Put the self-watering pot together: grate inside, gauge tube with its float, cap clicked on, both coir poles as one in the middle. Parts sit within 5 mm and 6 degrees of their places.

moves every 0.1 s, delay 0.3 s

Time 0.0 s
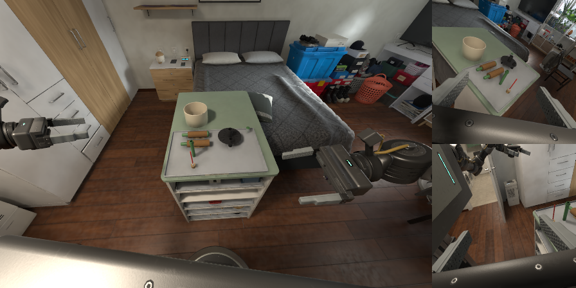C548 R546579296404528500499499600110e652585252 L397576338574533558565483426110e347584243 E506548

hold
B500500503
B500500511
B500500522
L499500499 B500500534
L498500499 B500500544
B500500553
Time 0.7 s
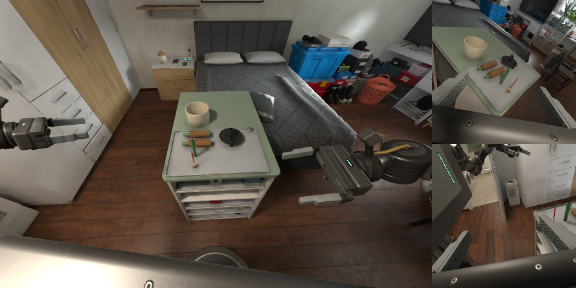C548 R546579296404528500499499600110e652585252 L397576338574533558565483426110e347584243 E506548

R499500500 B500500561
R499500500 L499500499 B500500569
B500500574
B500500578
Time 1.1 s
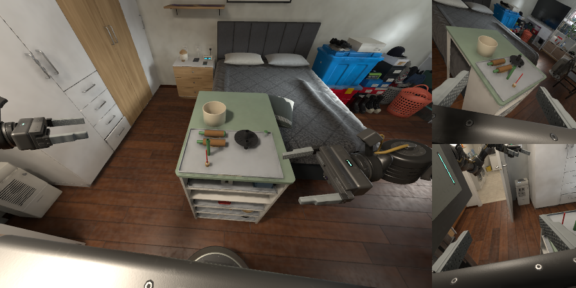C548 R546579296404528500499499600110e652585252 L397576338574533558565483426110e347584243 E506548

B500500582
B500500584
B500500583
B500500580
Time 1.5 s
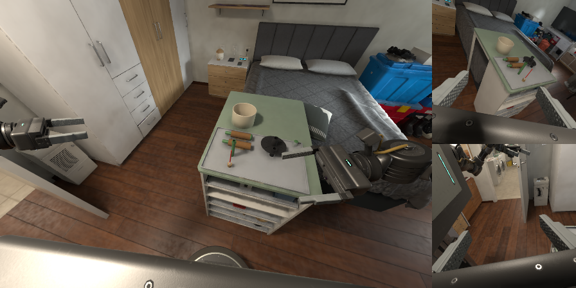C548 R546579296404528499499499600110e652585252 L397576338574533558565483426110e347584243 E506548

B500500575
B500500570
B500500564
B500500556
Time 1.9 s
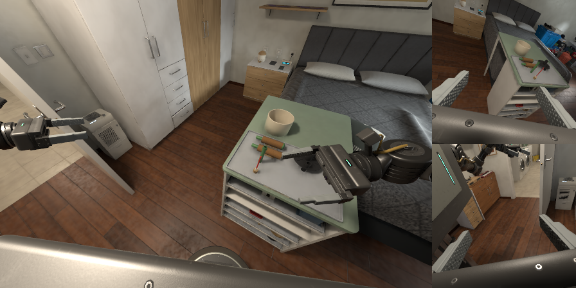C548 R546579296404528499499499600110e652585252 L397576338574533558565483426110e348584243 E506548

L501500500 B500500547
B500500537
B500500526
L502499501 B500500514
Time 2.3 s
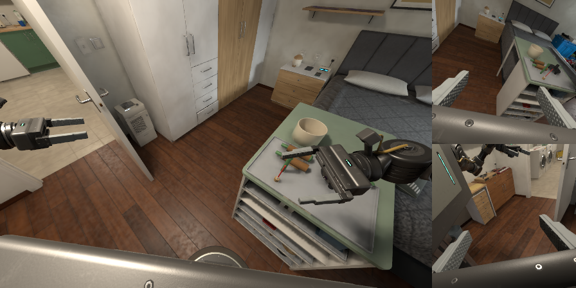C548 R546579296404528499499499600110e652585252 L397576338574533558565483426110e348584243 E506548

R502500500
L502500501
hold
hold
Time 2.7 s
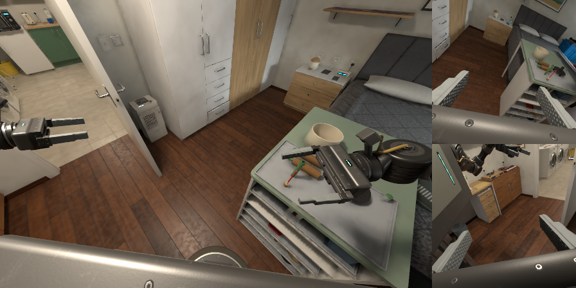C548 R546579296404528499499499600110e652585252 L397576338574533558565483426110e348584243 E506548

hold
E499500
E486498
E459494
E425490
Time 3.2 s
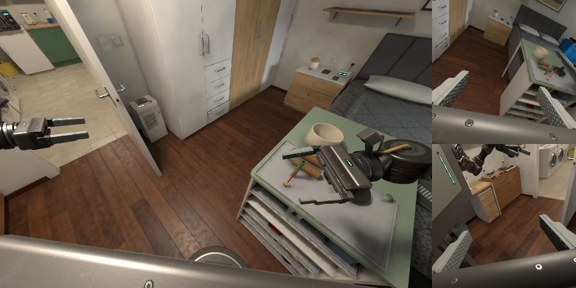C548 R546579296404528499499499600110e652585252 L397576338574533558565483426110e348584243 E506548

E392485
E368482
E357481
E360481
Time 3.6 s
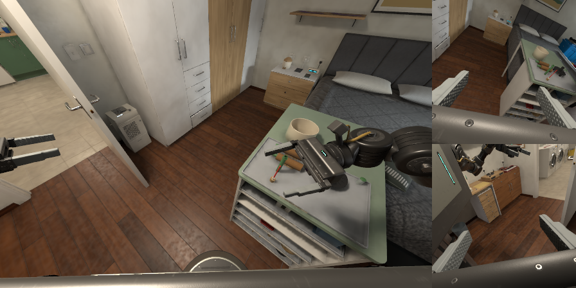C546 R529579305407528476475499597110e642586288 L374576309558533575581483444110e349585204 E492546

E376483
E406487
E442492
hold
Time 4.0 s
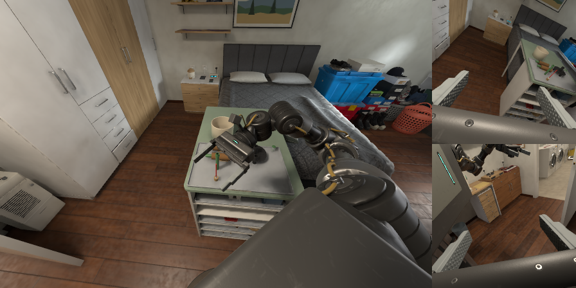C541 R484581307436528429425499567110e588587356 L352578225507533594599483499110e389586124 E459542

hold
hold
hold
hold
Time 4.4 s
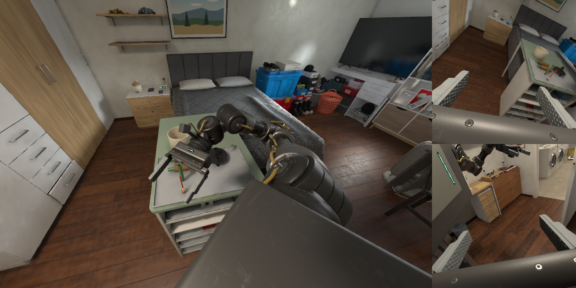C540 R469581302451528417414499551110e561588370 L356579196488533594597483518110e413587104 E447540

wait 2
Re505488503
Re509475506
Re511468507
Re511471505
Re508474504
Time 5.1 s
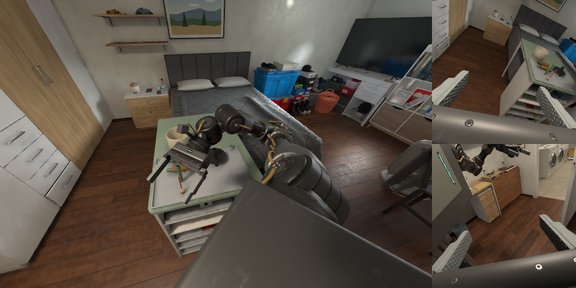C540 R468581302452528417414499550110e562584371 L357578195488533594597483519110e413587104 E447540

Re505475504
Re506477503
Re503478503
Re504479502
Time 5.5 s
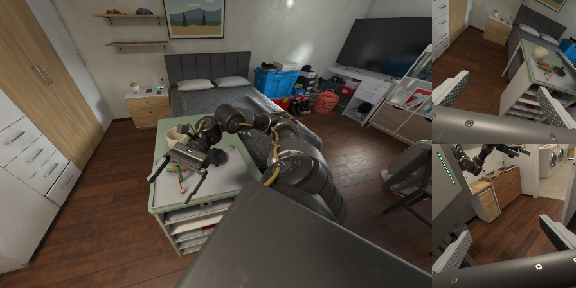C540 R469581302452528417413499550110e565574373 L356579195488533594597483519110e413587104 E447540

Re502482502
Re500484502
Re501486501
Re501485501
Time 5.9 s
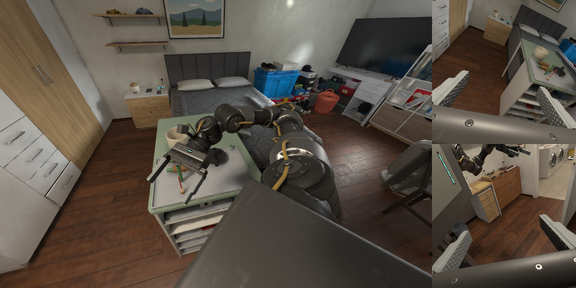C540 R469581302452528417414499550110e567565374 L356579195488533594597483519110e413587104 E447540

Re501484501
Re500485501
hold
Re500493500
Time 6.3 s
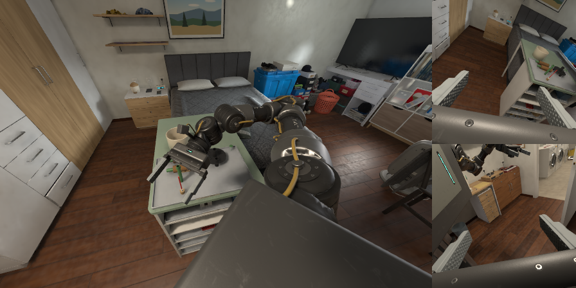C540 R469581302452528417414499550110e567560375 L356579195488533594597483519110e413587104 E447540

hold
hold
hold
R504508514502505492460
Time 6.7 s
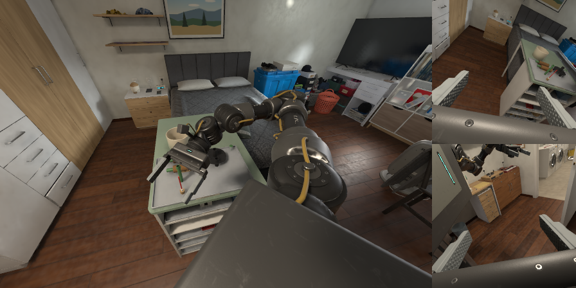C540 R469581302452528417414499550110e567557375 L356579195488533594597483519110e413587104 E447540

R508517529504512483460
R513525545506519475460
R516530552507523472460
R517533558507527470469
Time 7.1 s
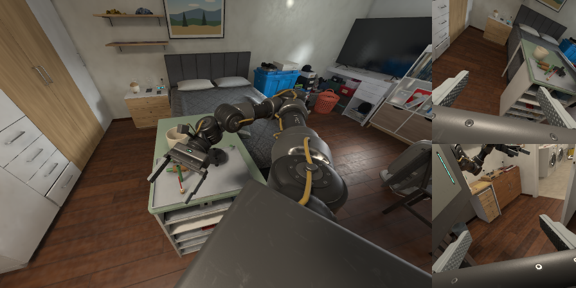C540 R469583305450532419416504554104e570556374 L357579195488533594597483519110e413587104 E447540

R516533559507530471500
R516533560507532473500
R517533560507534475500
R518532561508535478500
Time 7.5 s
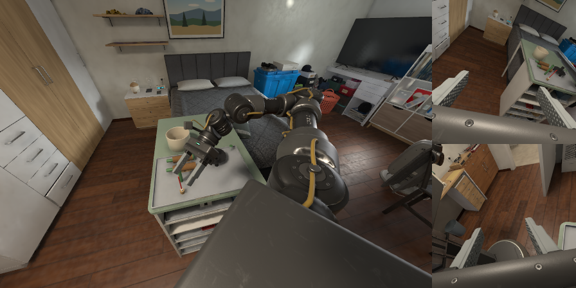C540 R475594325444557440442525577053e579554370 L356578195488533594597483518110e413587104 E447540

R519531561508536481500
R519531561508538483500
R519530561509539486500
R520530561510540488500
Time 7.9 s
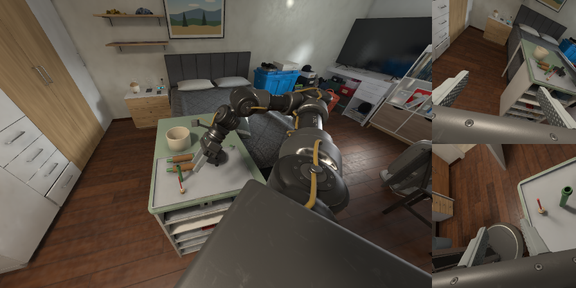C540 R482607348446579471490529595052e582553368 L356578195488533594597483519110e413587104 E447540

R520529561511540491500
R520528561511540494500
R520527561513540497500e490503505 Le500500500
R520527560514539500500e488503506
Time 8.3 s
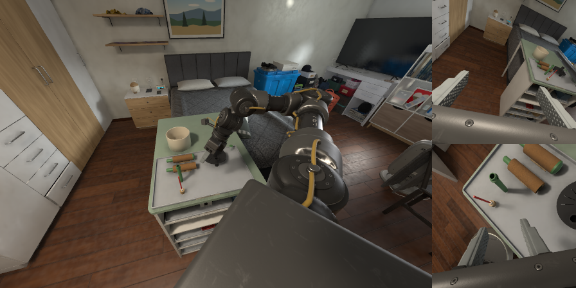C540 R489618371455589506543516589052e581554369 L356579195488533594597483519110e413587104 E447540

R519525557515537502500
R516520547513531503500
R513515535510523503500
R507508520507513502500
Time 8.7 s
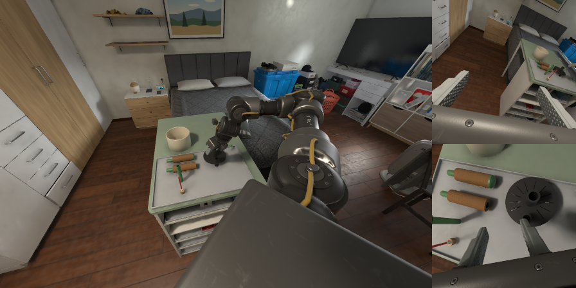C540 R497628394470586540582503557052e577556371 L356579195488533594597483519110e413587104 E447540

R503503508
hold
R500500499500500500500
R499500500
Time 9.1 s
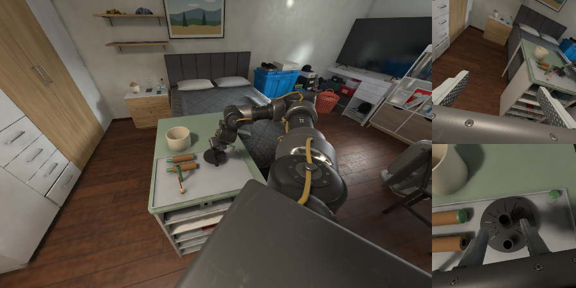C540 R501633406480580557594500533052e574558372 L356579195488533594597483519110e413587104 E447540

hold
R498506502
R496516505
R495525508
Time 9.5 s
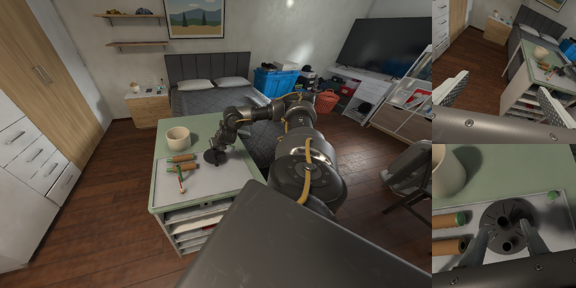C540 R501634406480580557595500533052e574558372 L356579195488533594597483519110e413587104 E447540

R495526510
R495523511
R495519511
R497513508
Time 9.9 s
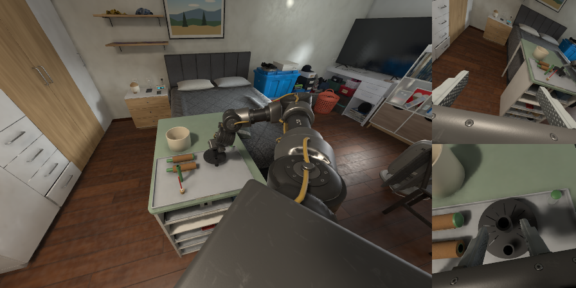C540 R500640409480580557595500533052e571560373 L356579195488533594597483519110e413587104 E447540

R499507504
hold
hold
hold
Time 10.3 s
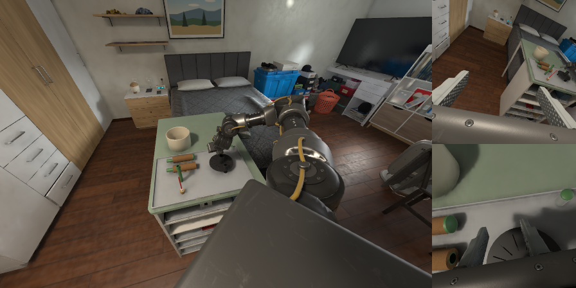C540 R498647412480580557595500533052e569562374 L356579195488533594597483519110e413587104 E447540

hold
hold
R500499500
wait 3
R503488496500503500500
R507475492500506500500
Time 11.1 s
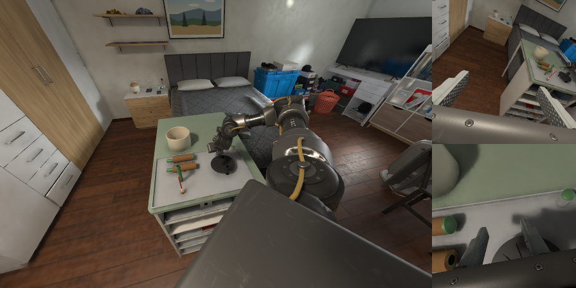C540 R498647412480580557595500533052e569562374 L356579195488533594597483519110e413587104 E447540

R513464484500509500500
R520464476499512499500
R527475469500514499500
R529490466500514499500e488490505
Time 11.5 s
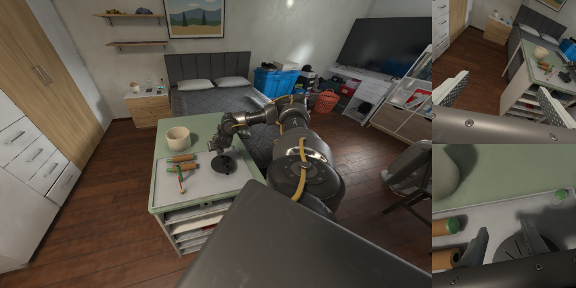C540 R500639409483580558596501527052e570560373 L356579195488533594597483519110e413587104 E447540

R526503470501511499500e487487505
R520507478500508499500e486486505 Le500500500
R512507487e490492505
Re494497501
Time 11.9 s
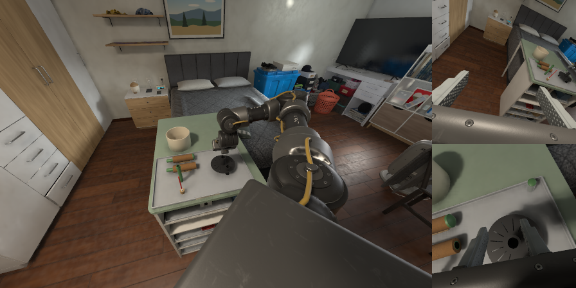C540 R510634397493580560599500511052e568557375 L357579195488533594597483519110e413587104 E447540

hold
R500500500500500500500
hold
hold
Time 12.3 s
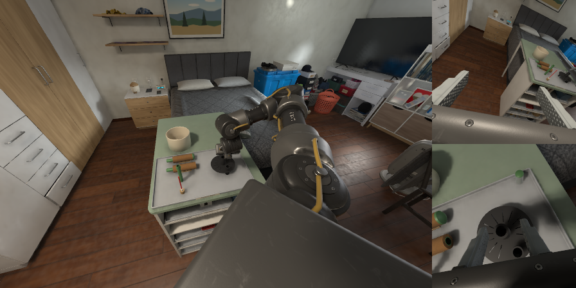C540 R513635394496580560600500507052e565554375 L357578195488533594597483519110e413587104 E447540

R500500499500496500500
R501500497499491500500
R501500495499485500500
R502500494499482500500
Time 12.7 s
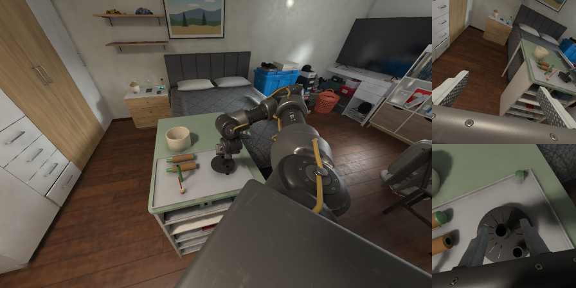C540 R513635394495580560600500509052e566554375 L357578195488533594597483519110e413587104 E447540

R501500494499480500500
R501500494499480500500
R500500494500481501500
R500499494501482501500
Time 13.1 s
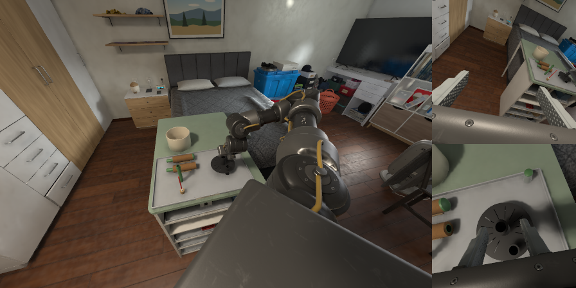C540 R513635392483581556596500529052e581556369 L356578195488533594597483518110e413587104 E447540

R500499495501485501500
R500499496501488501500
R500499498501493501500
hold
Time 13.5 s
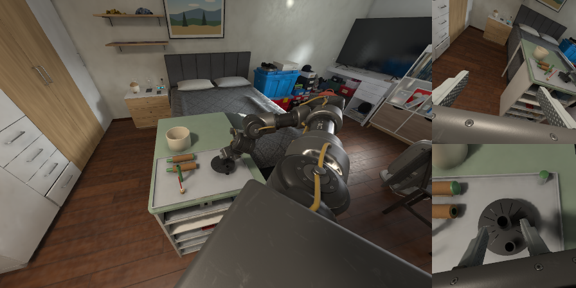C540 R513635390470581551586499551052e594558360 L356578195488533594597483518110e413587104 E447540

hold
hold
R497510504
R494520509
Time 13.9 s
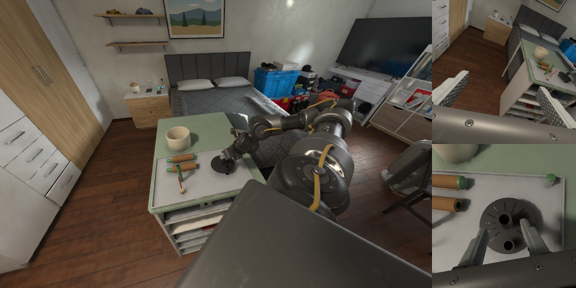C540 R513635389467580550583500556052e597558357 L356578195488533594597483519110e413587104 E447540

R493525512
R493522512
R493518510
R494515508
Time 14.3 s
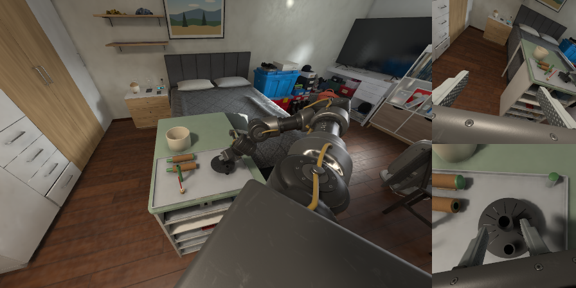C540 R512641392467580550583499556052e594558360 L356578195488533594597483519110e413587104 E447540

R496509505
hold
hold
hold
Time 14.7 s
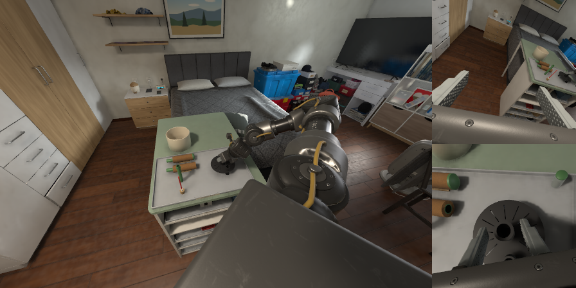C540 R509647395467580550583500556052e589559363 L356578195488533594597483519110e413587104 E447540

R500500499500500501460
R500500500500500501460
R500500500500500500460
R500500500500500500460
R500500500500500500470
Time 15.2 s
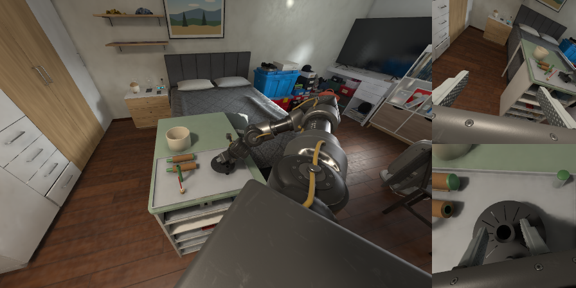C540 R509647395466580550583500556044e590559363 L356578195488533594597483519110e413587104 E447540

hold
R499493501
R497481502
R488472508
R477470516
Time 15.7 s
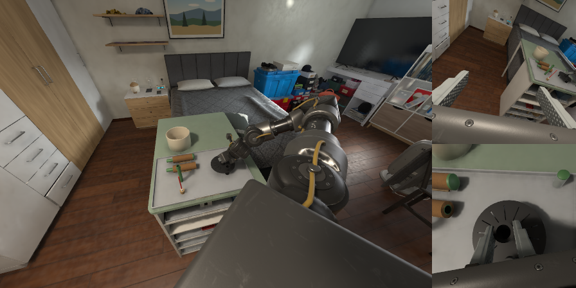C540 R509647396466580550583500556029e590559363 L356578195488533594597483519110e413587104 E447540

R466471524
R459473529
R457475530
R456475531500500500500
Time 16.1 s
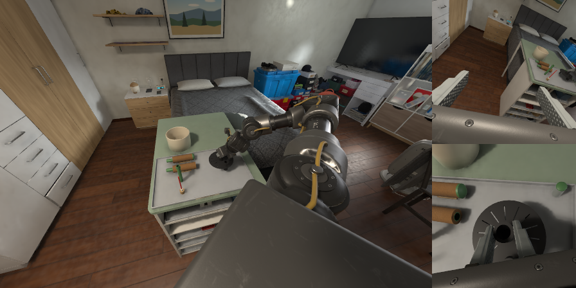C540 R503637400466580550583501556029e585557366 L356578195488533594597483519110e413587104 E447540

R457474530e456486518
R456474530e455483515
R456476530e454486514
R455480531e453488511
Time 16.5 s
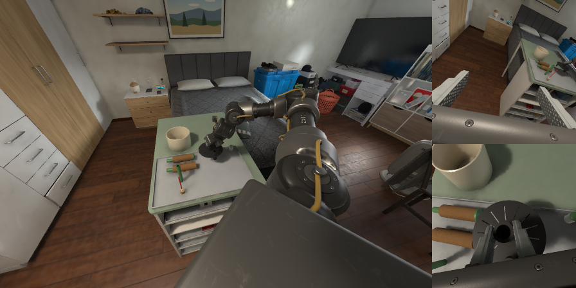C540 R488627411466580549583500556029e569553374 L356578195488533594597483519110e413587104 E447540

R455484532
R454488533
R454492533
R455497532
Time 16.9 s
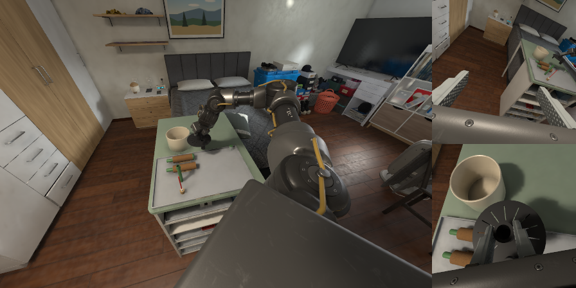C540 R470619423466580549583501556029e551548379 L357579195488533594597483519110e413587104 E447540

R460501528
R469503522
R480502514
R492501507
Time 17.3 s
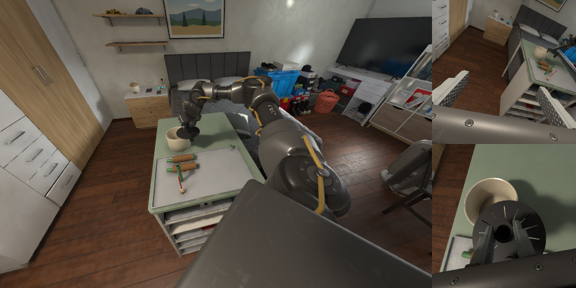C540 R453616435466580549583501556029e530548380 L356579195488533594597483519110e413587104 E447540

R499500502
hold
hold
R488500509
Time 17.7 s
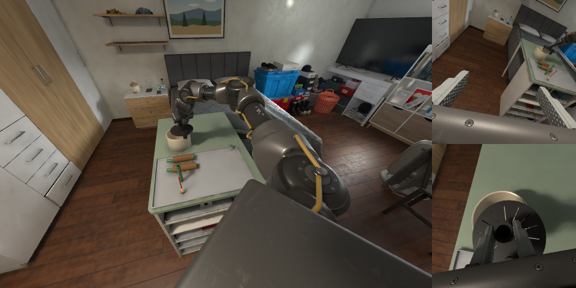C540 R446617440466580550583500556029e523549379 L357579195488533594597483519110e413587104 E447540

R477501517
R471507521
R475514518
R485521511
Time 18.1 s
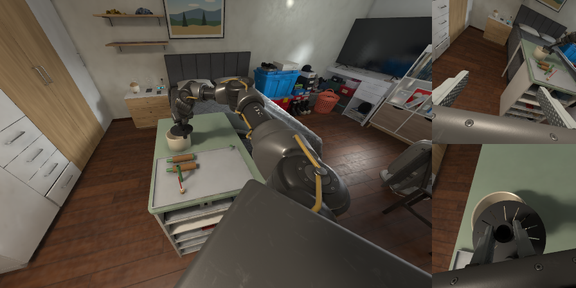C540 R443617442466580550583501556029e517549378 L356578195488533594597483519110e413587104 E447540

R495524505
R501522501
R502518500
R501515500
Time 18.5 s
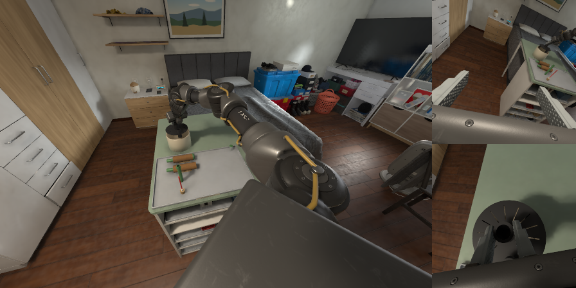C540 R436623448466580550583500556029e506555375 L357579195488533594597483519110e414587104 E447540

R500517500
R499523500
R500529499
R500530500
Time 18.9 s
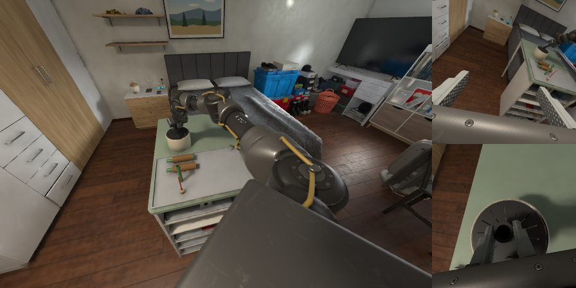C540 R435630448466580550583500556029e504559374 L356578195488533594597483519110e413587104 E447540

R501526500
R501522500
R500517499
R500510499
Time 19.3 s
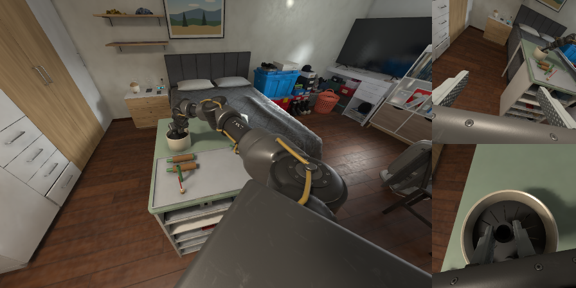C540 R435641448466580550583500556029e501567373 L356578195488533594597483519110e413587104 E447540

hold
hold
hold
R500502501500500500523
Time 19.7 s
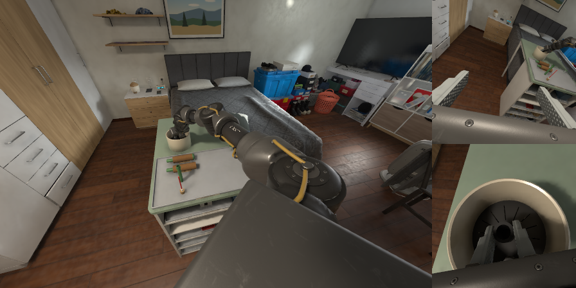C540 R435646448466580550583500556029e500570372 L357579195488533594597483519110e413587104 E447540

hold
hold
hold
R501497499
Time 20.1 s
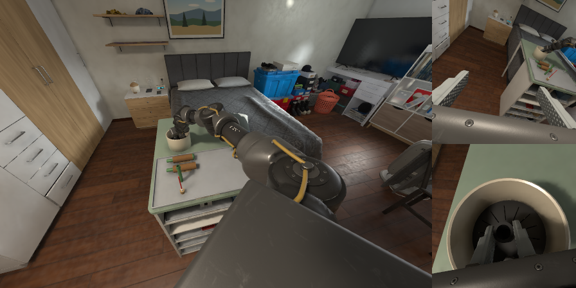C540 R435647448466580550583500556039e500570372 L356579195488533594597483519110e413587104 E447540

R503490496
R505480493
R508473490
R509469488e525473512
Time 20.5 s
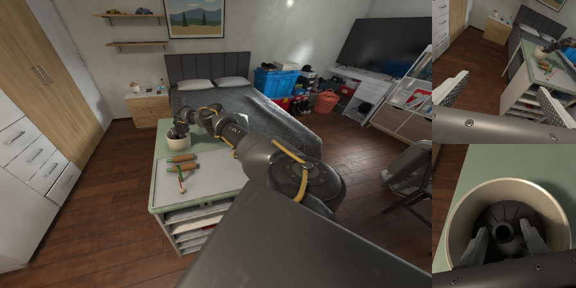C540 R435647448466580550583500556052e501569372 L357579195488533594597483519110e413587104 E447540

R508473489
R505478491
R503488495
hold
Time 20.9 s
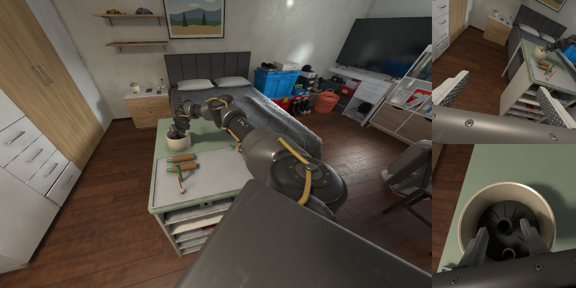C540 R438636444466579550583500556052e511560377 L356578195488533594597483518110e413587104 E447540

hold
hold
R503498487499496499494
R507496473499492499500
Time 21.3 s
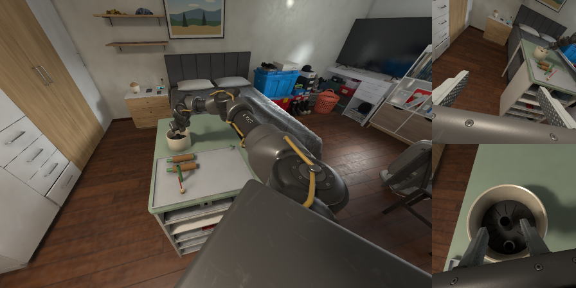C540 R439632443466580550583500556052e513557377 L356579195488533594597483519110e413587104 E447540

R512493459499488499500
R514492451498485498500
R515491446498483498500
R515492443498483499500
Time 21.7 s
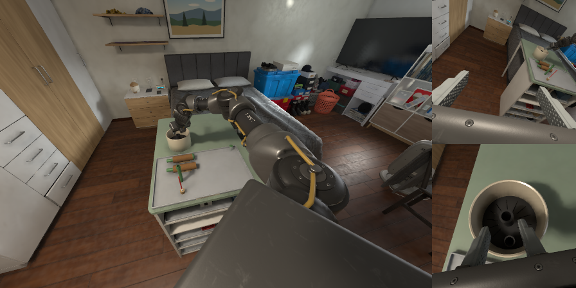C540 R441631436464580547579500561046e522555379 L357579195488533594597483518110e413587104 E447540

R515493443499483500500
R515493443499483500500e534492499
R515492444499482500500
R515491444499482500500
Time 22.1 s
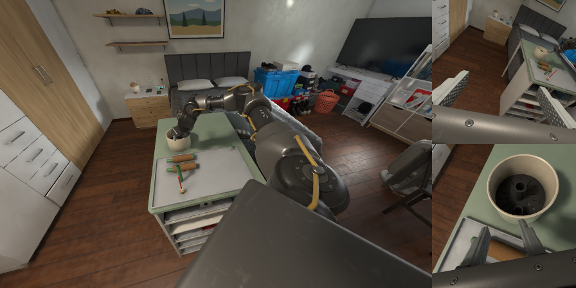C540 R446628416456582537565500576046e537552380 L356579195488533594597483518110e413587104 E447540

R515492444499483500500
R515493444500483501500
R514498445500483501500
R514503448500483502500
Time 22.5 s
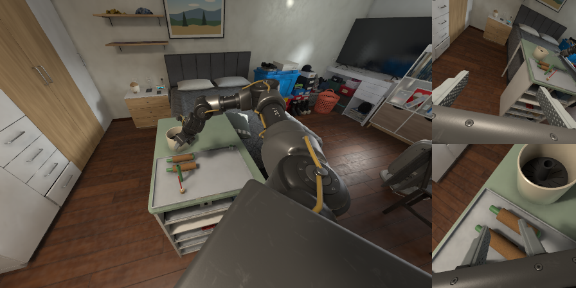C540 R452624395449582526546500589046e549550379 L356578195488533594597483518110e413587104 E447540

R511508457500486502500
R508509469500490501500
R504507483
hold
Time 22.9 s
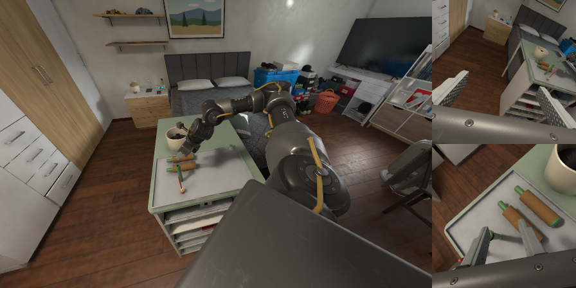C540 R458624374443580515525500597046e557552378 L356578195488533594597483518110e413587104 E447540

R500501499499499500500
hold
hold
hold
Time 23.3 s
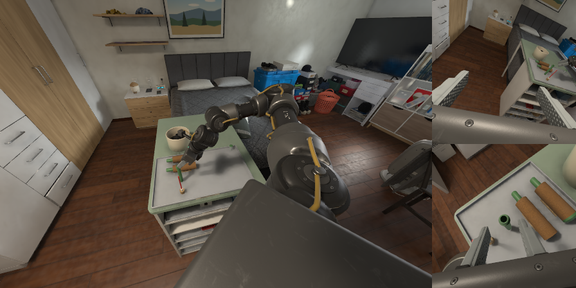C540 R459626368441580512519500598046e558553377 L357578195488533594597483519110e413587104 E447540

R495510501
R490520502
R487525503e482507503
R487521503501500501500
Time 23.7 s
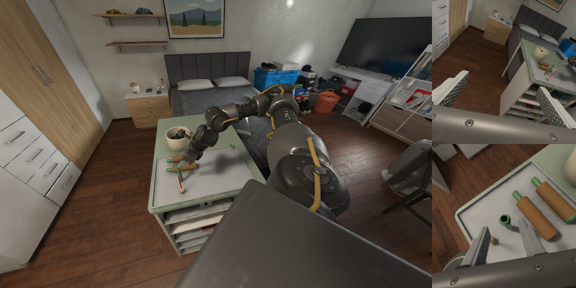C540 R459626368441580511519500598046e557554378 L356578195488533594597483519110e413587104 E447540

R488518502
R490515501
R494509501500500500500
hold
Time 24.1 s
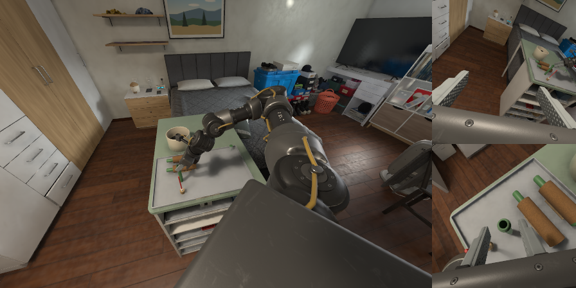C540 R454635369441580511519500598046e551557379 L357579195488533594597483519110e413587104 E447540

hold
hold
hold
R500500500
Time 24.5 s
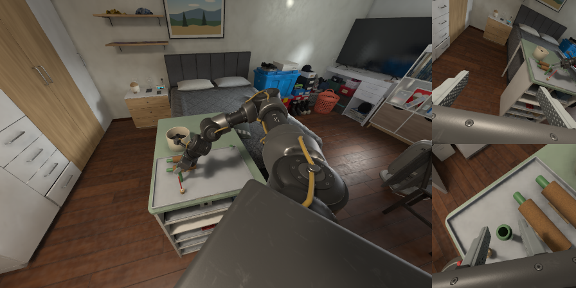C540 R452638370441580512519500598046e549558379 L357579195488533594597483519110e413587104 E447540

R500500500500500500460
R500500500500500500460
R500500500500500500460
R500500500500500500472
hold
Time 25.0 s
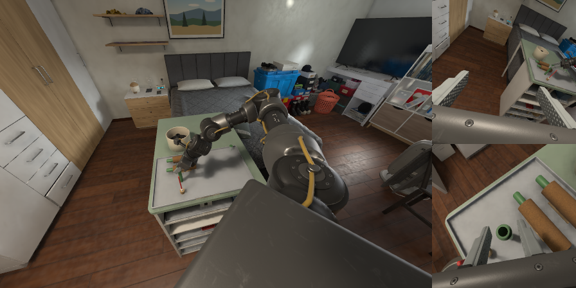C540 R452638370441580512519500598027e549558379 L357579195488533594597483519110e413587104 E447540

hold
R500493500
R500481500
R500469502
R499463505500501500500
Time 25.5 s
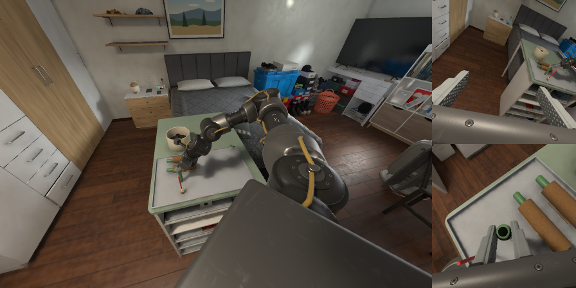C540 R452638370441580512519500598022e549558379 L356579195488533594597483519110e413587104 E447540

R498466515501505500500
R496474529501511501500
R494482543502516501500
R493486551503519502500e490489501
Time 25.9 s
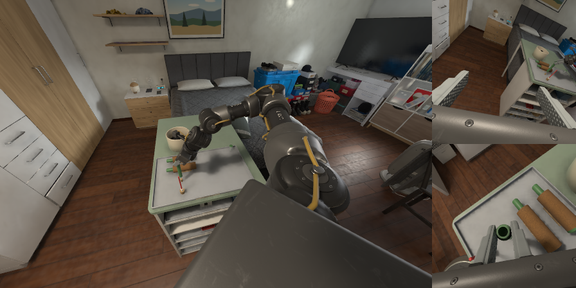C540 R452625372441580513521500598022e551553379 L356578195488533594597483518110e413587104 E447540

R493486553504520502500e488491501
R494486554504521503500e488494501
R494486554504520504500e486497502
R494487554504520505500
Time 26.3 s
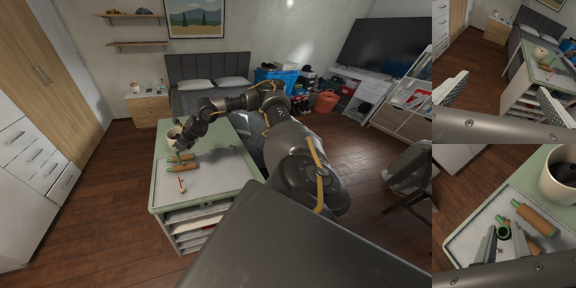C540 R450619390444578529543498590022e548549379 L356578195488533594597483519110e413587104 E447540

R494487555505519505500
R494486554505519506500
R495488552505519507500
R495491548505518507500
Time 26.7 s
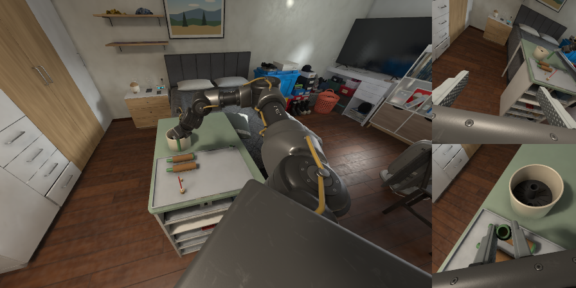C540 R447614410449573546565497576022e543548380 L356578195488533594597483519110e413587104 E447540

R496501539504515506500
R497516527503509504500
R499528514502504502500
R500532505
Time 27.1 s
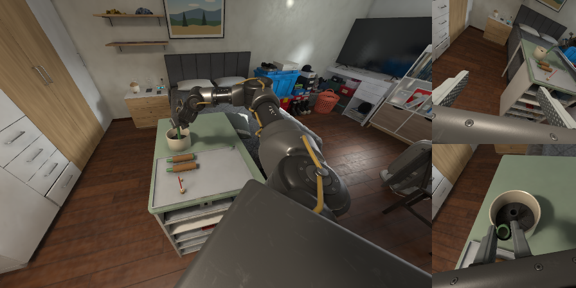C540 R445611429456566561581499559022e536549380 L356578195488533594597483519110e413587104 E447540

R501524501e496507501
R501513499e498502500
Re500500500
hold
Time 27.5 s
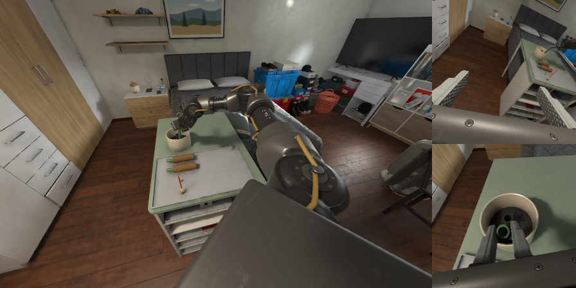C540 R445621432457564564583500556022e534554380 L356578195488533594597483519110e413587104 E447540

hold
R500503500
R500506500
R499507500
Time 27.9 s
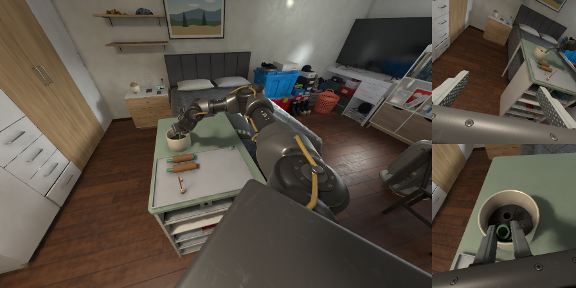C540 R445622432457564564583500556022e534554380 L356579195488533594597483519110e413587104 E447540

R500505500
R501503499
R501501498
R502500497
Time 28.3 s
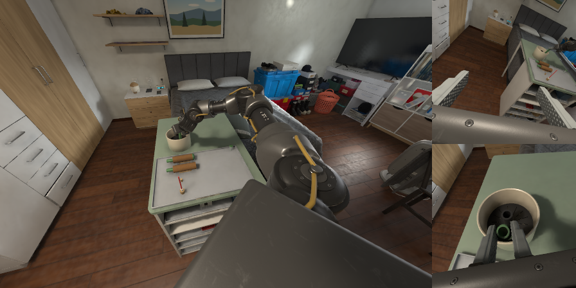C540 R445624432457564564583500556022e533556380 L356579195488533594597483519110e413587104 E447540

hold
R500501500498500498500
R498502503496500497500
R495502507493500495500
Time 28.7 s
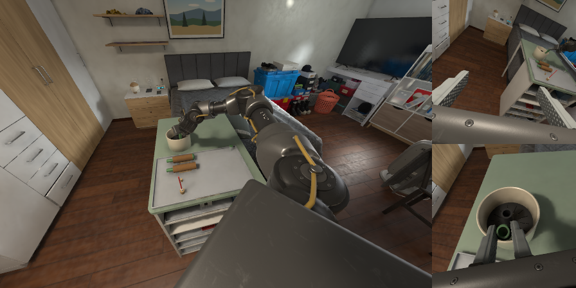C540 R445625432457564564583500556022e534556380 L356579195488533594597483519110e413587104 E447540

R493501510490500493500
R492500512488500492500
R492501511489500492500
R495500507493501495500
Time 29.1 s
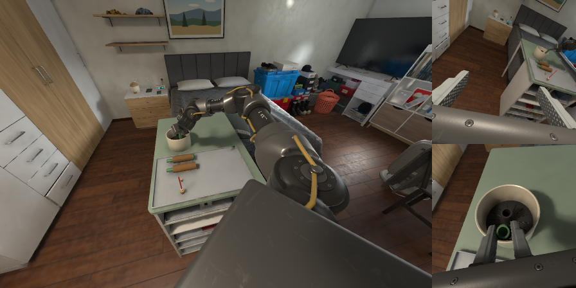C540 R444625434461571558583499556022e528554380 L356579195488533594597483519110e413587104 E447540

hold
hold
R501500500500500500500
hold
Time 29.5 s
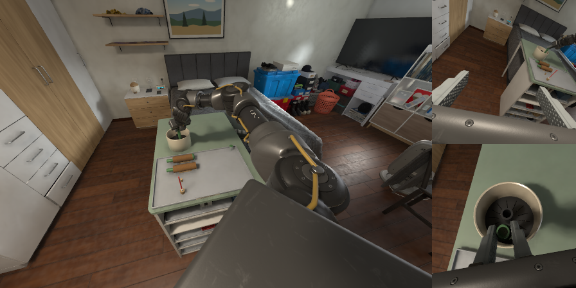C540 R442625437467580550583499556022e520553378 L357579195488533594597483519110e413587104 E447540

hold
R500509500
R500518500
R501524500
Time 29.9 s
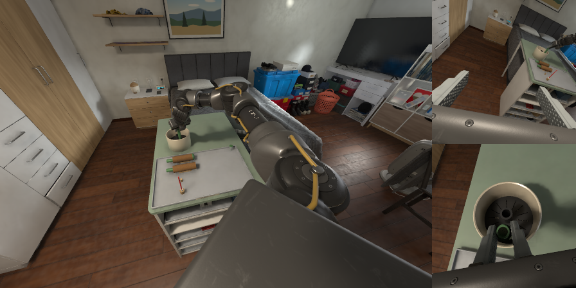C540 R442626437467580550583499556022e519553378 L356579195488533594597483519110e413587104 E447540

R501523500
R501521500
R500518500
R500511500
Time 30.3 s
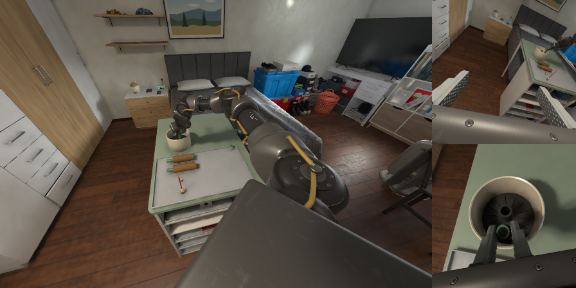C540 R442633437467580550583499556022e518557378 L356579195488533594597483519110e413587104 E447540

hold
hold
hold
R500502500499500500523
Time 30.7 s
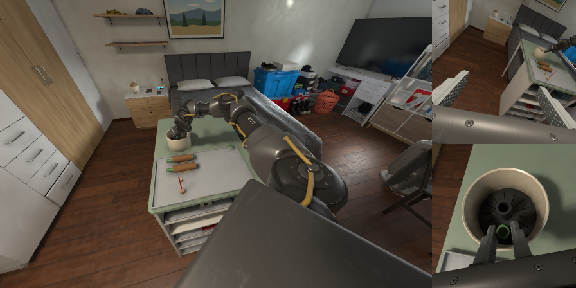C540 R442638437467580551583499556022e518560378 L356579195488533594597483519110e413587104 E447540

hold
hold
hold
hold
hold
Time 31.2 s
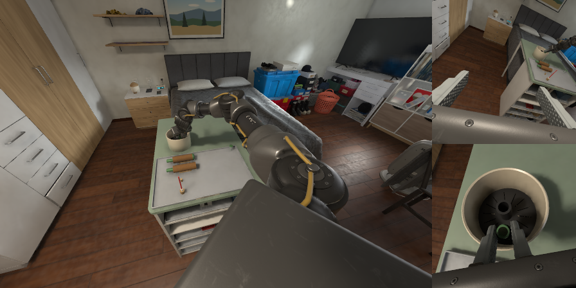C540 R442638437467580550583500556031e517560378 L356579195488533594597483519110e413587104 E447540

R501497499
R503491496
R505484493
R507477489
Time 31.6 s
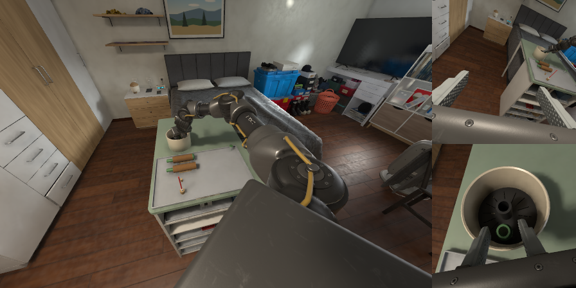C540 R442638437467580550583500556045e518560378 L356579195488533594597483519110e413587104 E447540

R508475488
R507477489
R506483492
R503491496
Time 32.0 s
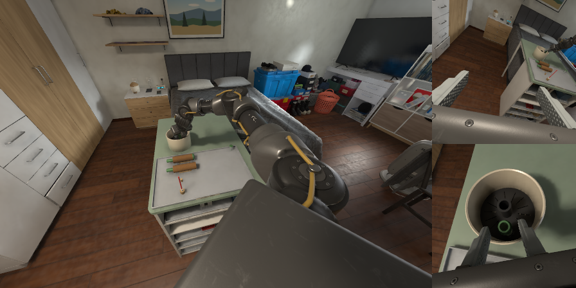C540 R444632434467580550583500556045e523555379 L357579195488533594597483518110e413587104 E447540

R501496499
hold
hold
hold
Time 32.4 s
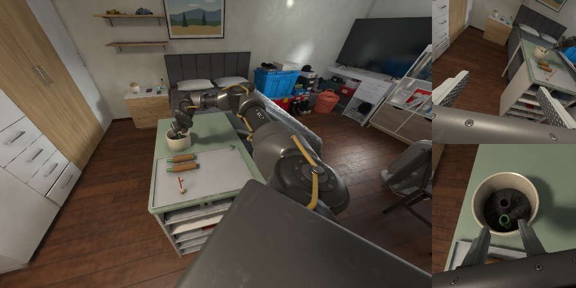C540 R446626431467580550583500556045e526553380 L356579195488533594597483518110e413587104 E447540

R503499489499495498494e506495500
R505499477498489497500e513491501
R508498465498483496500e521492502
R509498460497481496500
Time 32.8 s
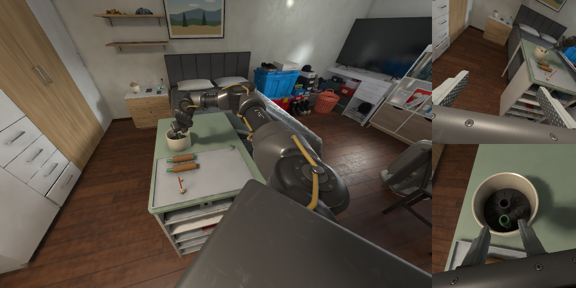C540 R446626430466580549582499557042e526552379 L357579195488533594597483519110e413587104 E447540

R510498457497479496500
R510498456497478497500
R510498455497478497500
R510498455497478498500
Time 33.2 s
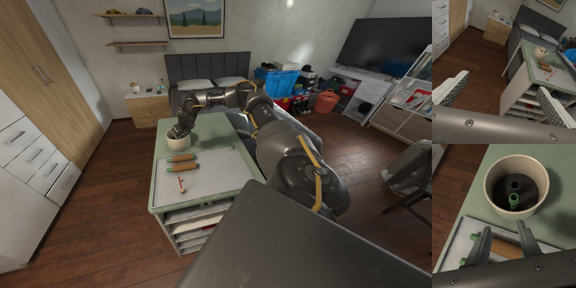C540 R449624416460584538566497575039e535549380 L356578195488533594597483518110e413587104 E447540

R510497455497478498500
R511497455498478499500
R510497455498478500500
R510498455498477501500
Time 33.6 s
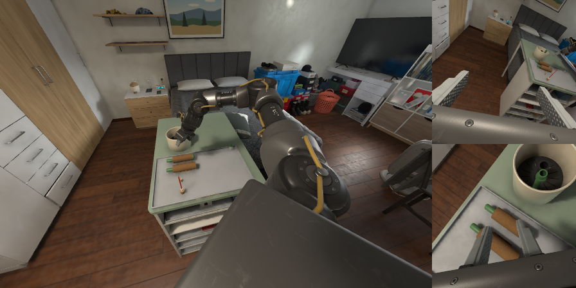C540 R453624399454586523542498591039e544549379 L356578195488533594597483518110e413587104 E447540

R510497455498478501500e518500497
R511497455498478502500e519500497
R510496455499478503500e519501497
R510496455499478504500e516502496
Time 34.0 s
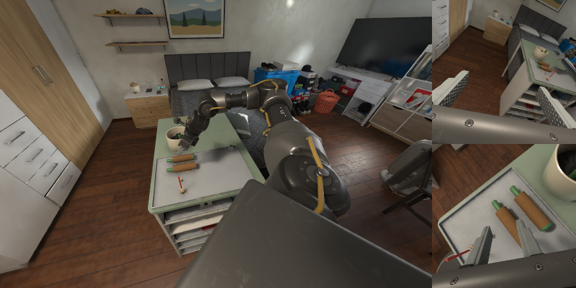C540 R457623382449586507514500599039e552549378 L356578195488533594597483518110e413587104 E447540

R511498456499479504500
R510497459499480504500
R509497465499483504500
R506497474500487504500
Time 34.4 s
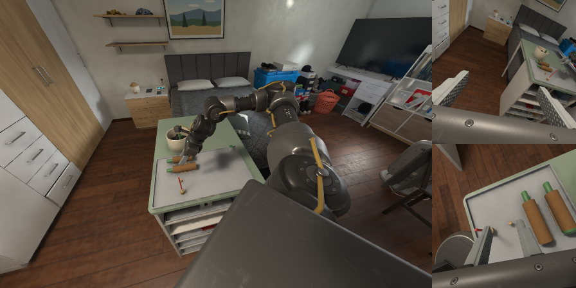C540 R461621365446584492486500599039e558550377 L356579195488533594597483519110e413587104 E447540

R503498485500492502500
hold
hold
hold
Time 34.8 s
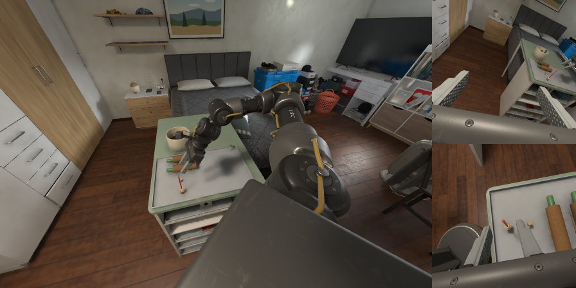C540 R463620354444581482468499595039e562551376 L356578195488533594597483518110e413587104 E447540

hold
R495510499
R489520498
R486525497499500500500
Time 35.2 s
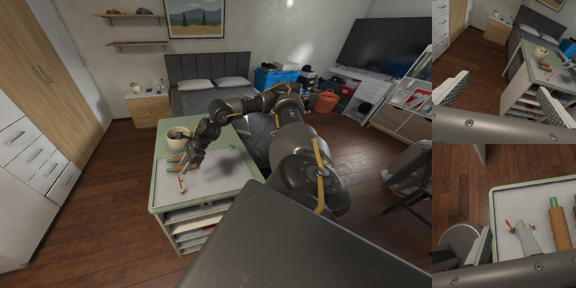C540 R463620354445581481467500594039e562551376 L357578195488533594597483519110e413587104 E447540

R486522497
R488519497
R490515497
R494510498
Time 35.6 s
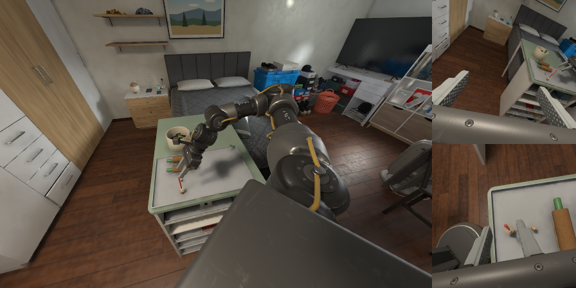C540 R459628352445581480467501594039e556554378 L357579195488533594597483519110e413587104 E447540

R497504499
hold
hold
hold
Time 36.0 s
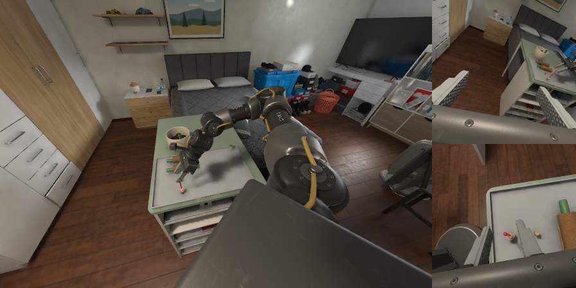C540 R456633352445581480467500594039e552556379 L356578195488533594597483519110e413587104 E447540

hold
R500500500500500500460
hold
hold
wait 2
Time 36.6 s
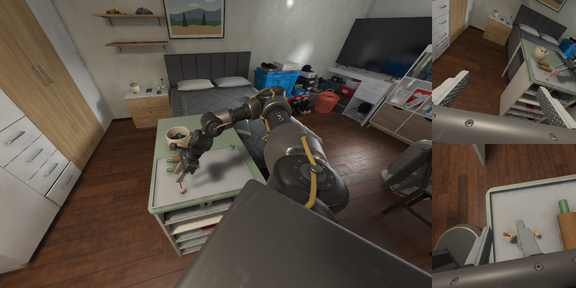C540 R456633352445581480467500594024e552556379 L356578195488533594597483519110e413587104 E447540

hold
R500492500
R500479500e504488499
R500468504500502500500e506483499
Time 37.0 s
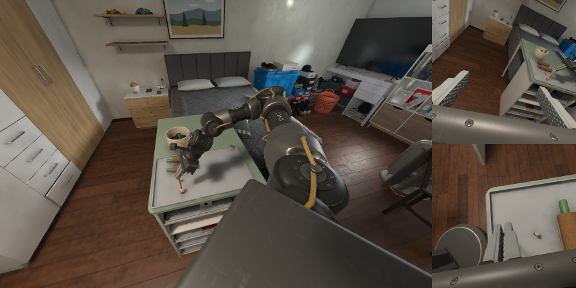C540 R456633352445581480467500594004e552556379 L356578195488533594597483519110e413587104 E447540

R499465512500505499500e505481499
R495468526500509498500
R491474543500515497500
R490480554500519496500
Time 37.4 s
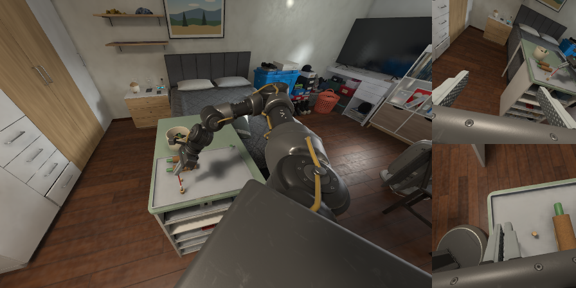C540 R456623353444581482470500595004e554551378 L357578195488533594597483518110e413587104 E447540

R489481560501521497500
R489481561501521497500
R490481561501522498500
R490480561501522498500
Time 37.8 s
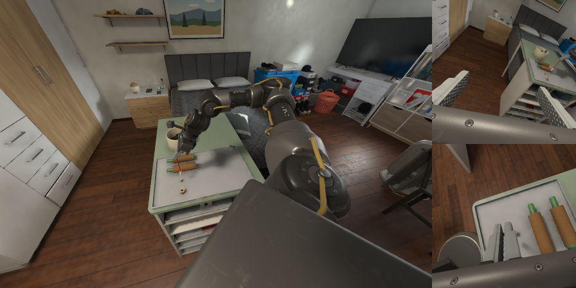C540 R452614372445583494491502600004e552547378 L356579195488533594597483519110e413587104 E447540

R490481561502522499500e481486500
R489481561502522500500
R489481560502522501500
R489480560502522501500
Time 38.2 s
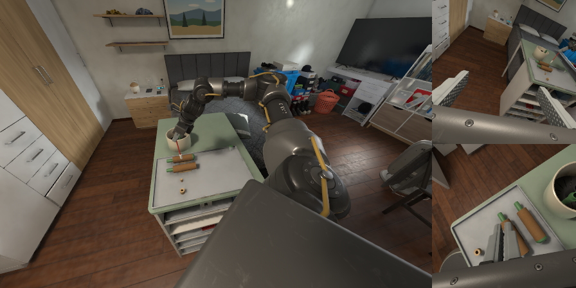C540 R448607395448585510520501598004e545542379 L356579195488533594597483519110e413587104 E447540

R490480561502522502500
R490482560503521503500
R491484557503521503500
R493494546503517503500
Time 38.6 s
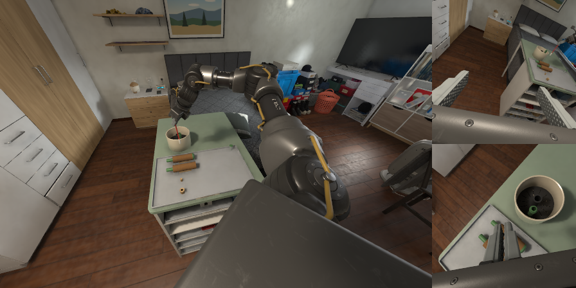C540 R444598418451584525546500589004e535538379 L356578195488533594597483519110e413587104 E447540

R496507530502511502500
R498515515
hold
hold
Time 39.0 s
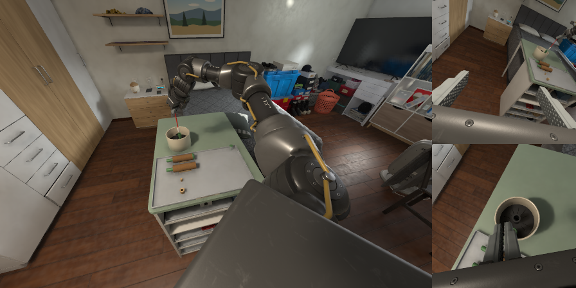C540 R442595436455581538565500576004e525537378 L357578195488533594597483519110e413587104 E447540

R501500500
hold
R500501500
R499503500
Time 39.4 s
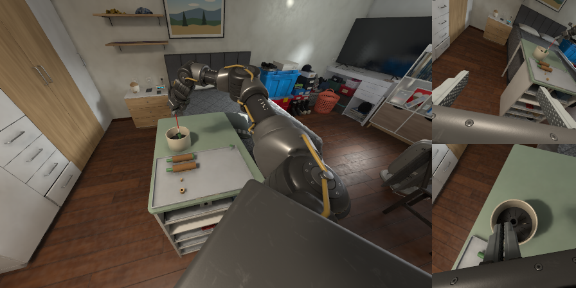C540 R441598437455581539566500575004e524539378 L356578195488533594597483519110e413587104 E447540

R499506500
R500506500
R500506500
R501505500
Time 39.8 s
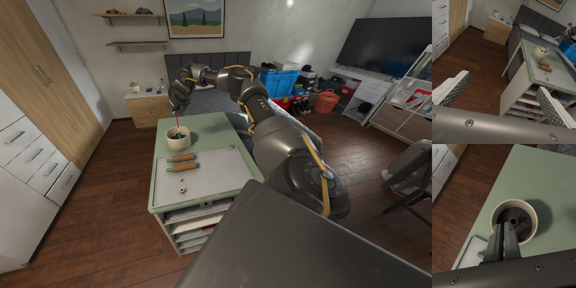C540 R441599437455581539566500575004e524540378 L356578195488533594597483519110e413587104 E447540

R500505500
hold
R500501500
hold
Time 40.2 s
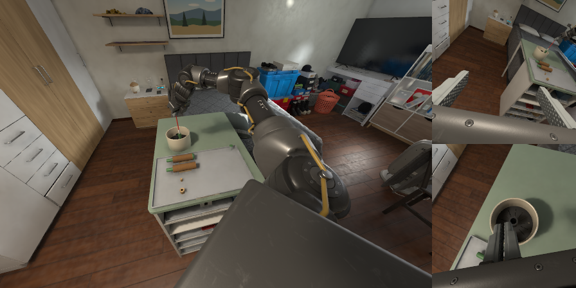C540 R441601437456581539566500575004e525541378 L356578195488533594597483519110e413587104 E447540

hold
R500512500
R500525500
R500536500
R500537500
R500538500
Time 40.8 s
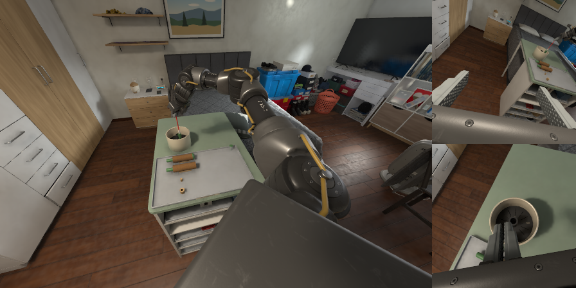C540 R441604437456581539566500575004e524543379 L356578195488533594597483519110e413587104 E447540

R501537500
R501533499e497513500
R500529500e496512501
R500522500
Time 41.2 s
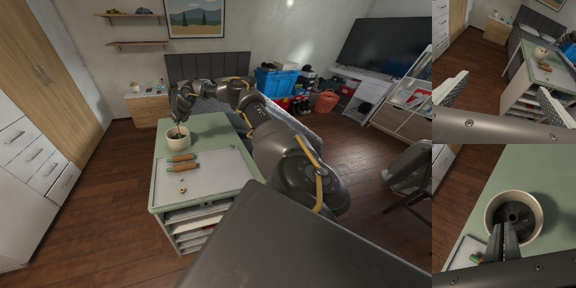C540 R441618437456581538566500575004e524551379 L356578195488533594597483519110e413587104 E447540

R501519500
R500511500
hold
hold
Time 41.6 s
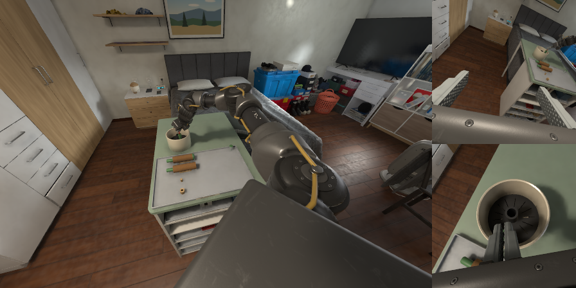C540 R441630437456581539566500576004e523556379 L356579195488533594597483519110e413587104 E447540

hold
hold
R501501500
R501500500500500499536
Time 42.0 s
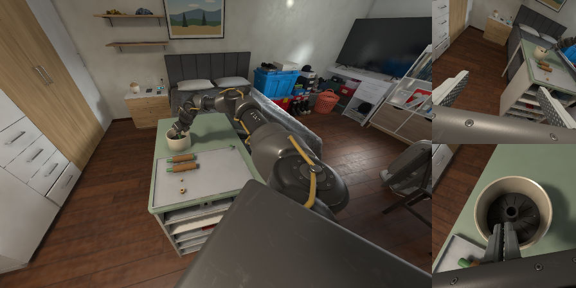C540 R441631437455581539566500575004e522556379 L356579195488533594597483519110e413587104 E447540

hold
R500500500
hold
hold
hold
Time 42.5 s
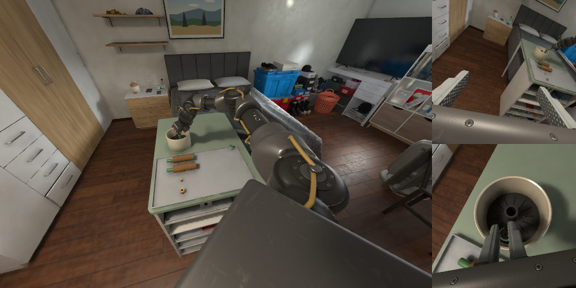C540 R441631437456581539566499575028e522556379 L356579195488533594597483519110e413587104 E447540

R501498499
R505487495
R511475491
R513469489
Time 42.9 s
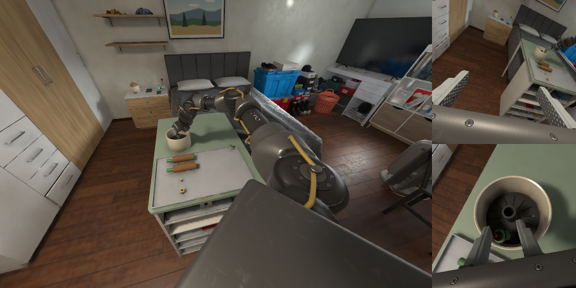C540 R441631437456581539566499575040e522556379 L356579195488533594597483519110e413587104 E447540

R513472489
R508483493
R503493498
hold
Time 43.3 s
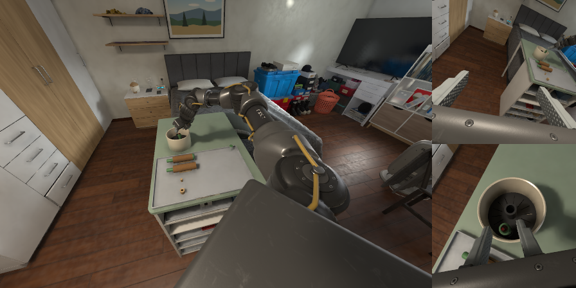C540 R445622434456581539566499575040e530550380 L356579195488533594597483518110e413587104 E447540

hold
hold
hold
R514505499499504500500
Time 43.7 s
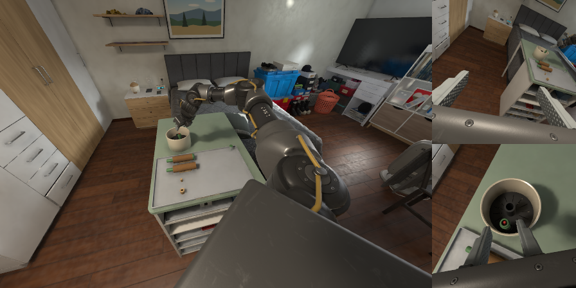C540 R446619433456581539566499575040e532549380 L357579195488533594597483519110e413587104 E447540

R529511499499508500500
R547518499500513499500
R555520498500515499500
R560522498500517500500
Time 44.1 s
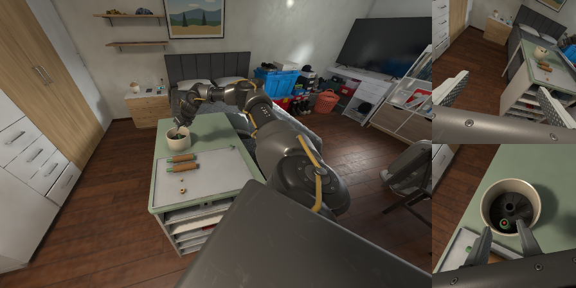C540 R449620433457581540568500573040e536550380 L357579195488533594597483519110e413587104 E447540

R559522497500517500500
R560522498501517500500
R560522498501516500500e538505492
R561522498502517500500
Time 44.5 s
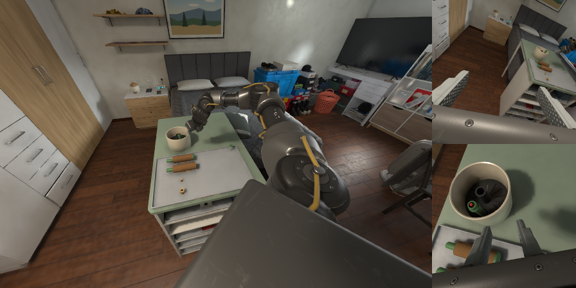C540 R470628432466581548581500558040e551554379 L356578195488533594597483518110e413587104 E447540

R560522497502517500500
R559522497503516501500
R560522498503516501500
R559521498503516501500
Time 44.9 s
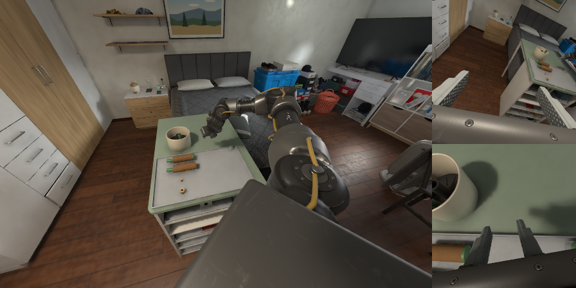C540 R493636431478580555592499539040e565556375 L356578195488533594597483518110e413587104 E447540

R556520498503516501500
R547517498503513501500
R535512498503509501500
R519506499502505501500
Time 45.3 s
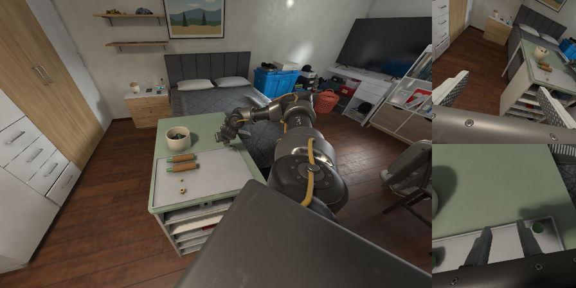C540 R515644430489578562598499518040e577559370 L356578195488533594597483518110e413587104 E447540

R508503499
R501500500
hold
hold
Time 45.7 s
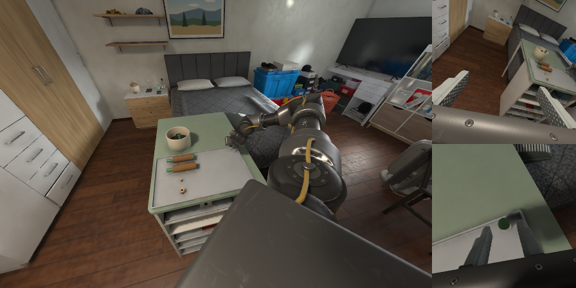C540 R527649430495576565600500507040e582559368 L356578195488533594597483518110e413587104 E447540

hold
R498510504
R495519507
R495524510
R496521511
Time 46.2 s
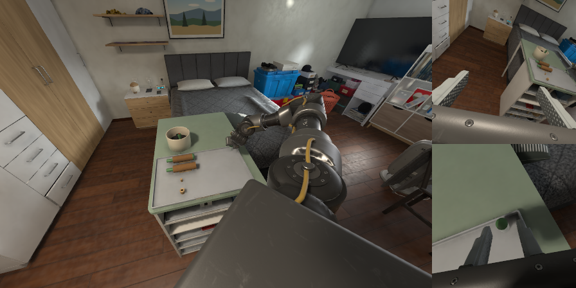C540 R527649430495576565600500507040e581560368 L356578195488533594597483519110e413587104 E447540

R498518511
R499514510
hold
R500503502
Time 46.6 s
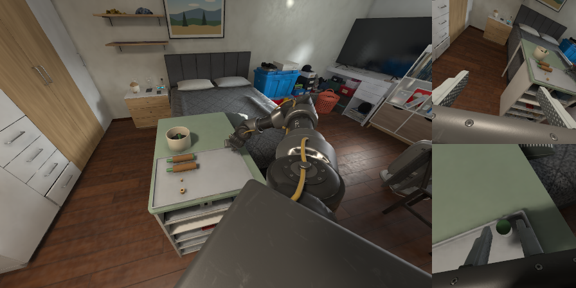C540 R526658434495576565600500507040e575562371 L357578195488533594597483519110e413587104 E447540

hold
R500500500
hold
R500500500500500500460
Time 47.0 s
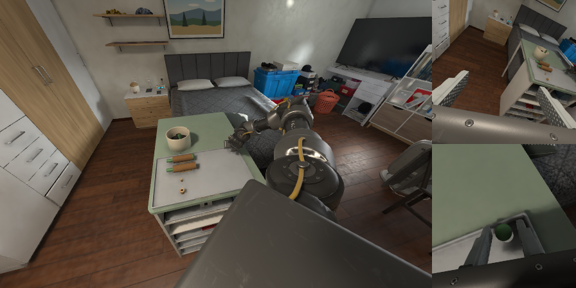C540 R525660436495576565600500507040e573563372 L356578195488533594597483519110e413587104 E447540

R500500500
hold
hold
hold
hold
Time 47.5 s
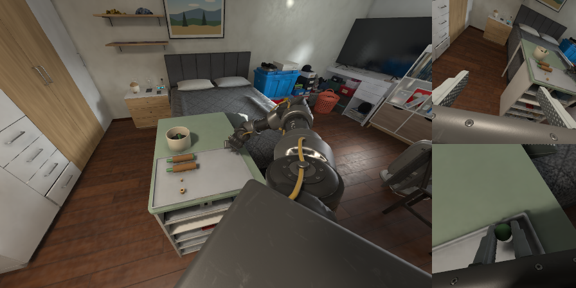C540 R525660436495576565600500507023e573563372 L356578195488533594597483519110e413587104 E447540

R499493500
R496481500
R486472500500498500500
R469471500502494501500e495491503
R454475500503491502500
R444478500504489502500
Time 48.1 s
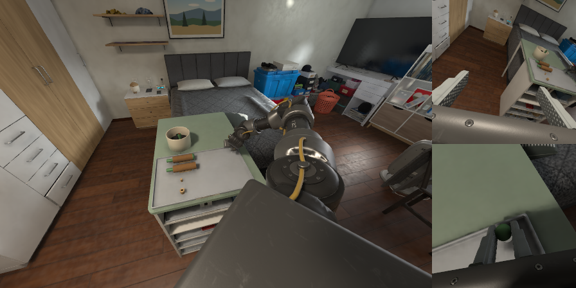C540 R524656436495576565600500507022e575562371 L356578195488533594597483519110e413587104 E447540

R442480500505489502500
R441480500505489502500
R441480500505489503500
R441479500505489503500
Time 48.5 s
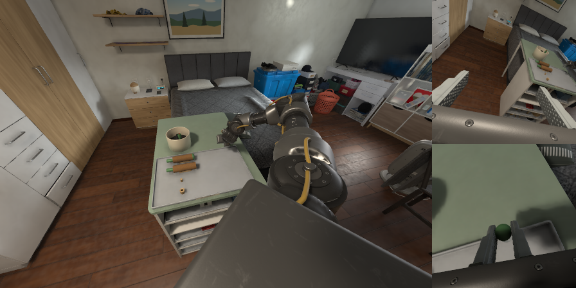C540 R507646436486573567598502519022e568560374 L356579195488533594597483519110e413587104 E447540

R441479500506489502500e468495508
R441479499506490502500
R441480499506490502500
R442480499506490502500
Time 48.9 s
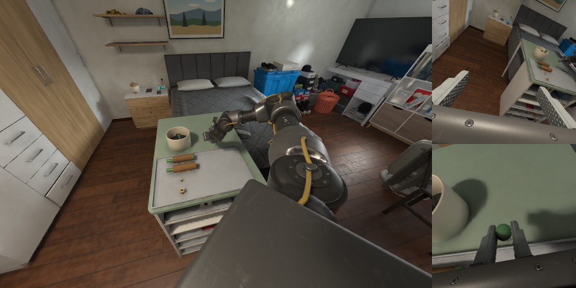C540 R485639436474568569594503533022e557560377 L356579195488533594597483519110e413587104 E447540

R443480499506490502500
R445480499506490502500
R451482499506491502500
R460485500505493502500
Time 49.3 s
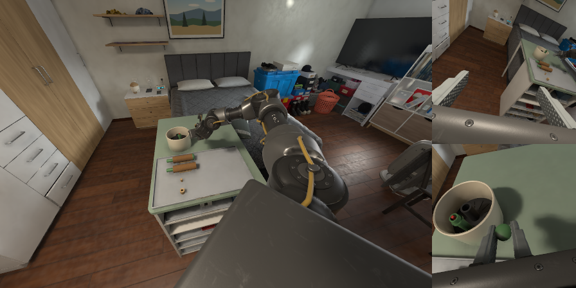C540 R462631436463561570589502546022e544559380 L357579195488533594597483519110e413587104 E447540

R474491499503496502500
R488496499501498501500
hold
hold
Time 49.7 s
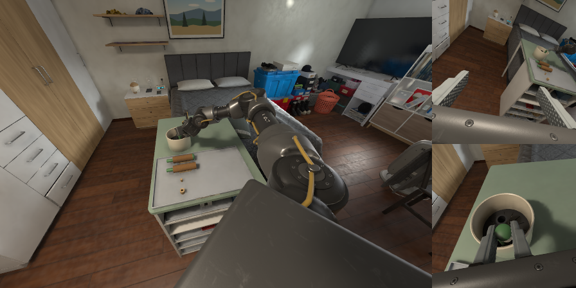C540 R444625435454555569583500555022e535559380 L357579195488533594597483519110e413587104 E447540

hold
R500503500
R500506500
R501507500
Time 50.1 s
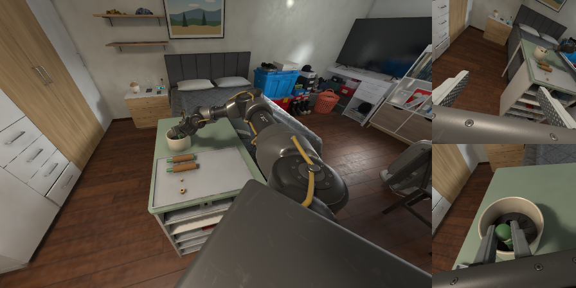C540 R442624435453555569583500556022e534559380 L356579195488533594597483519110e413587104 E447540

R501507500
R500505500e496498500
R499504500e497500500
R499501501e497498500
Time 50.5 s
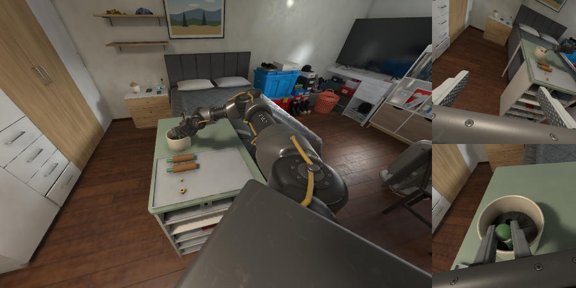C540 R443626435453555569583500556022e534560380 L357579195488533594597483519110e413587104 E447540

R499502502500500499500e498502500
R499500503e497499500
R499501503498500498500
R499500502495500497500
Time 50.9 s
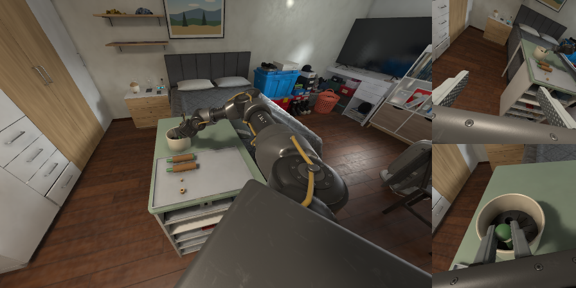C540 R442627435453555569583500556022e533559380 L357578195488533594597483519110e413587104 E447540

R498501502491500494500
R499501502490500493500
R499501501489500492500
R500502501489500492500
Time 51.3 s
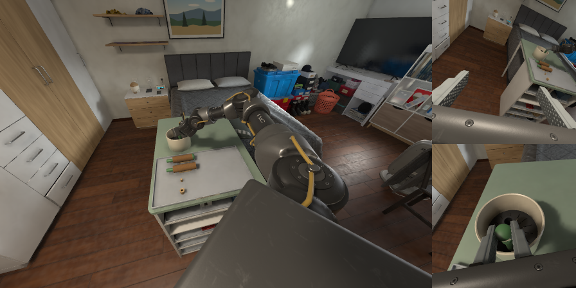C540 R442628436455559567583500556022e530558380 L356579195488533594597483519110e413587104 E447540

R499502500489500493500
R500503500
R500504500497501498500
R501505500
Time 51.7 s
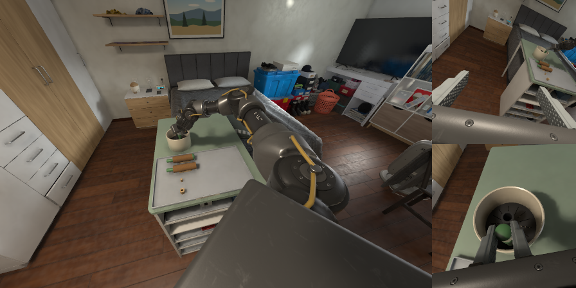C540 R441629437461572557583500556022e524555379 L356579195488533594597483519110e413587104 E447540

R500505500
R500504500
hold
hold
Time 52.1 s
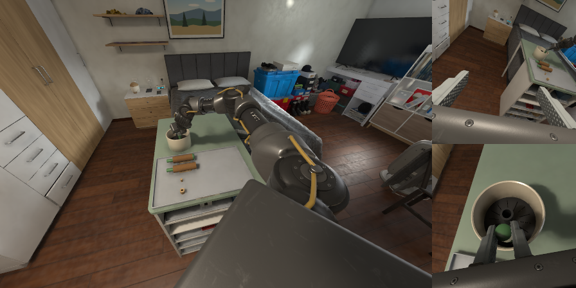C540 R441630437464576554583500556022e522556379 L356579195488533594597483519110e413587104 E447540

hold
R500504500
R500506500
R500508500
R501510500
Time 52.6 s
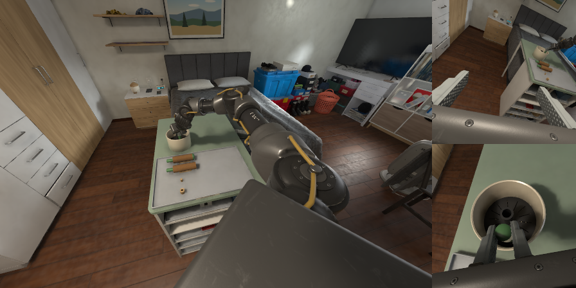C540 R441630437463575555583500556022e521556379 L356579195488533594597483519110e413587104 E447540

hold
hold
R500507501
R500505501
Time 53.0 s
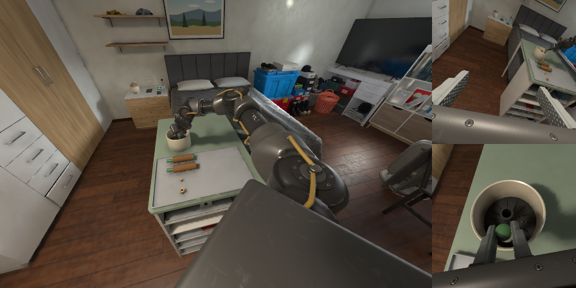C539 R441631437463575555583500555022e521557380 L356579195488533594597483518110e413587105 E447540

R500503501
R500502500
R500501500
hold
hold
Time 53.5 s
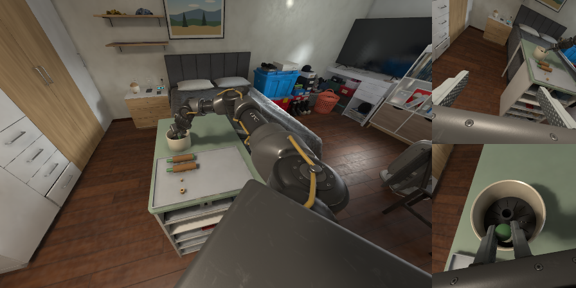C540 R441631437464575555583500556022e521556379 L356579195488533594597483519110e413587104 E447540

R500501500500499500519
hold
hold
hold
hold
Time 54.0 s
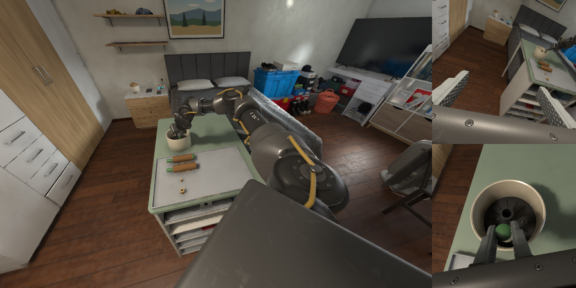C540 R441631437463575554583500556025e522556379 L356579195488533594597483519110e413587104 E447540

hold
R502496498
R504489494
R507481490500500500515
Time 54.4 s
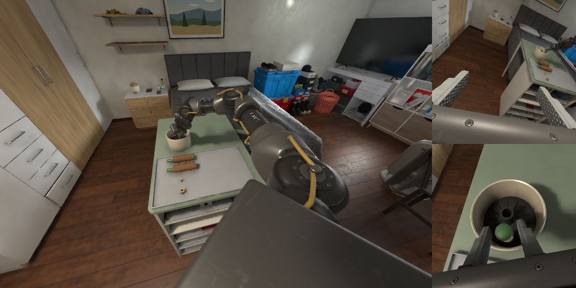C540 R441631437463576554583500556041e522556379 L356579195488533594597483519110e413587104 E447540

R509475487
R509476487
R507480490
R504488494
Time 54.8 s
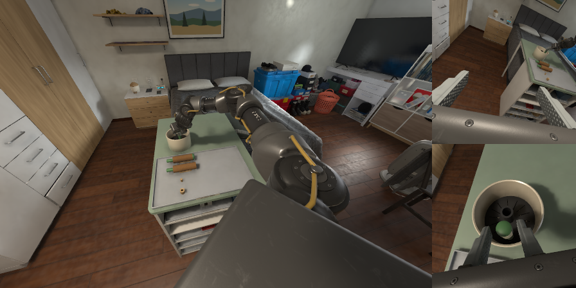C540 R443626434463575554583500556041e526553379 L357579195488533594597483518110e413587104 E447540

R502494497
hold
hold
hold
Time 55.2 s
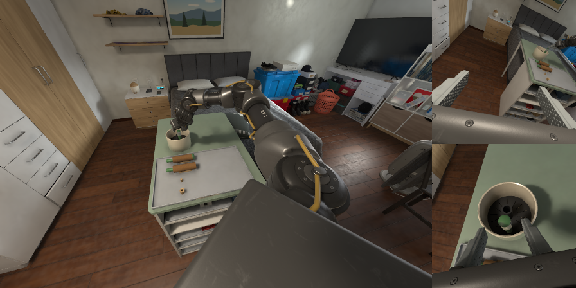C540 R446619431463575554583500556056e530550380 L356579195488533594597483518110e413587104 E447540

R503504494493506505500
R507510488487512511500
R512515482480519516500
R515518479476522518500e523511501
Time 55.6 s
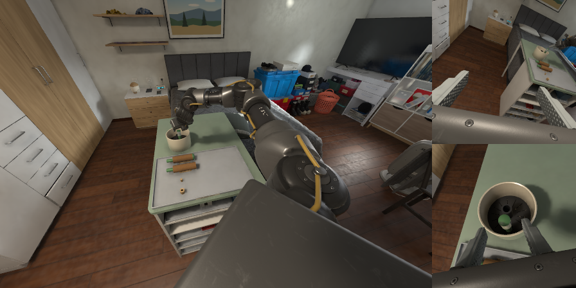C540 R446620430463576553584502555056e530550380 L357579195488533594597483519110e413587104 E447540

R515518476473524519500e524509500
R515519475472525518500
R515519475471526516500
R515518475471527514500
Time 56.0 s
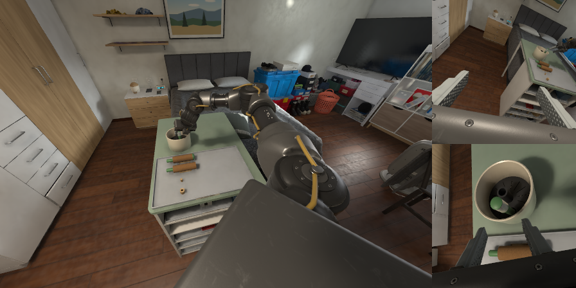C540 R451626422458581541591535524056e538554380 L356579195488533594597483518110e413587104 E447540

R515518475470527513500
R515519475470527511500
R516518476470527509500
R516518475469527508500
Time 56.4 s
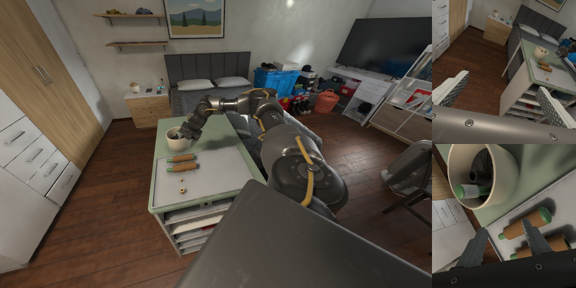C540 R456633413453585524582552476056e547559379 L357579195488533594597483518110e413587104 E447540

R516518475469527506500
R515518475469527504500
R515517475469527502500
R514516477470525501500
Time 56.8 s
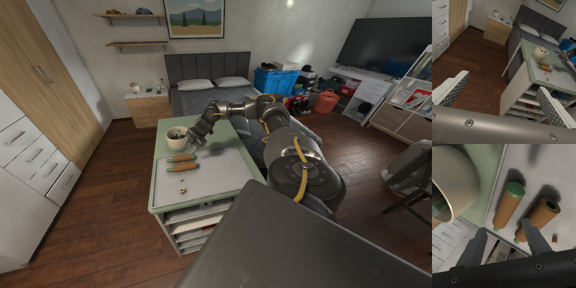C540 R462640403449586507559541430056e554563378 L356579195488533594597483518110e413587104 E447540

R513513481475520500500
R509510486481515500500
R505505492490509500500
R502502497496504500500
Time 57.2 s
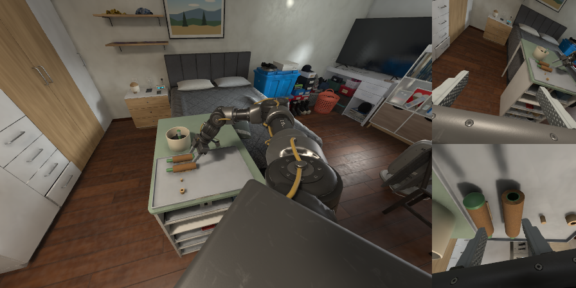C540 R468646395447585491530509405056e558566377 L356578195488533594597483518110e413587104 E447540

hold
hold
R495511499500499500500e490502503
R489522498
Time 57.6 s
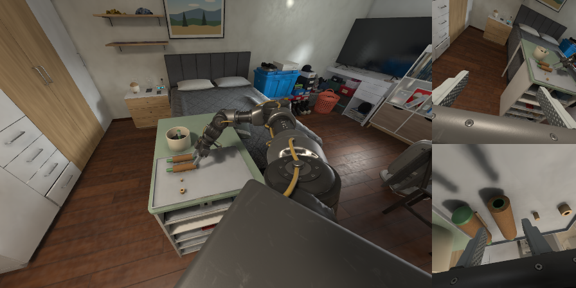C540 R469647392447584488522500403056e559567376 L356579195488533594597483519110e413587104 E447540

R486529498
R486527498500499500500
R488523498
R490518497
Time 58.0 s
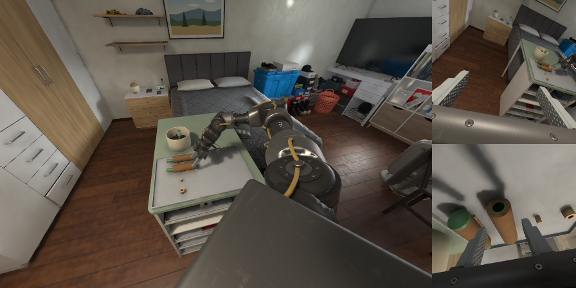C540 R466654392447584487523500403056e555569377 L356578195488533594597483519110e413587104 E447540

R494511498
hold
hold
hold
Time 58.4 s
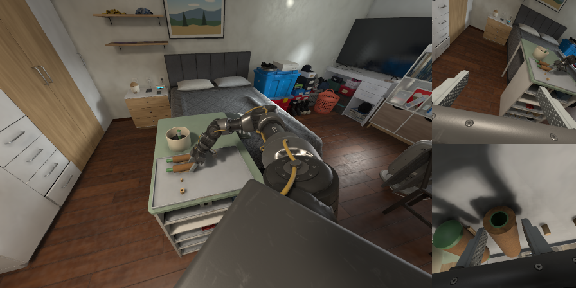C540 R462661391447584487524500403056e549574377 L356579195488533594597483519110e413587104 E447540

R500500500500500500460
R500500500500500500460
R500500500500500500460
R500500500500500500460
R500500500500500500490
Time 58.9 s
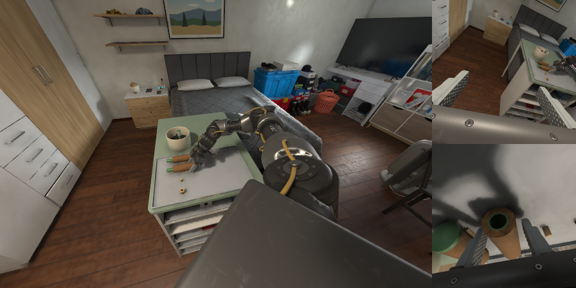C540 R462661391447584487524500403048e549574377 L356578195488533594597483519110e413587104 E447540

R500500500500500499490
R500497500500500499490
R500486500
R500473501501499500500
R498463505505496501500
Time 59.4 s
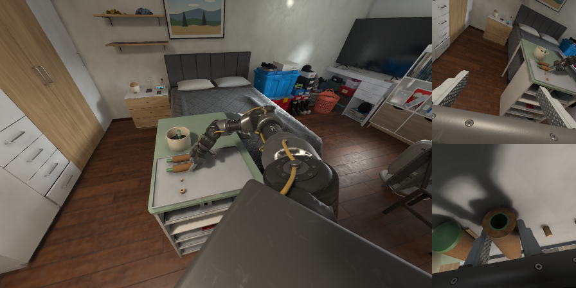C540 R462661391447584487524500403040e549574377 L356578195488533594597483519110e413587104 E447540

R495459510511492502500
R490457520521485503500
R486456528530479503500
R483456534536475502500
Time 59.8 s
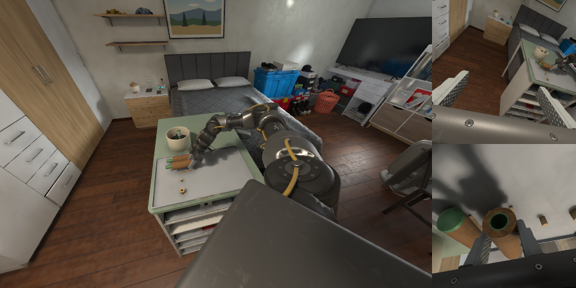C540 R461651392447584489527504404040e552568378 L356578195488533594597483519110e413587104 E447540

R483456535538474500500e494478503
R484455535539474497500e491478503
R484454535539475495500
R484454535538476492500
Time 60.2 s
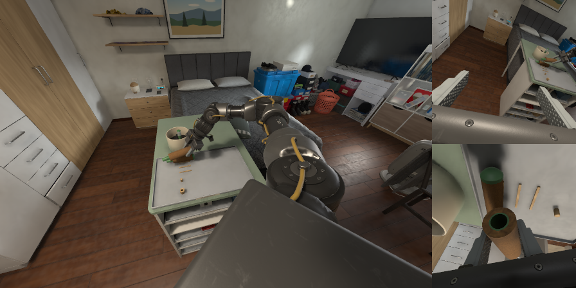C540 R456635403445583507551540424040e551561379 L356579195488533594597483519110e413587104 E447540

R484454536538476490500
R484454536538477488500
R484455535538477486500
R484460537538479483500
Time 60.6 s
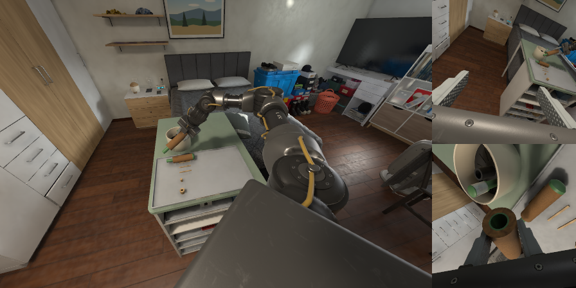C540 R450617417445578530573562472040e546554379 L356578195488533594597483519110e413587104 E447540

R482466539537480481500e475482500
R480479544537482479500
R479491546535483478500
R482508539528487481500
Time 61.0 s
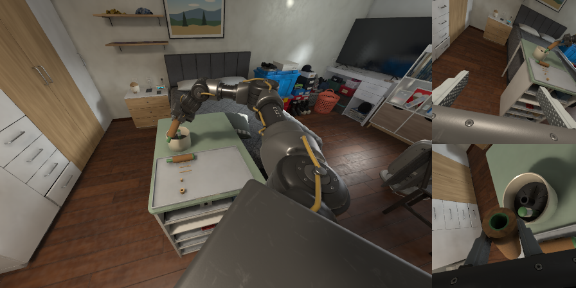C540 R444601431448568551585546525040e538547380 L356578195488533594597483519110e413587104 E447540

R487520528519492486500
R494528515510496493500
R498529505
R501520500501500500500
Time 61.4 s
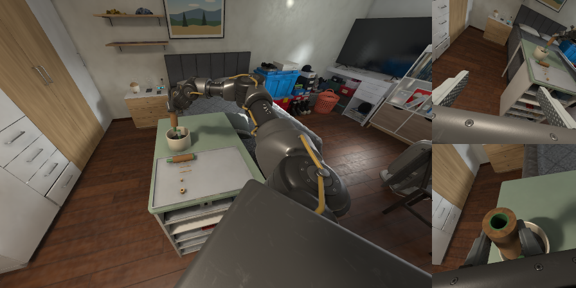C540 R436599446453557567584506554040e527547379 L357578195488533594597483519110e413587104 E447540

hold
hold
hold
R500504499
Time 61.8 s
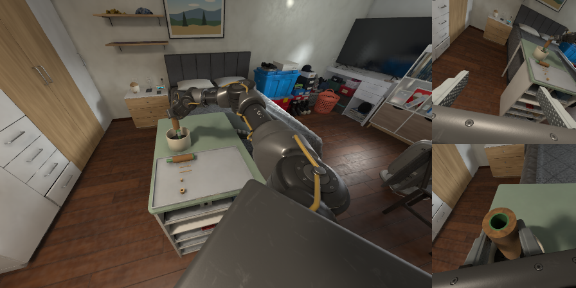C540 R435607449453555570583499556040e525551379 L356578195488533594597483519110e413587104 E447540

R500507500
R500509500
R500507500
R500506499
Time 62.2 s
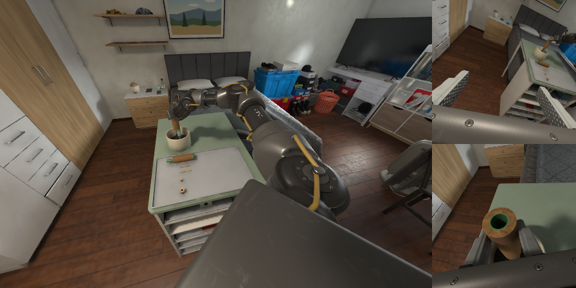C540 R435609449454555570583499556040e525552379 L356578195488533594597483519110e413587104 E447540

R500505499
R500504500
hold
hold
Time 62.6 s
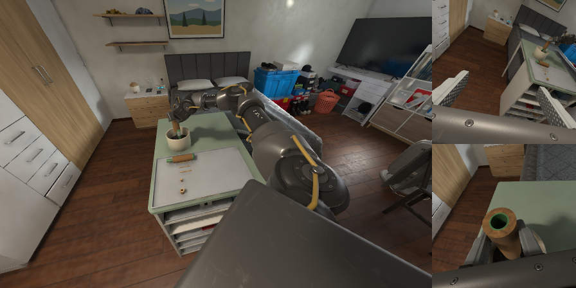C540 R435611449453555570583500556040e524553379 L356578195488533594597483519110e413587104 E447540

hold
R500505500
R500512500
R500516500
R500515500
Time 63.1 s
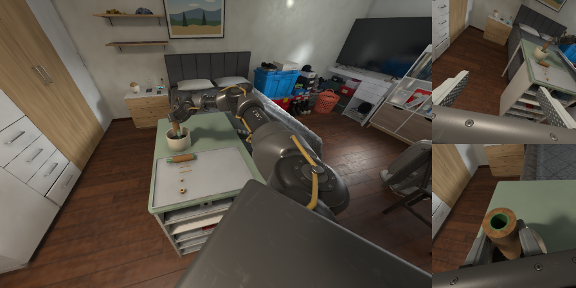C540 R435612449453555570583500556040e524554379 L356578195488533594597483519110e413587104 E447540

R500512500
R500511500
hold
R500503500
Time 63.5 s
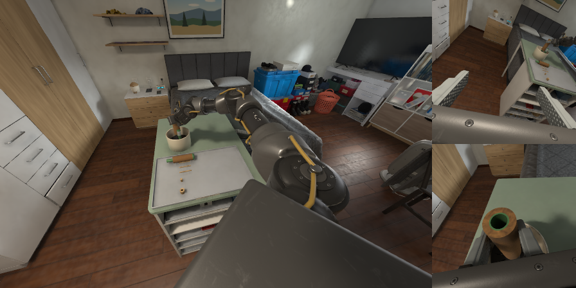C540 R435618449454555570583500556040e523557379 L357578195488533594597483519110e413587104 E447540

hold
hold
R500502500499500499516
hold
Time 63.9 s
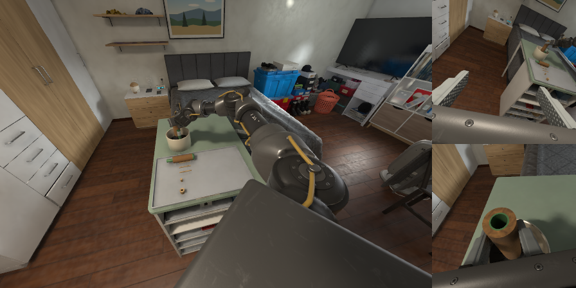C540 R435619449453554570583500556040e523558379 L356578195488533594597483519110e413587104 E447540

hold
hold
hold
hold
R503495497
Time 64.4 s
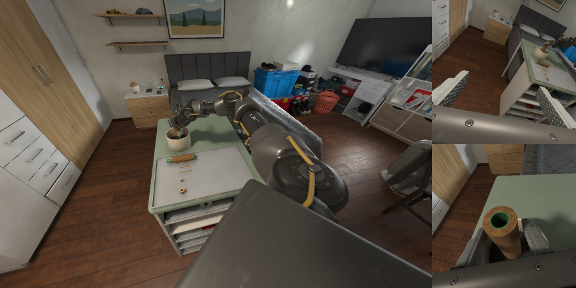C540 R435620449454555569583499556056e522558379 L357578195488533594597483519110e413587104 E447540

R507488490
R512480483
R515475478e525483503
R515475479e523482501
R512480482
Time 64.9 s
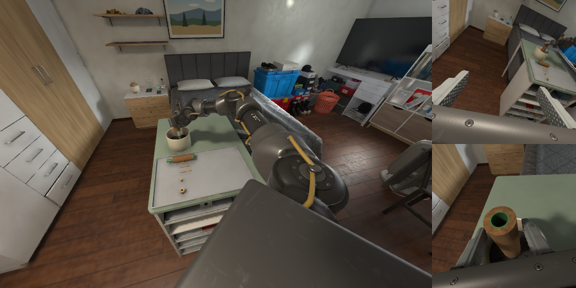C540 R437617446454555569583499556056e527556379 L357578195488533594597483519110e413587104 E447540

R508487488
R503494494
hold
hold
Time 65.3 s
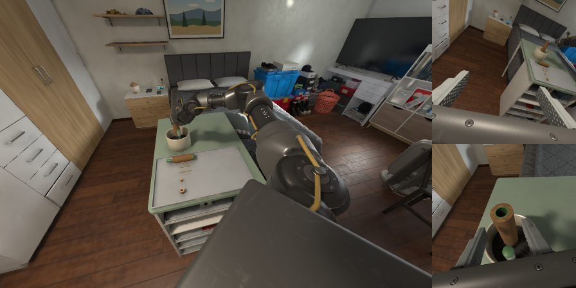C540 R442609439454555569583499556056e534550380 L356578195488533594597483518110e413587104 E447540

hold
R504505496492503506500
R508512491484507513500
R513518486475512518500
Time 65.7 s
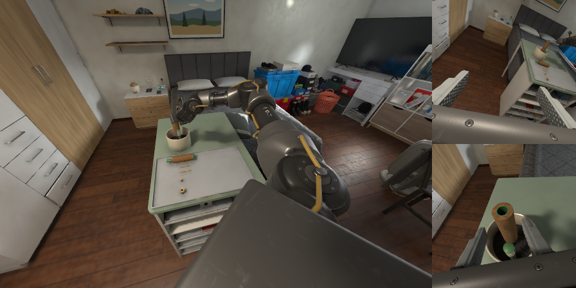C540 R442608438454555569583499556056e535550380 L356578195488533594597483519110e413587104 E447540

R514522483470514520500
R515524482466517520500
R515525482465518520500
R514524482464520518500
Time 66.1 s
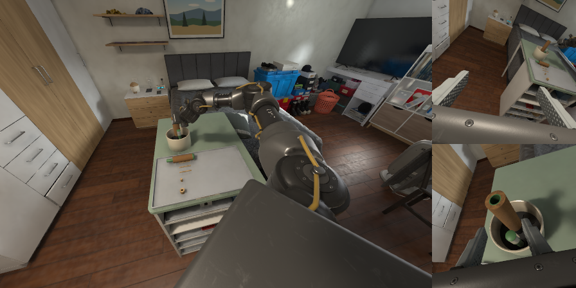C540 R446614434450564559586531540056e541553380 L356578195488533594597483518110e413587104 E447540

R515525483463521515500e510506499
R514525483463521513500
R514526483464522511500
R513526483464523509500
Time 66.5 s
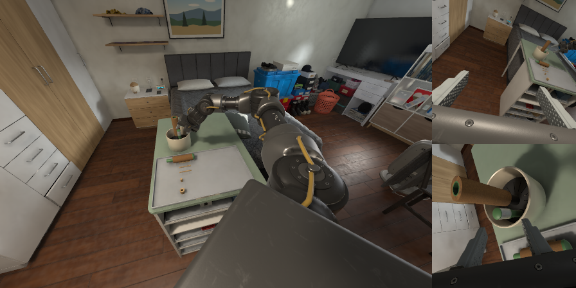C540 R452623427446574539580560496056e546557379 L356578195488533594597483518110e413587104 E447540

R513526484463524506500
R513526484463524504500
R513527484463524502500
R513526484464524500500
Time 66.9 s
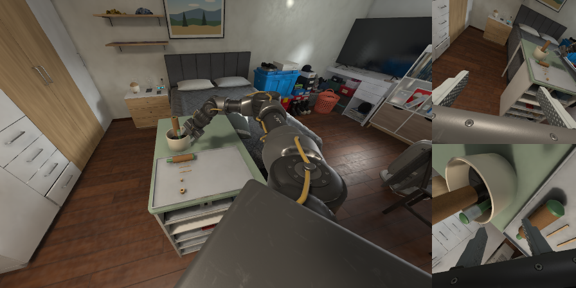C540 R457633420444581518563555444056e548561379 L356578195488533594597483519110e413587104 E447540

R512524485466523498500
R510520488472519496500
R507515491480514496500
R504508495489508498500
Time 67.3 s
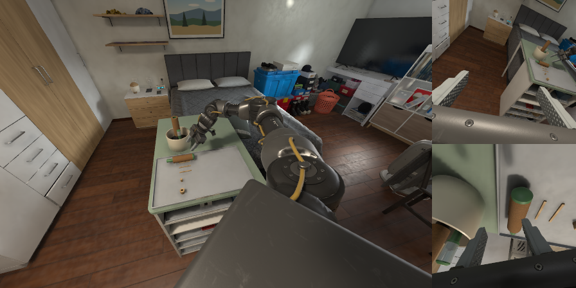C540 R462643414446584495538519409056e545566379 L356578195488533594597483519110e413587104 E447540

hold
hold
R500500500500500500500
hold
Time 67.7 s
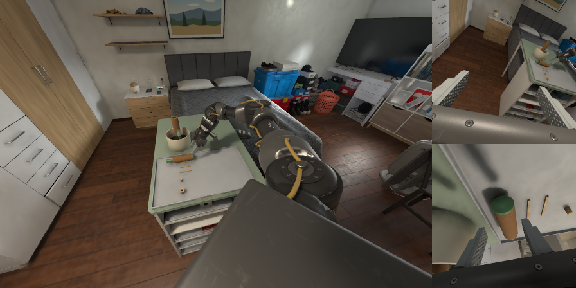C540 R464647412447584486526500403056e542569379 L357578195488533594597483519110e413587104 E447540

R497506499
R494517497500501499500
R490525495
R488528495500502500500
R487525495
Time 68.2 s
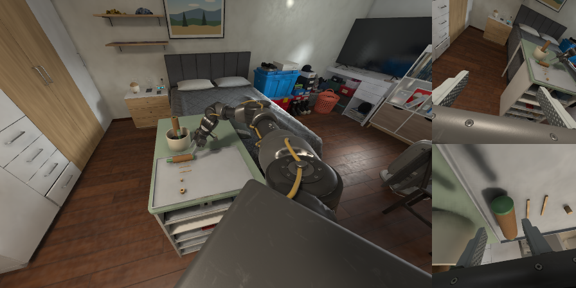C540 R463649412447584486526500403056e541570379 L356578195488533594597483519110e413587104 E447540

R489521496
R491514497
hold
hold
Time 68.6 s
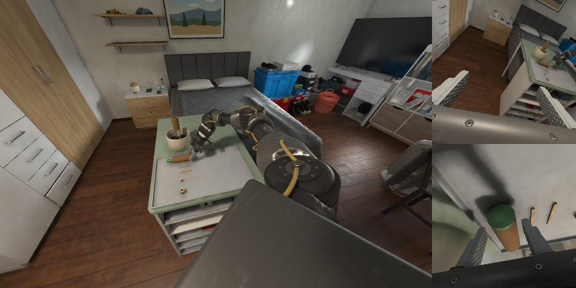C540 R458659410447584487524500403056e536576377 L357578195488533594597483519110e413587104 E447540

hold
hold
hold
R500500500500500500460
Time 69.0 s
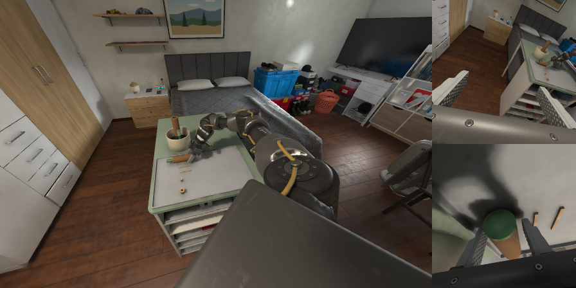C540 R457661409447584487524500403056e535577377 L357578195488533594597483519110e413587104 E447540

R500500500500500500460
R500500500500500500460
R500500500500500500460
hold
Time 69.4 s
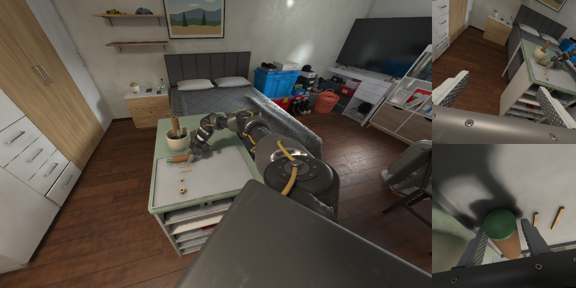C540 R457661409447584487524500403041e535577377 L356578195488533594597483519110e413587104 E447540

hold
R500492500
R500479500e507485503
R499465502503498500500
R497458505508494501500
R493453512517487502500
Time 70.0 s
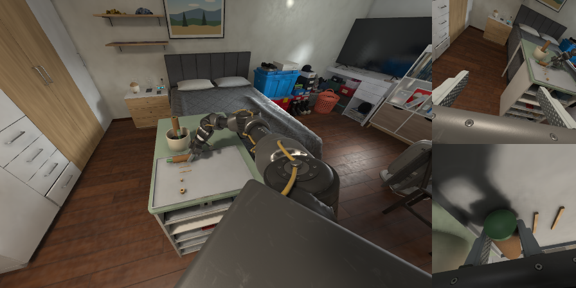C540 R457660409447584487524500403040e536575378 L357578195488533594597483519110e413587104 E447540

R488449520528480503500
R485447526535475503500
R484446528538473501500
R485445528539474498500
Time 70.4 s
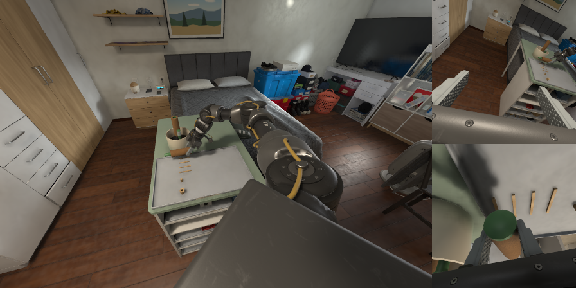C540 R455644412447584494534515407040e539566379 L356578195488533594597483519110e413587104 E447540

R485444528540474495500
R485444528540475493500e496471500
R484444528540475491500
R484444528539476488500
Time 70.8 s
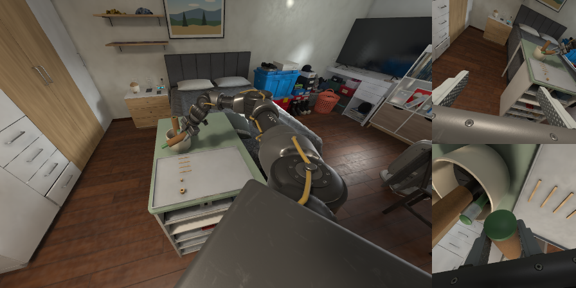C540 R449623423445581517561554442040e540556380 L356578195488533594597483519110e413587104 E447540

R484444527539477485500
R485443528539478483500
R486444527538480481500
R486445527537481479500
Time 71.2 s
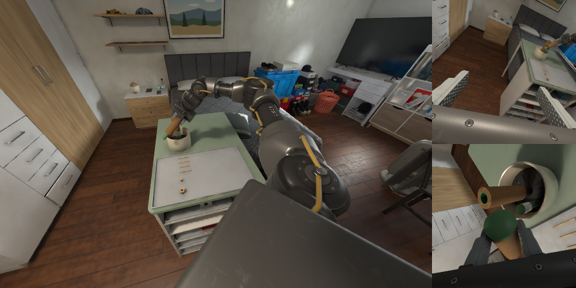C540 R443602434445574540580560498040e536545380 L356578195488533594597483519110e413587104 E447540

R486447525536483477500e478471493
R489463521530487480500e481478494
R492487513520492486500
R497506507510496493500
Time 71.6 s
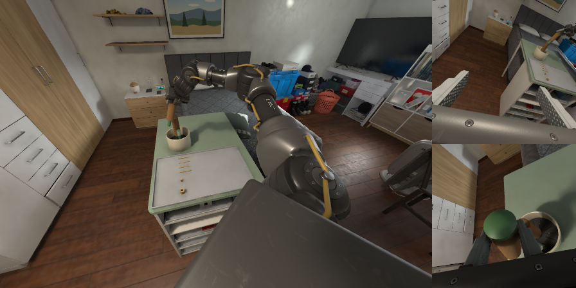C540 R438580444450562560586527544040e529535378 L356578195488533594597483519110e413587104 E447540

hold
hold
hold
hold
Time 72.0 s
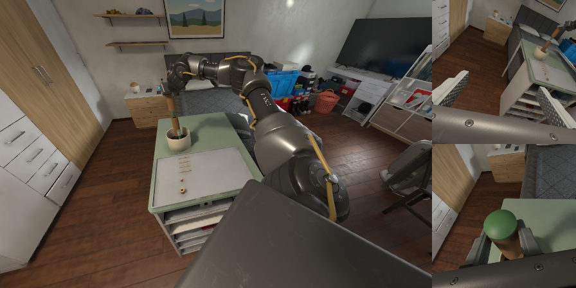C540 R435575449453554570583500556040e526533377 L357578195488533594597483519110e413587104 E447540

hold
R499500500
R500502500500500499500
R500505500
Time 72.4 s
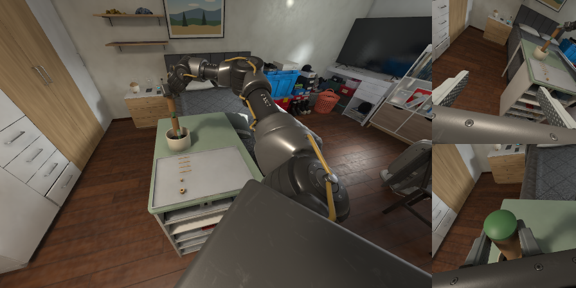C540 R435575449453554570583500556040e526533377 L356578195488533594597483519110e413587104 E447540

R501507499500500498500
R500506499
R500505499
R500506500
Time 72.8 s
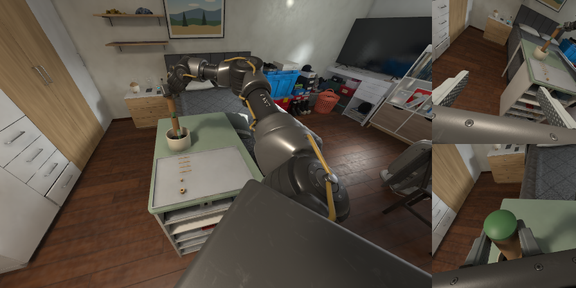C540 R435577449453555569583500556040e525533377 L356578195488533594597483519110e413587104 E447540

R500505500
hold
hold
hold
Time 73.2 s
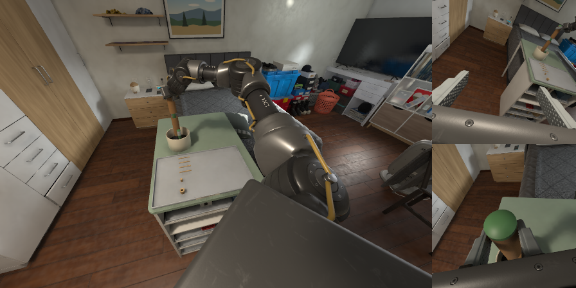C540 R435579449454555569583499556040e525534377 L357578195488533594597483519110e413587104 E447540

R500506500
R500513500
R501516501
R500514501
R501513500
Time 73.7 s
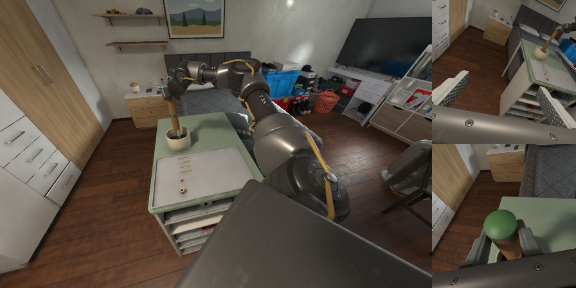C540 R435581449454555569583499556040e525536378 L356578195488533594597483519110e413587104 E447540

R500511499
R500506500
hold
R501501500
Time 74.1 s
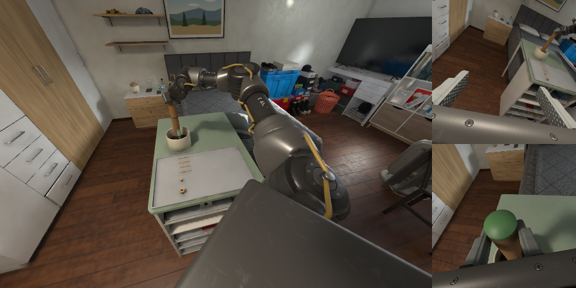C540 R435586449454555569583499556040e525538378 L356578195488533594597483519110e413587104 E447540

hold
hold
R500502501500500500517
hold
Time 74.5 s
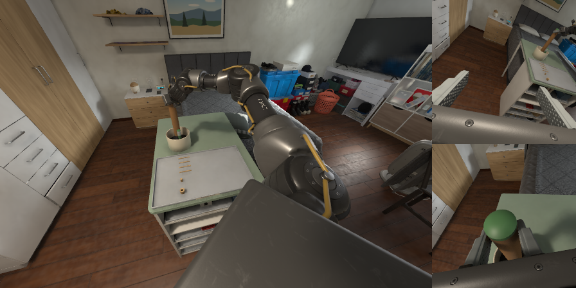C540 R435587449454555569583499556040e525539378 L356578195488533594597483519110e413587104 E447540

hold
R500499500
R503495495
R509488487
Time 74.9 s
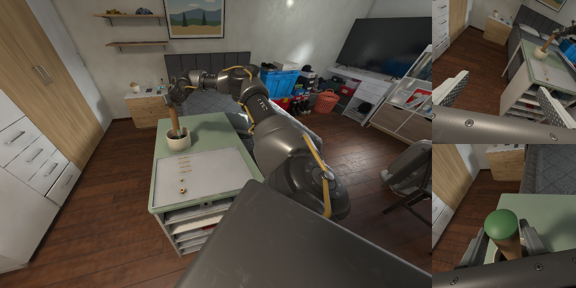C540 R435588449454555570583499556057e525539378 L356578195488533594597483519110e413587104 E447540

R514480479500500500540
R518473473500500500540
R519469471500500500540
R520465471500500500529e524480496
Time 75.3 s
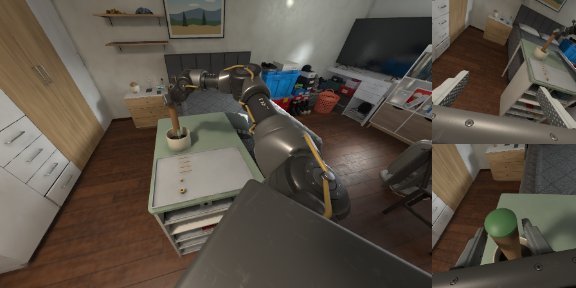C540 R437585446454555570583499556057e530537378 L357578195488533594597483519110e413587104 E447540

R517467475
R513473480
R508483487
R504491494
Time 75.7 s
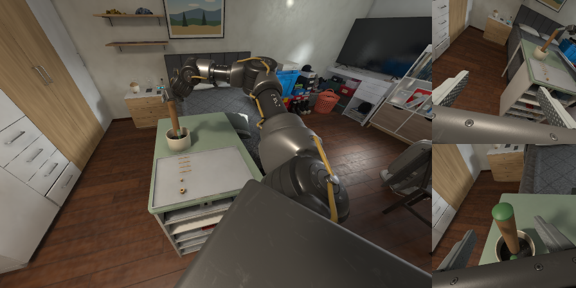C540 R444573435453554570583499556100e539530377 L356578195488533594597483518110e413587104 E447540

R501498499
hold
hold
hold
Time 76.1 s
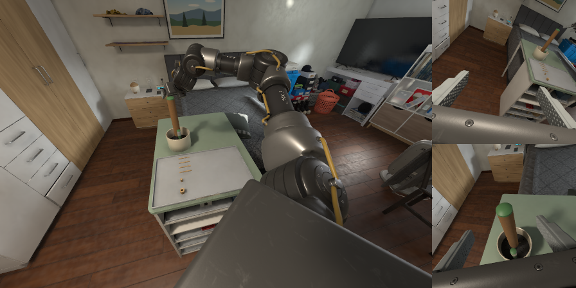C540 R447567431453555570583499556100e541528376 L356579195488533594597483519110e413587104 E447540

hold
hold
hold
hold
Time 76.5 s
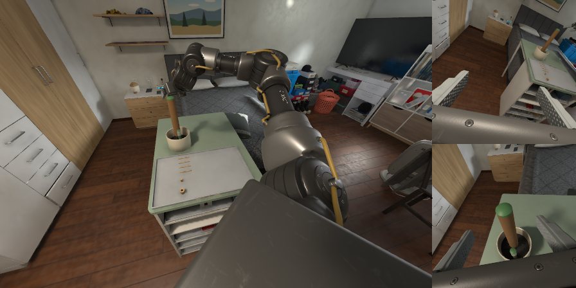C540 R447568431453555570583499556100e541528376 L356579195488533594597483519110e413587104 E447540

hold
hold
hold
hold
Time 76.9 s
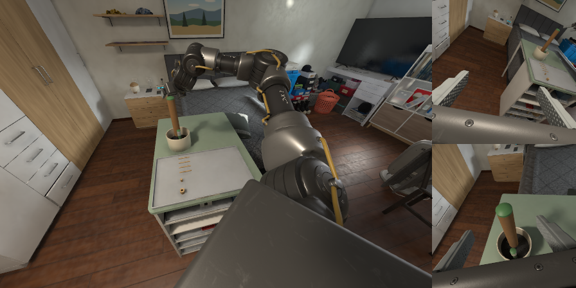C540 R447568431454555570583499556100e541528376 L356579195488533594597483519110e413587104 E447540

hold
hold
hold
hold
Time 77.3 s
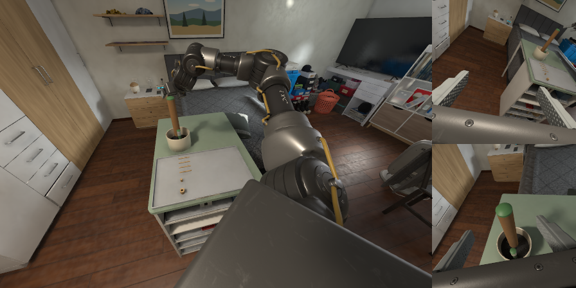C540 R447568431454555570583499556100e541528376 L356579195488533594597483519110e413587104 E447540

done
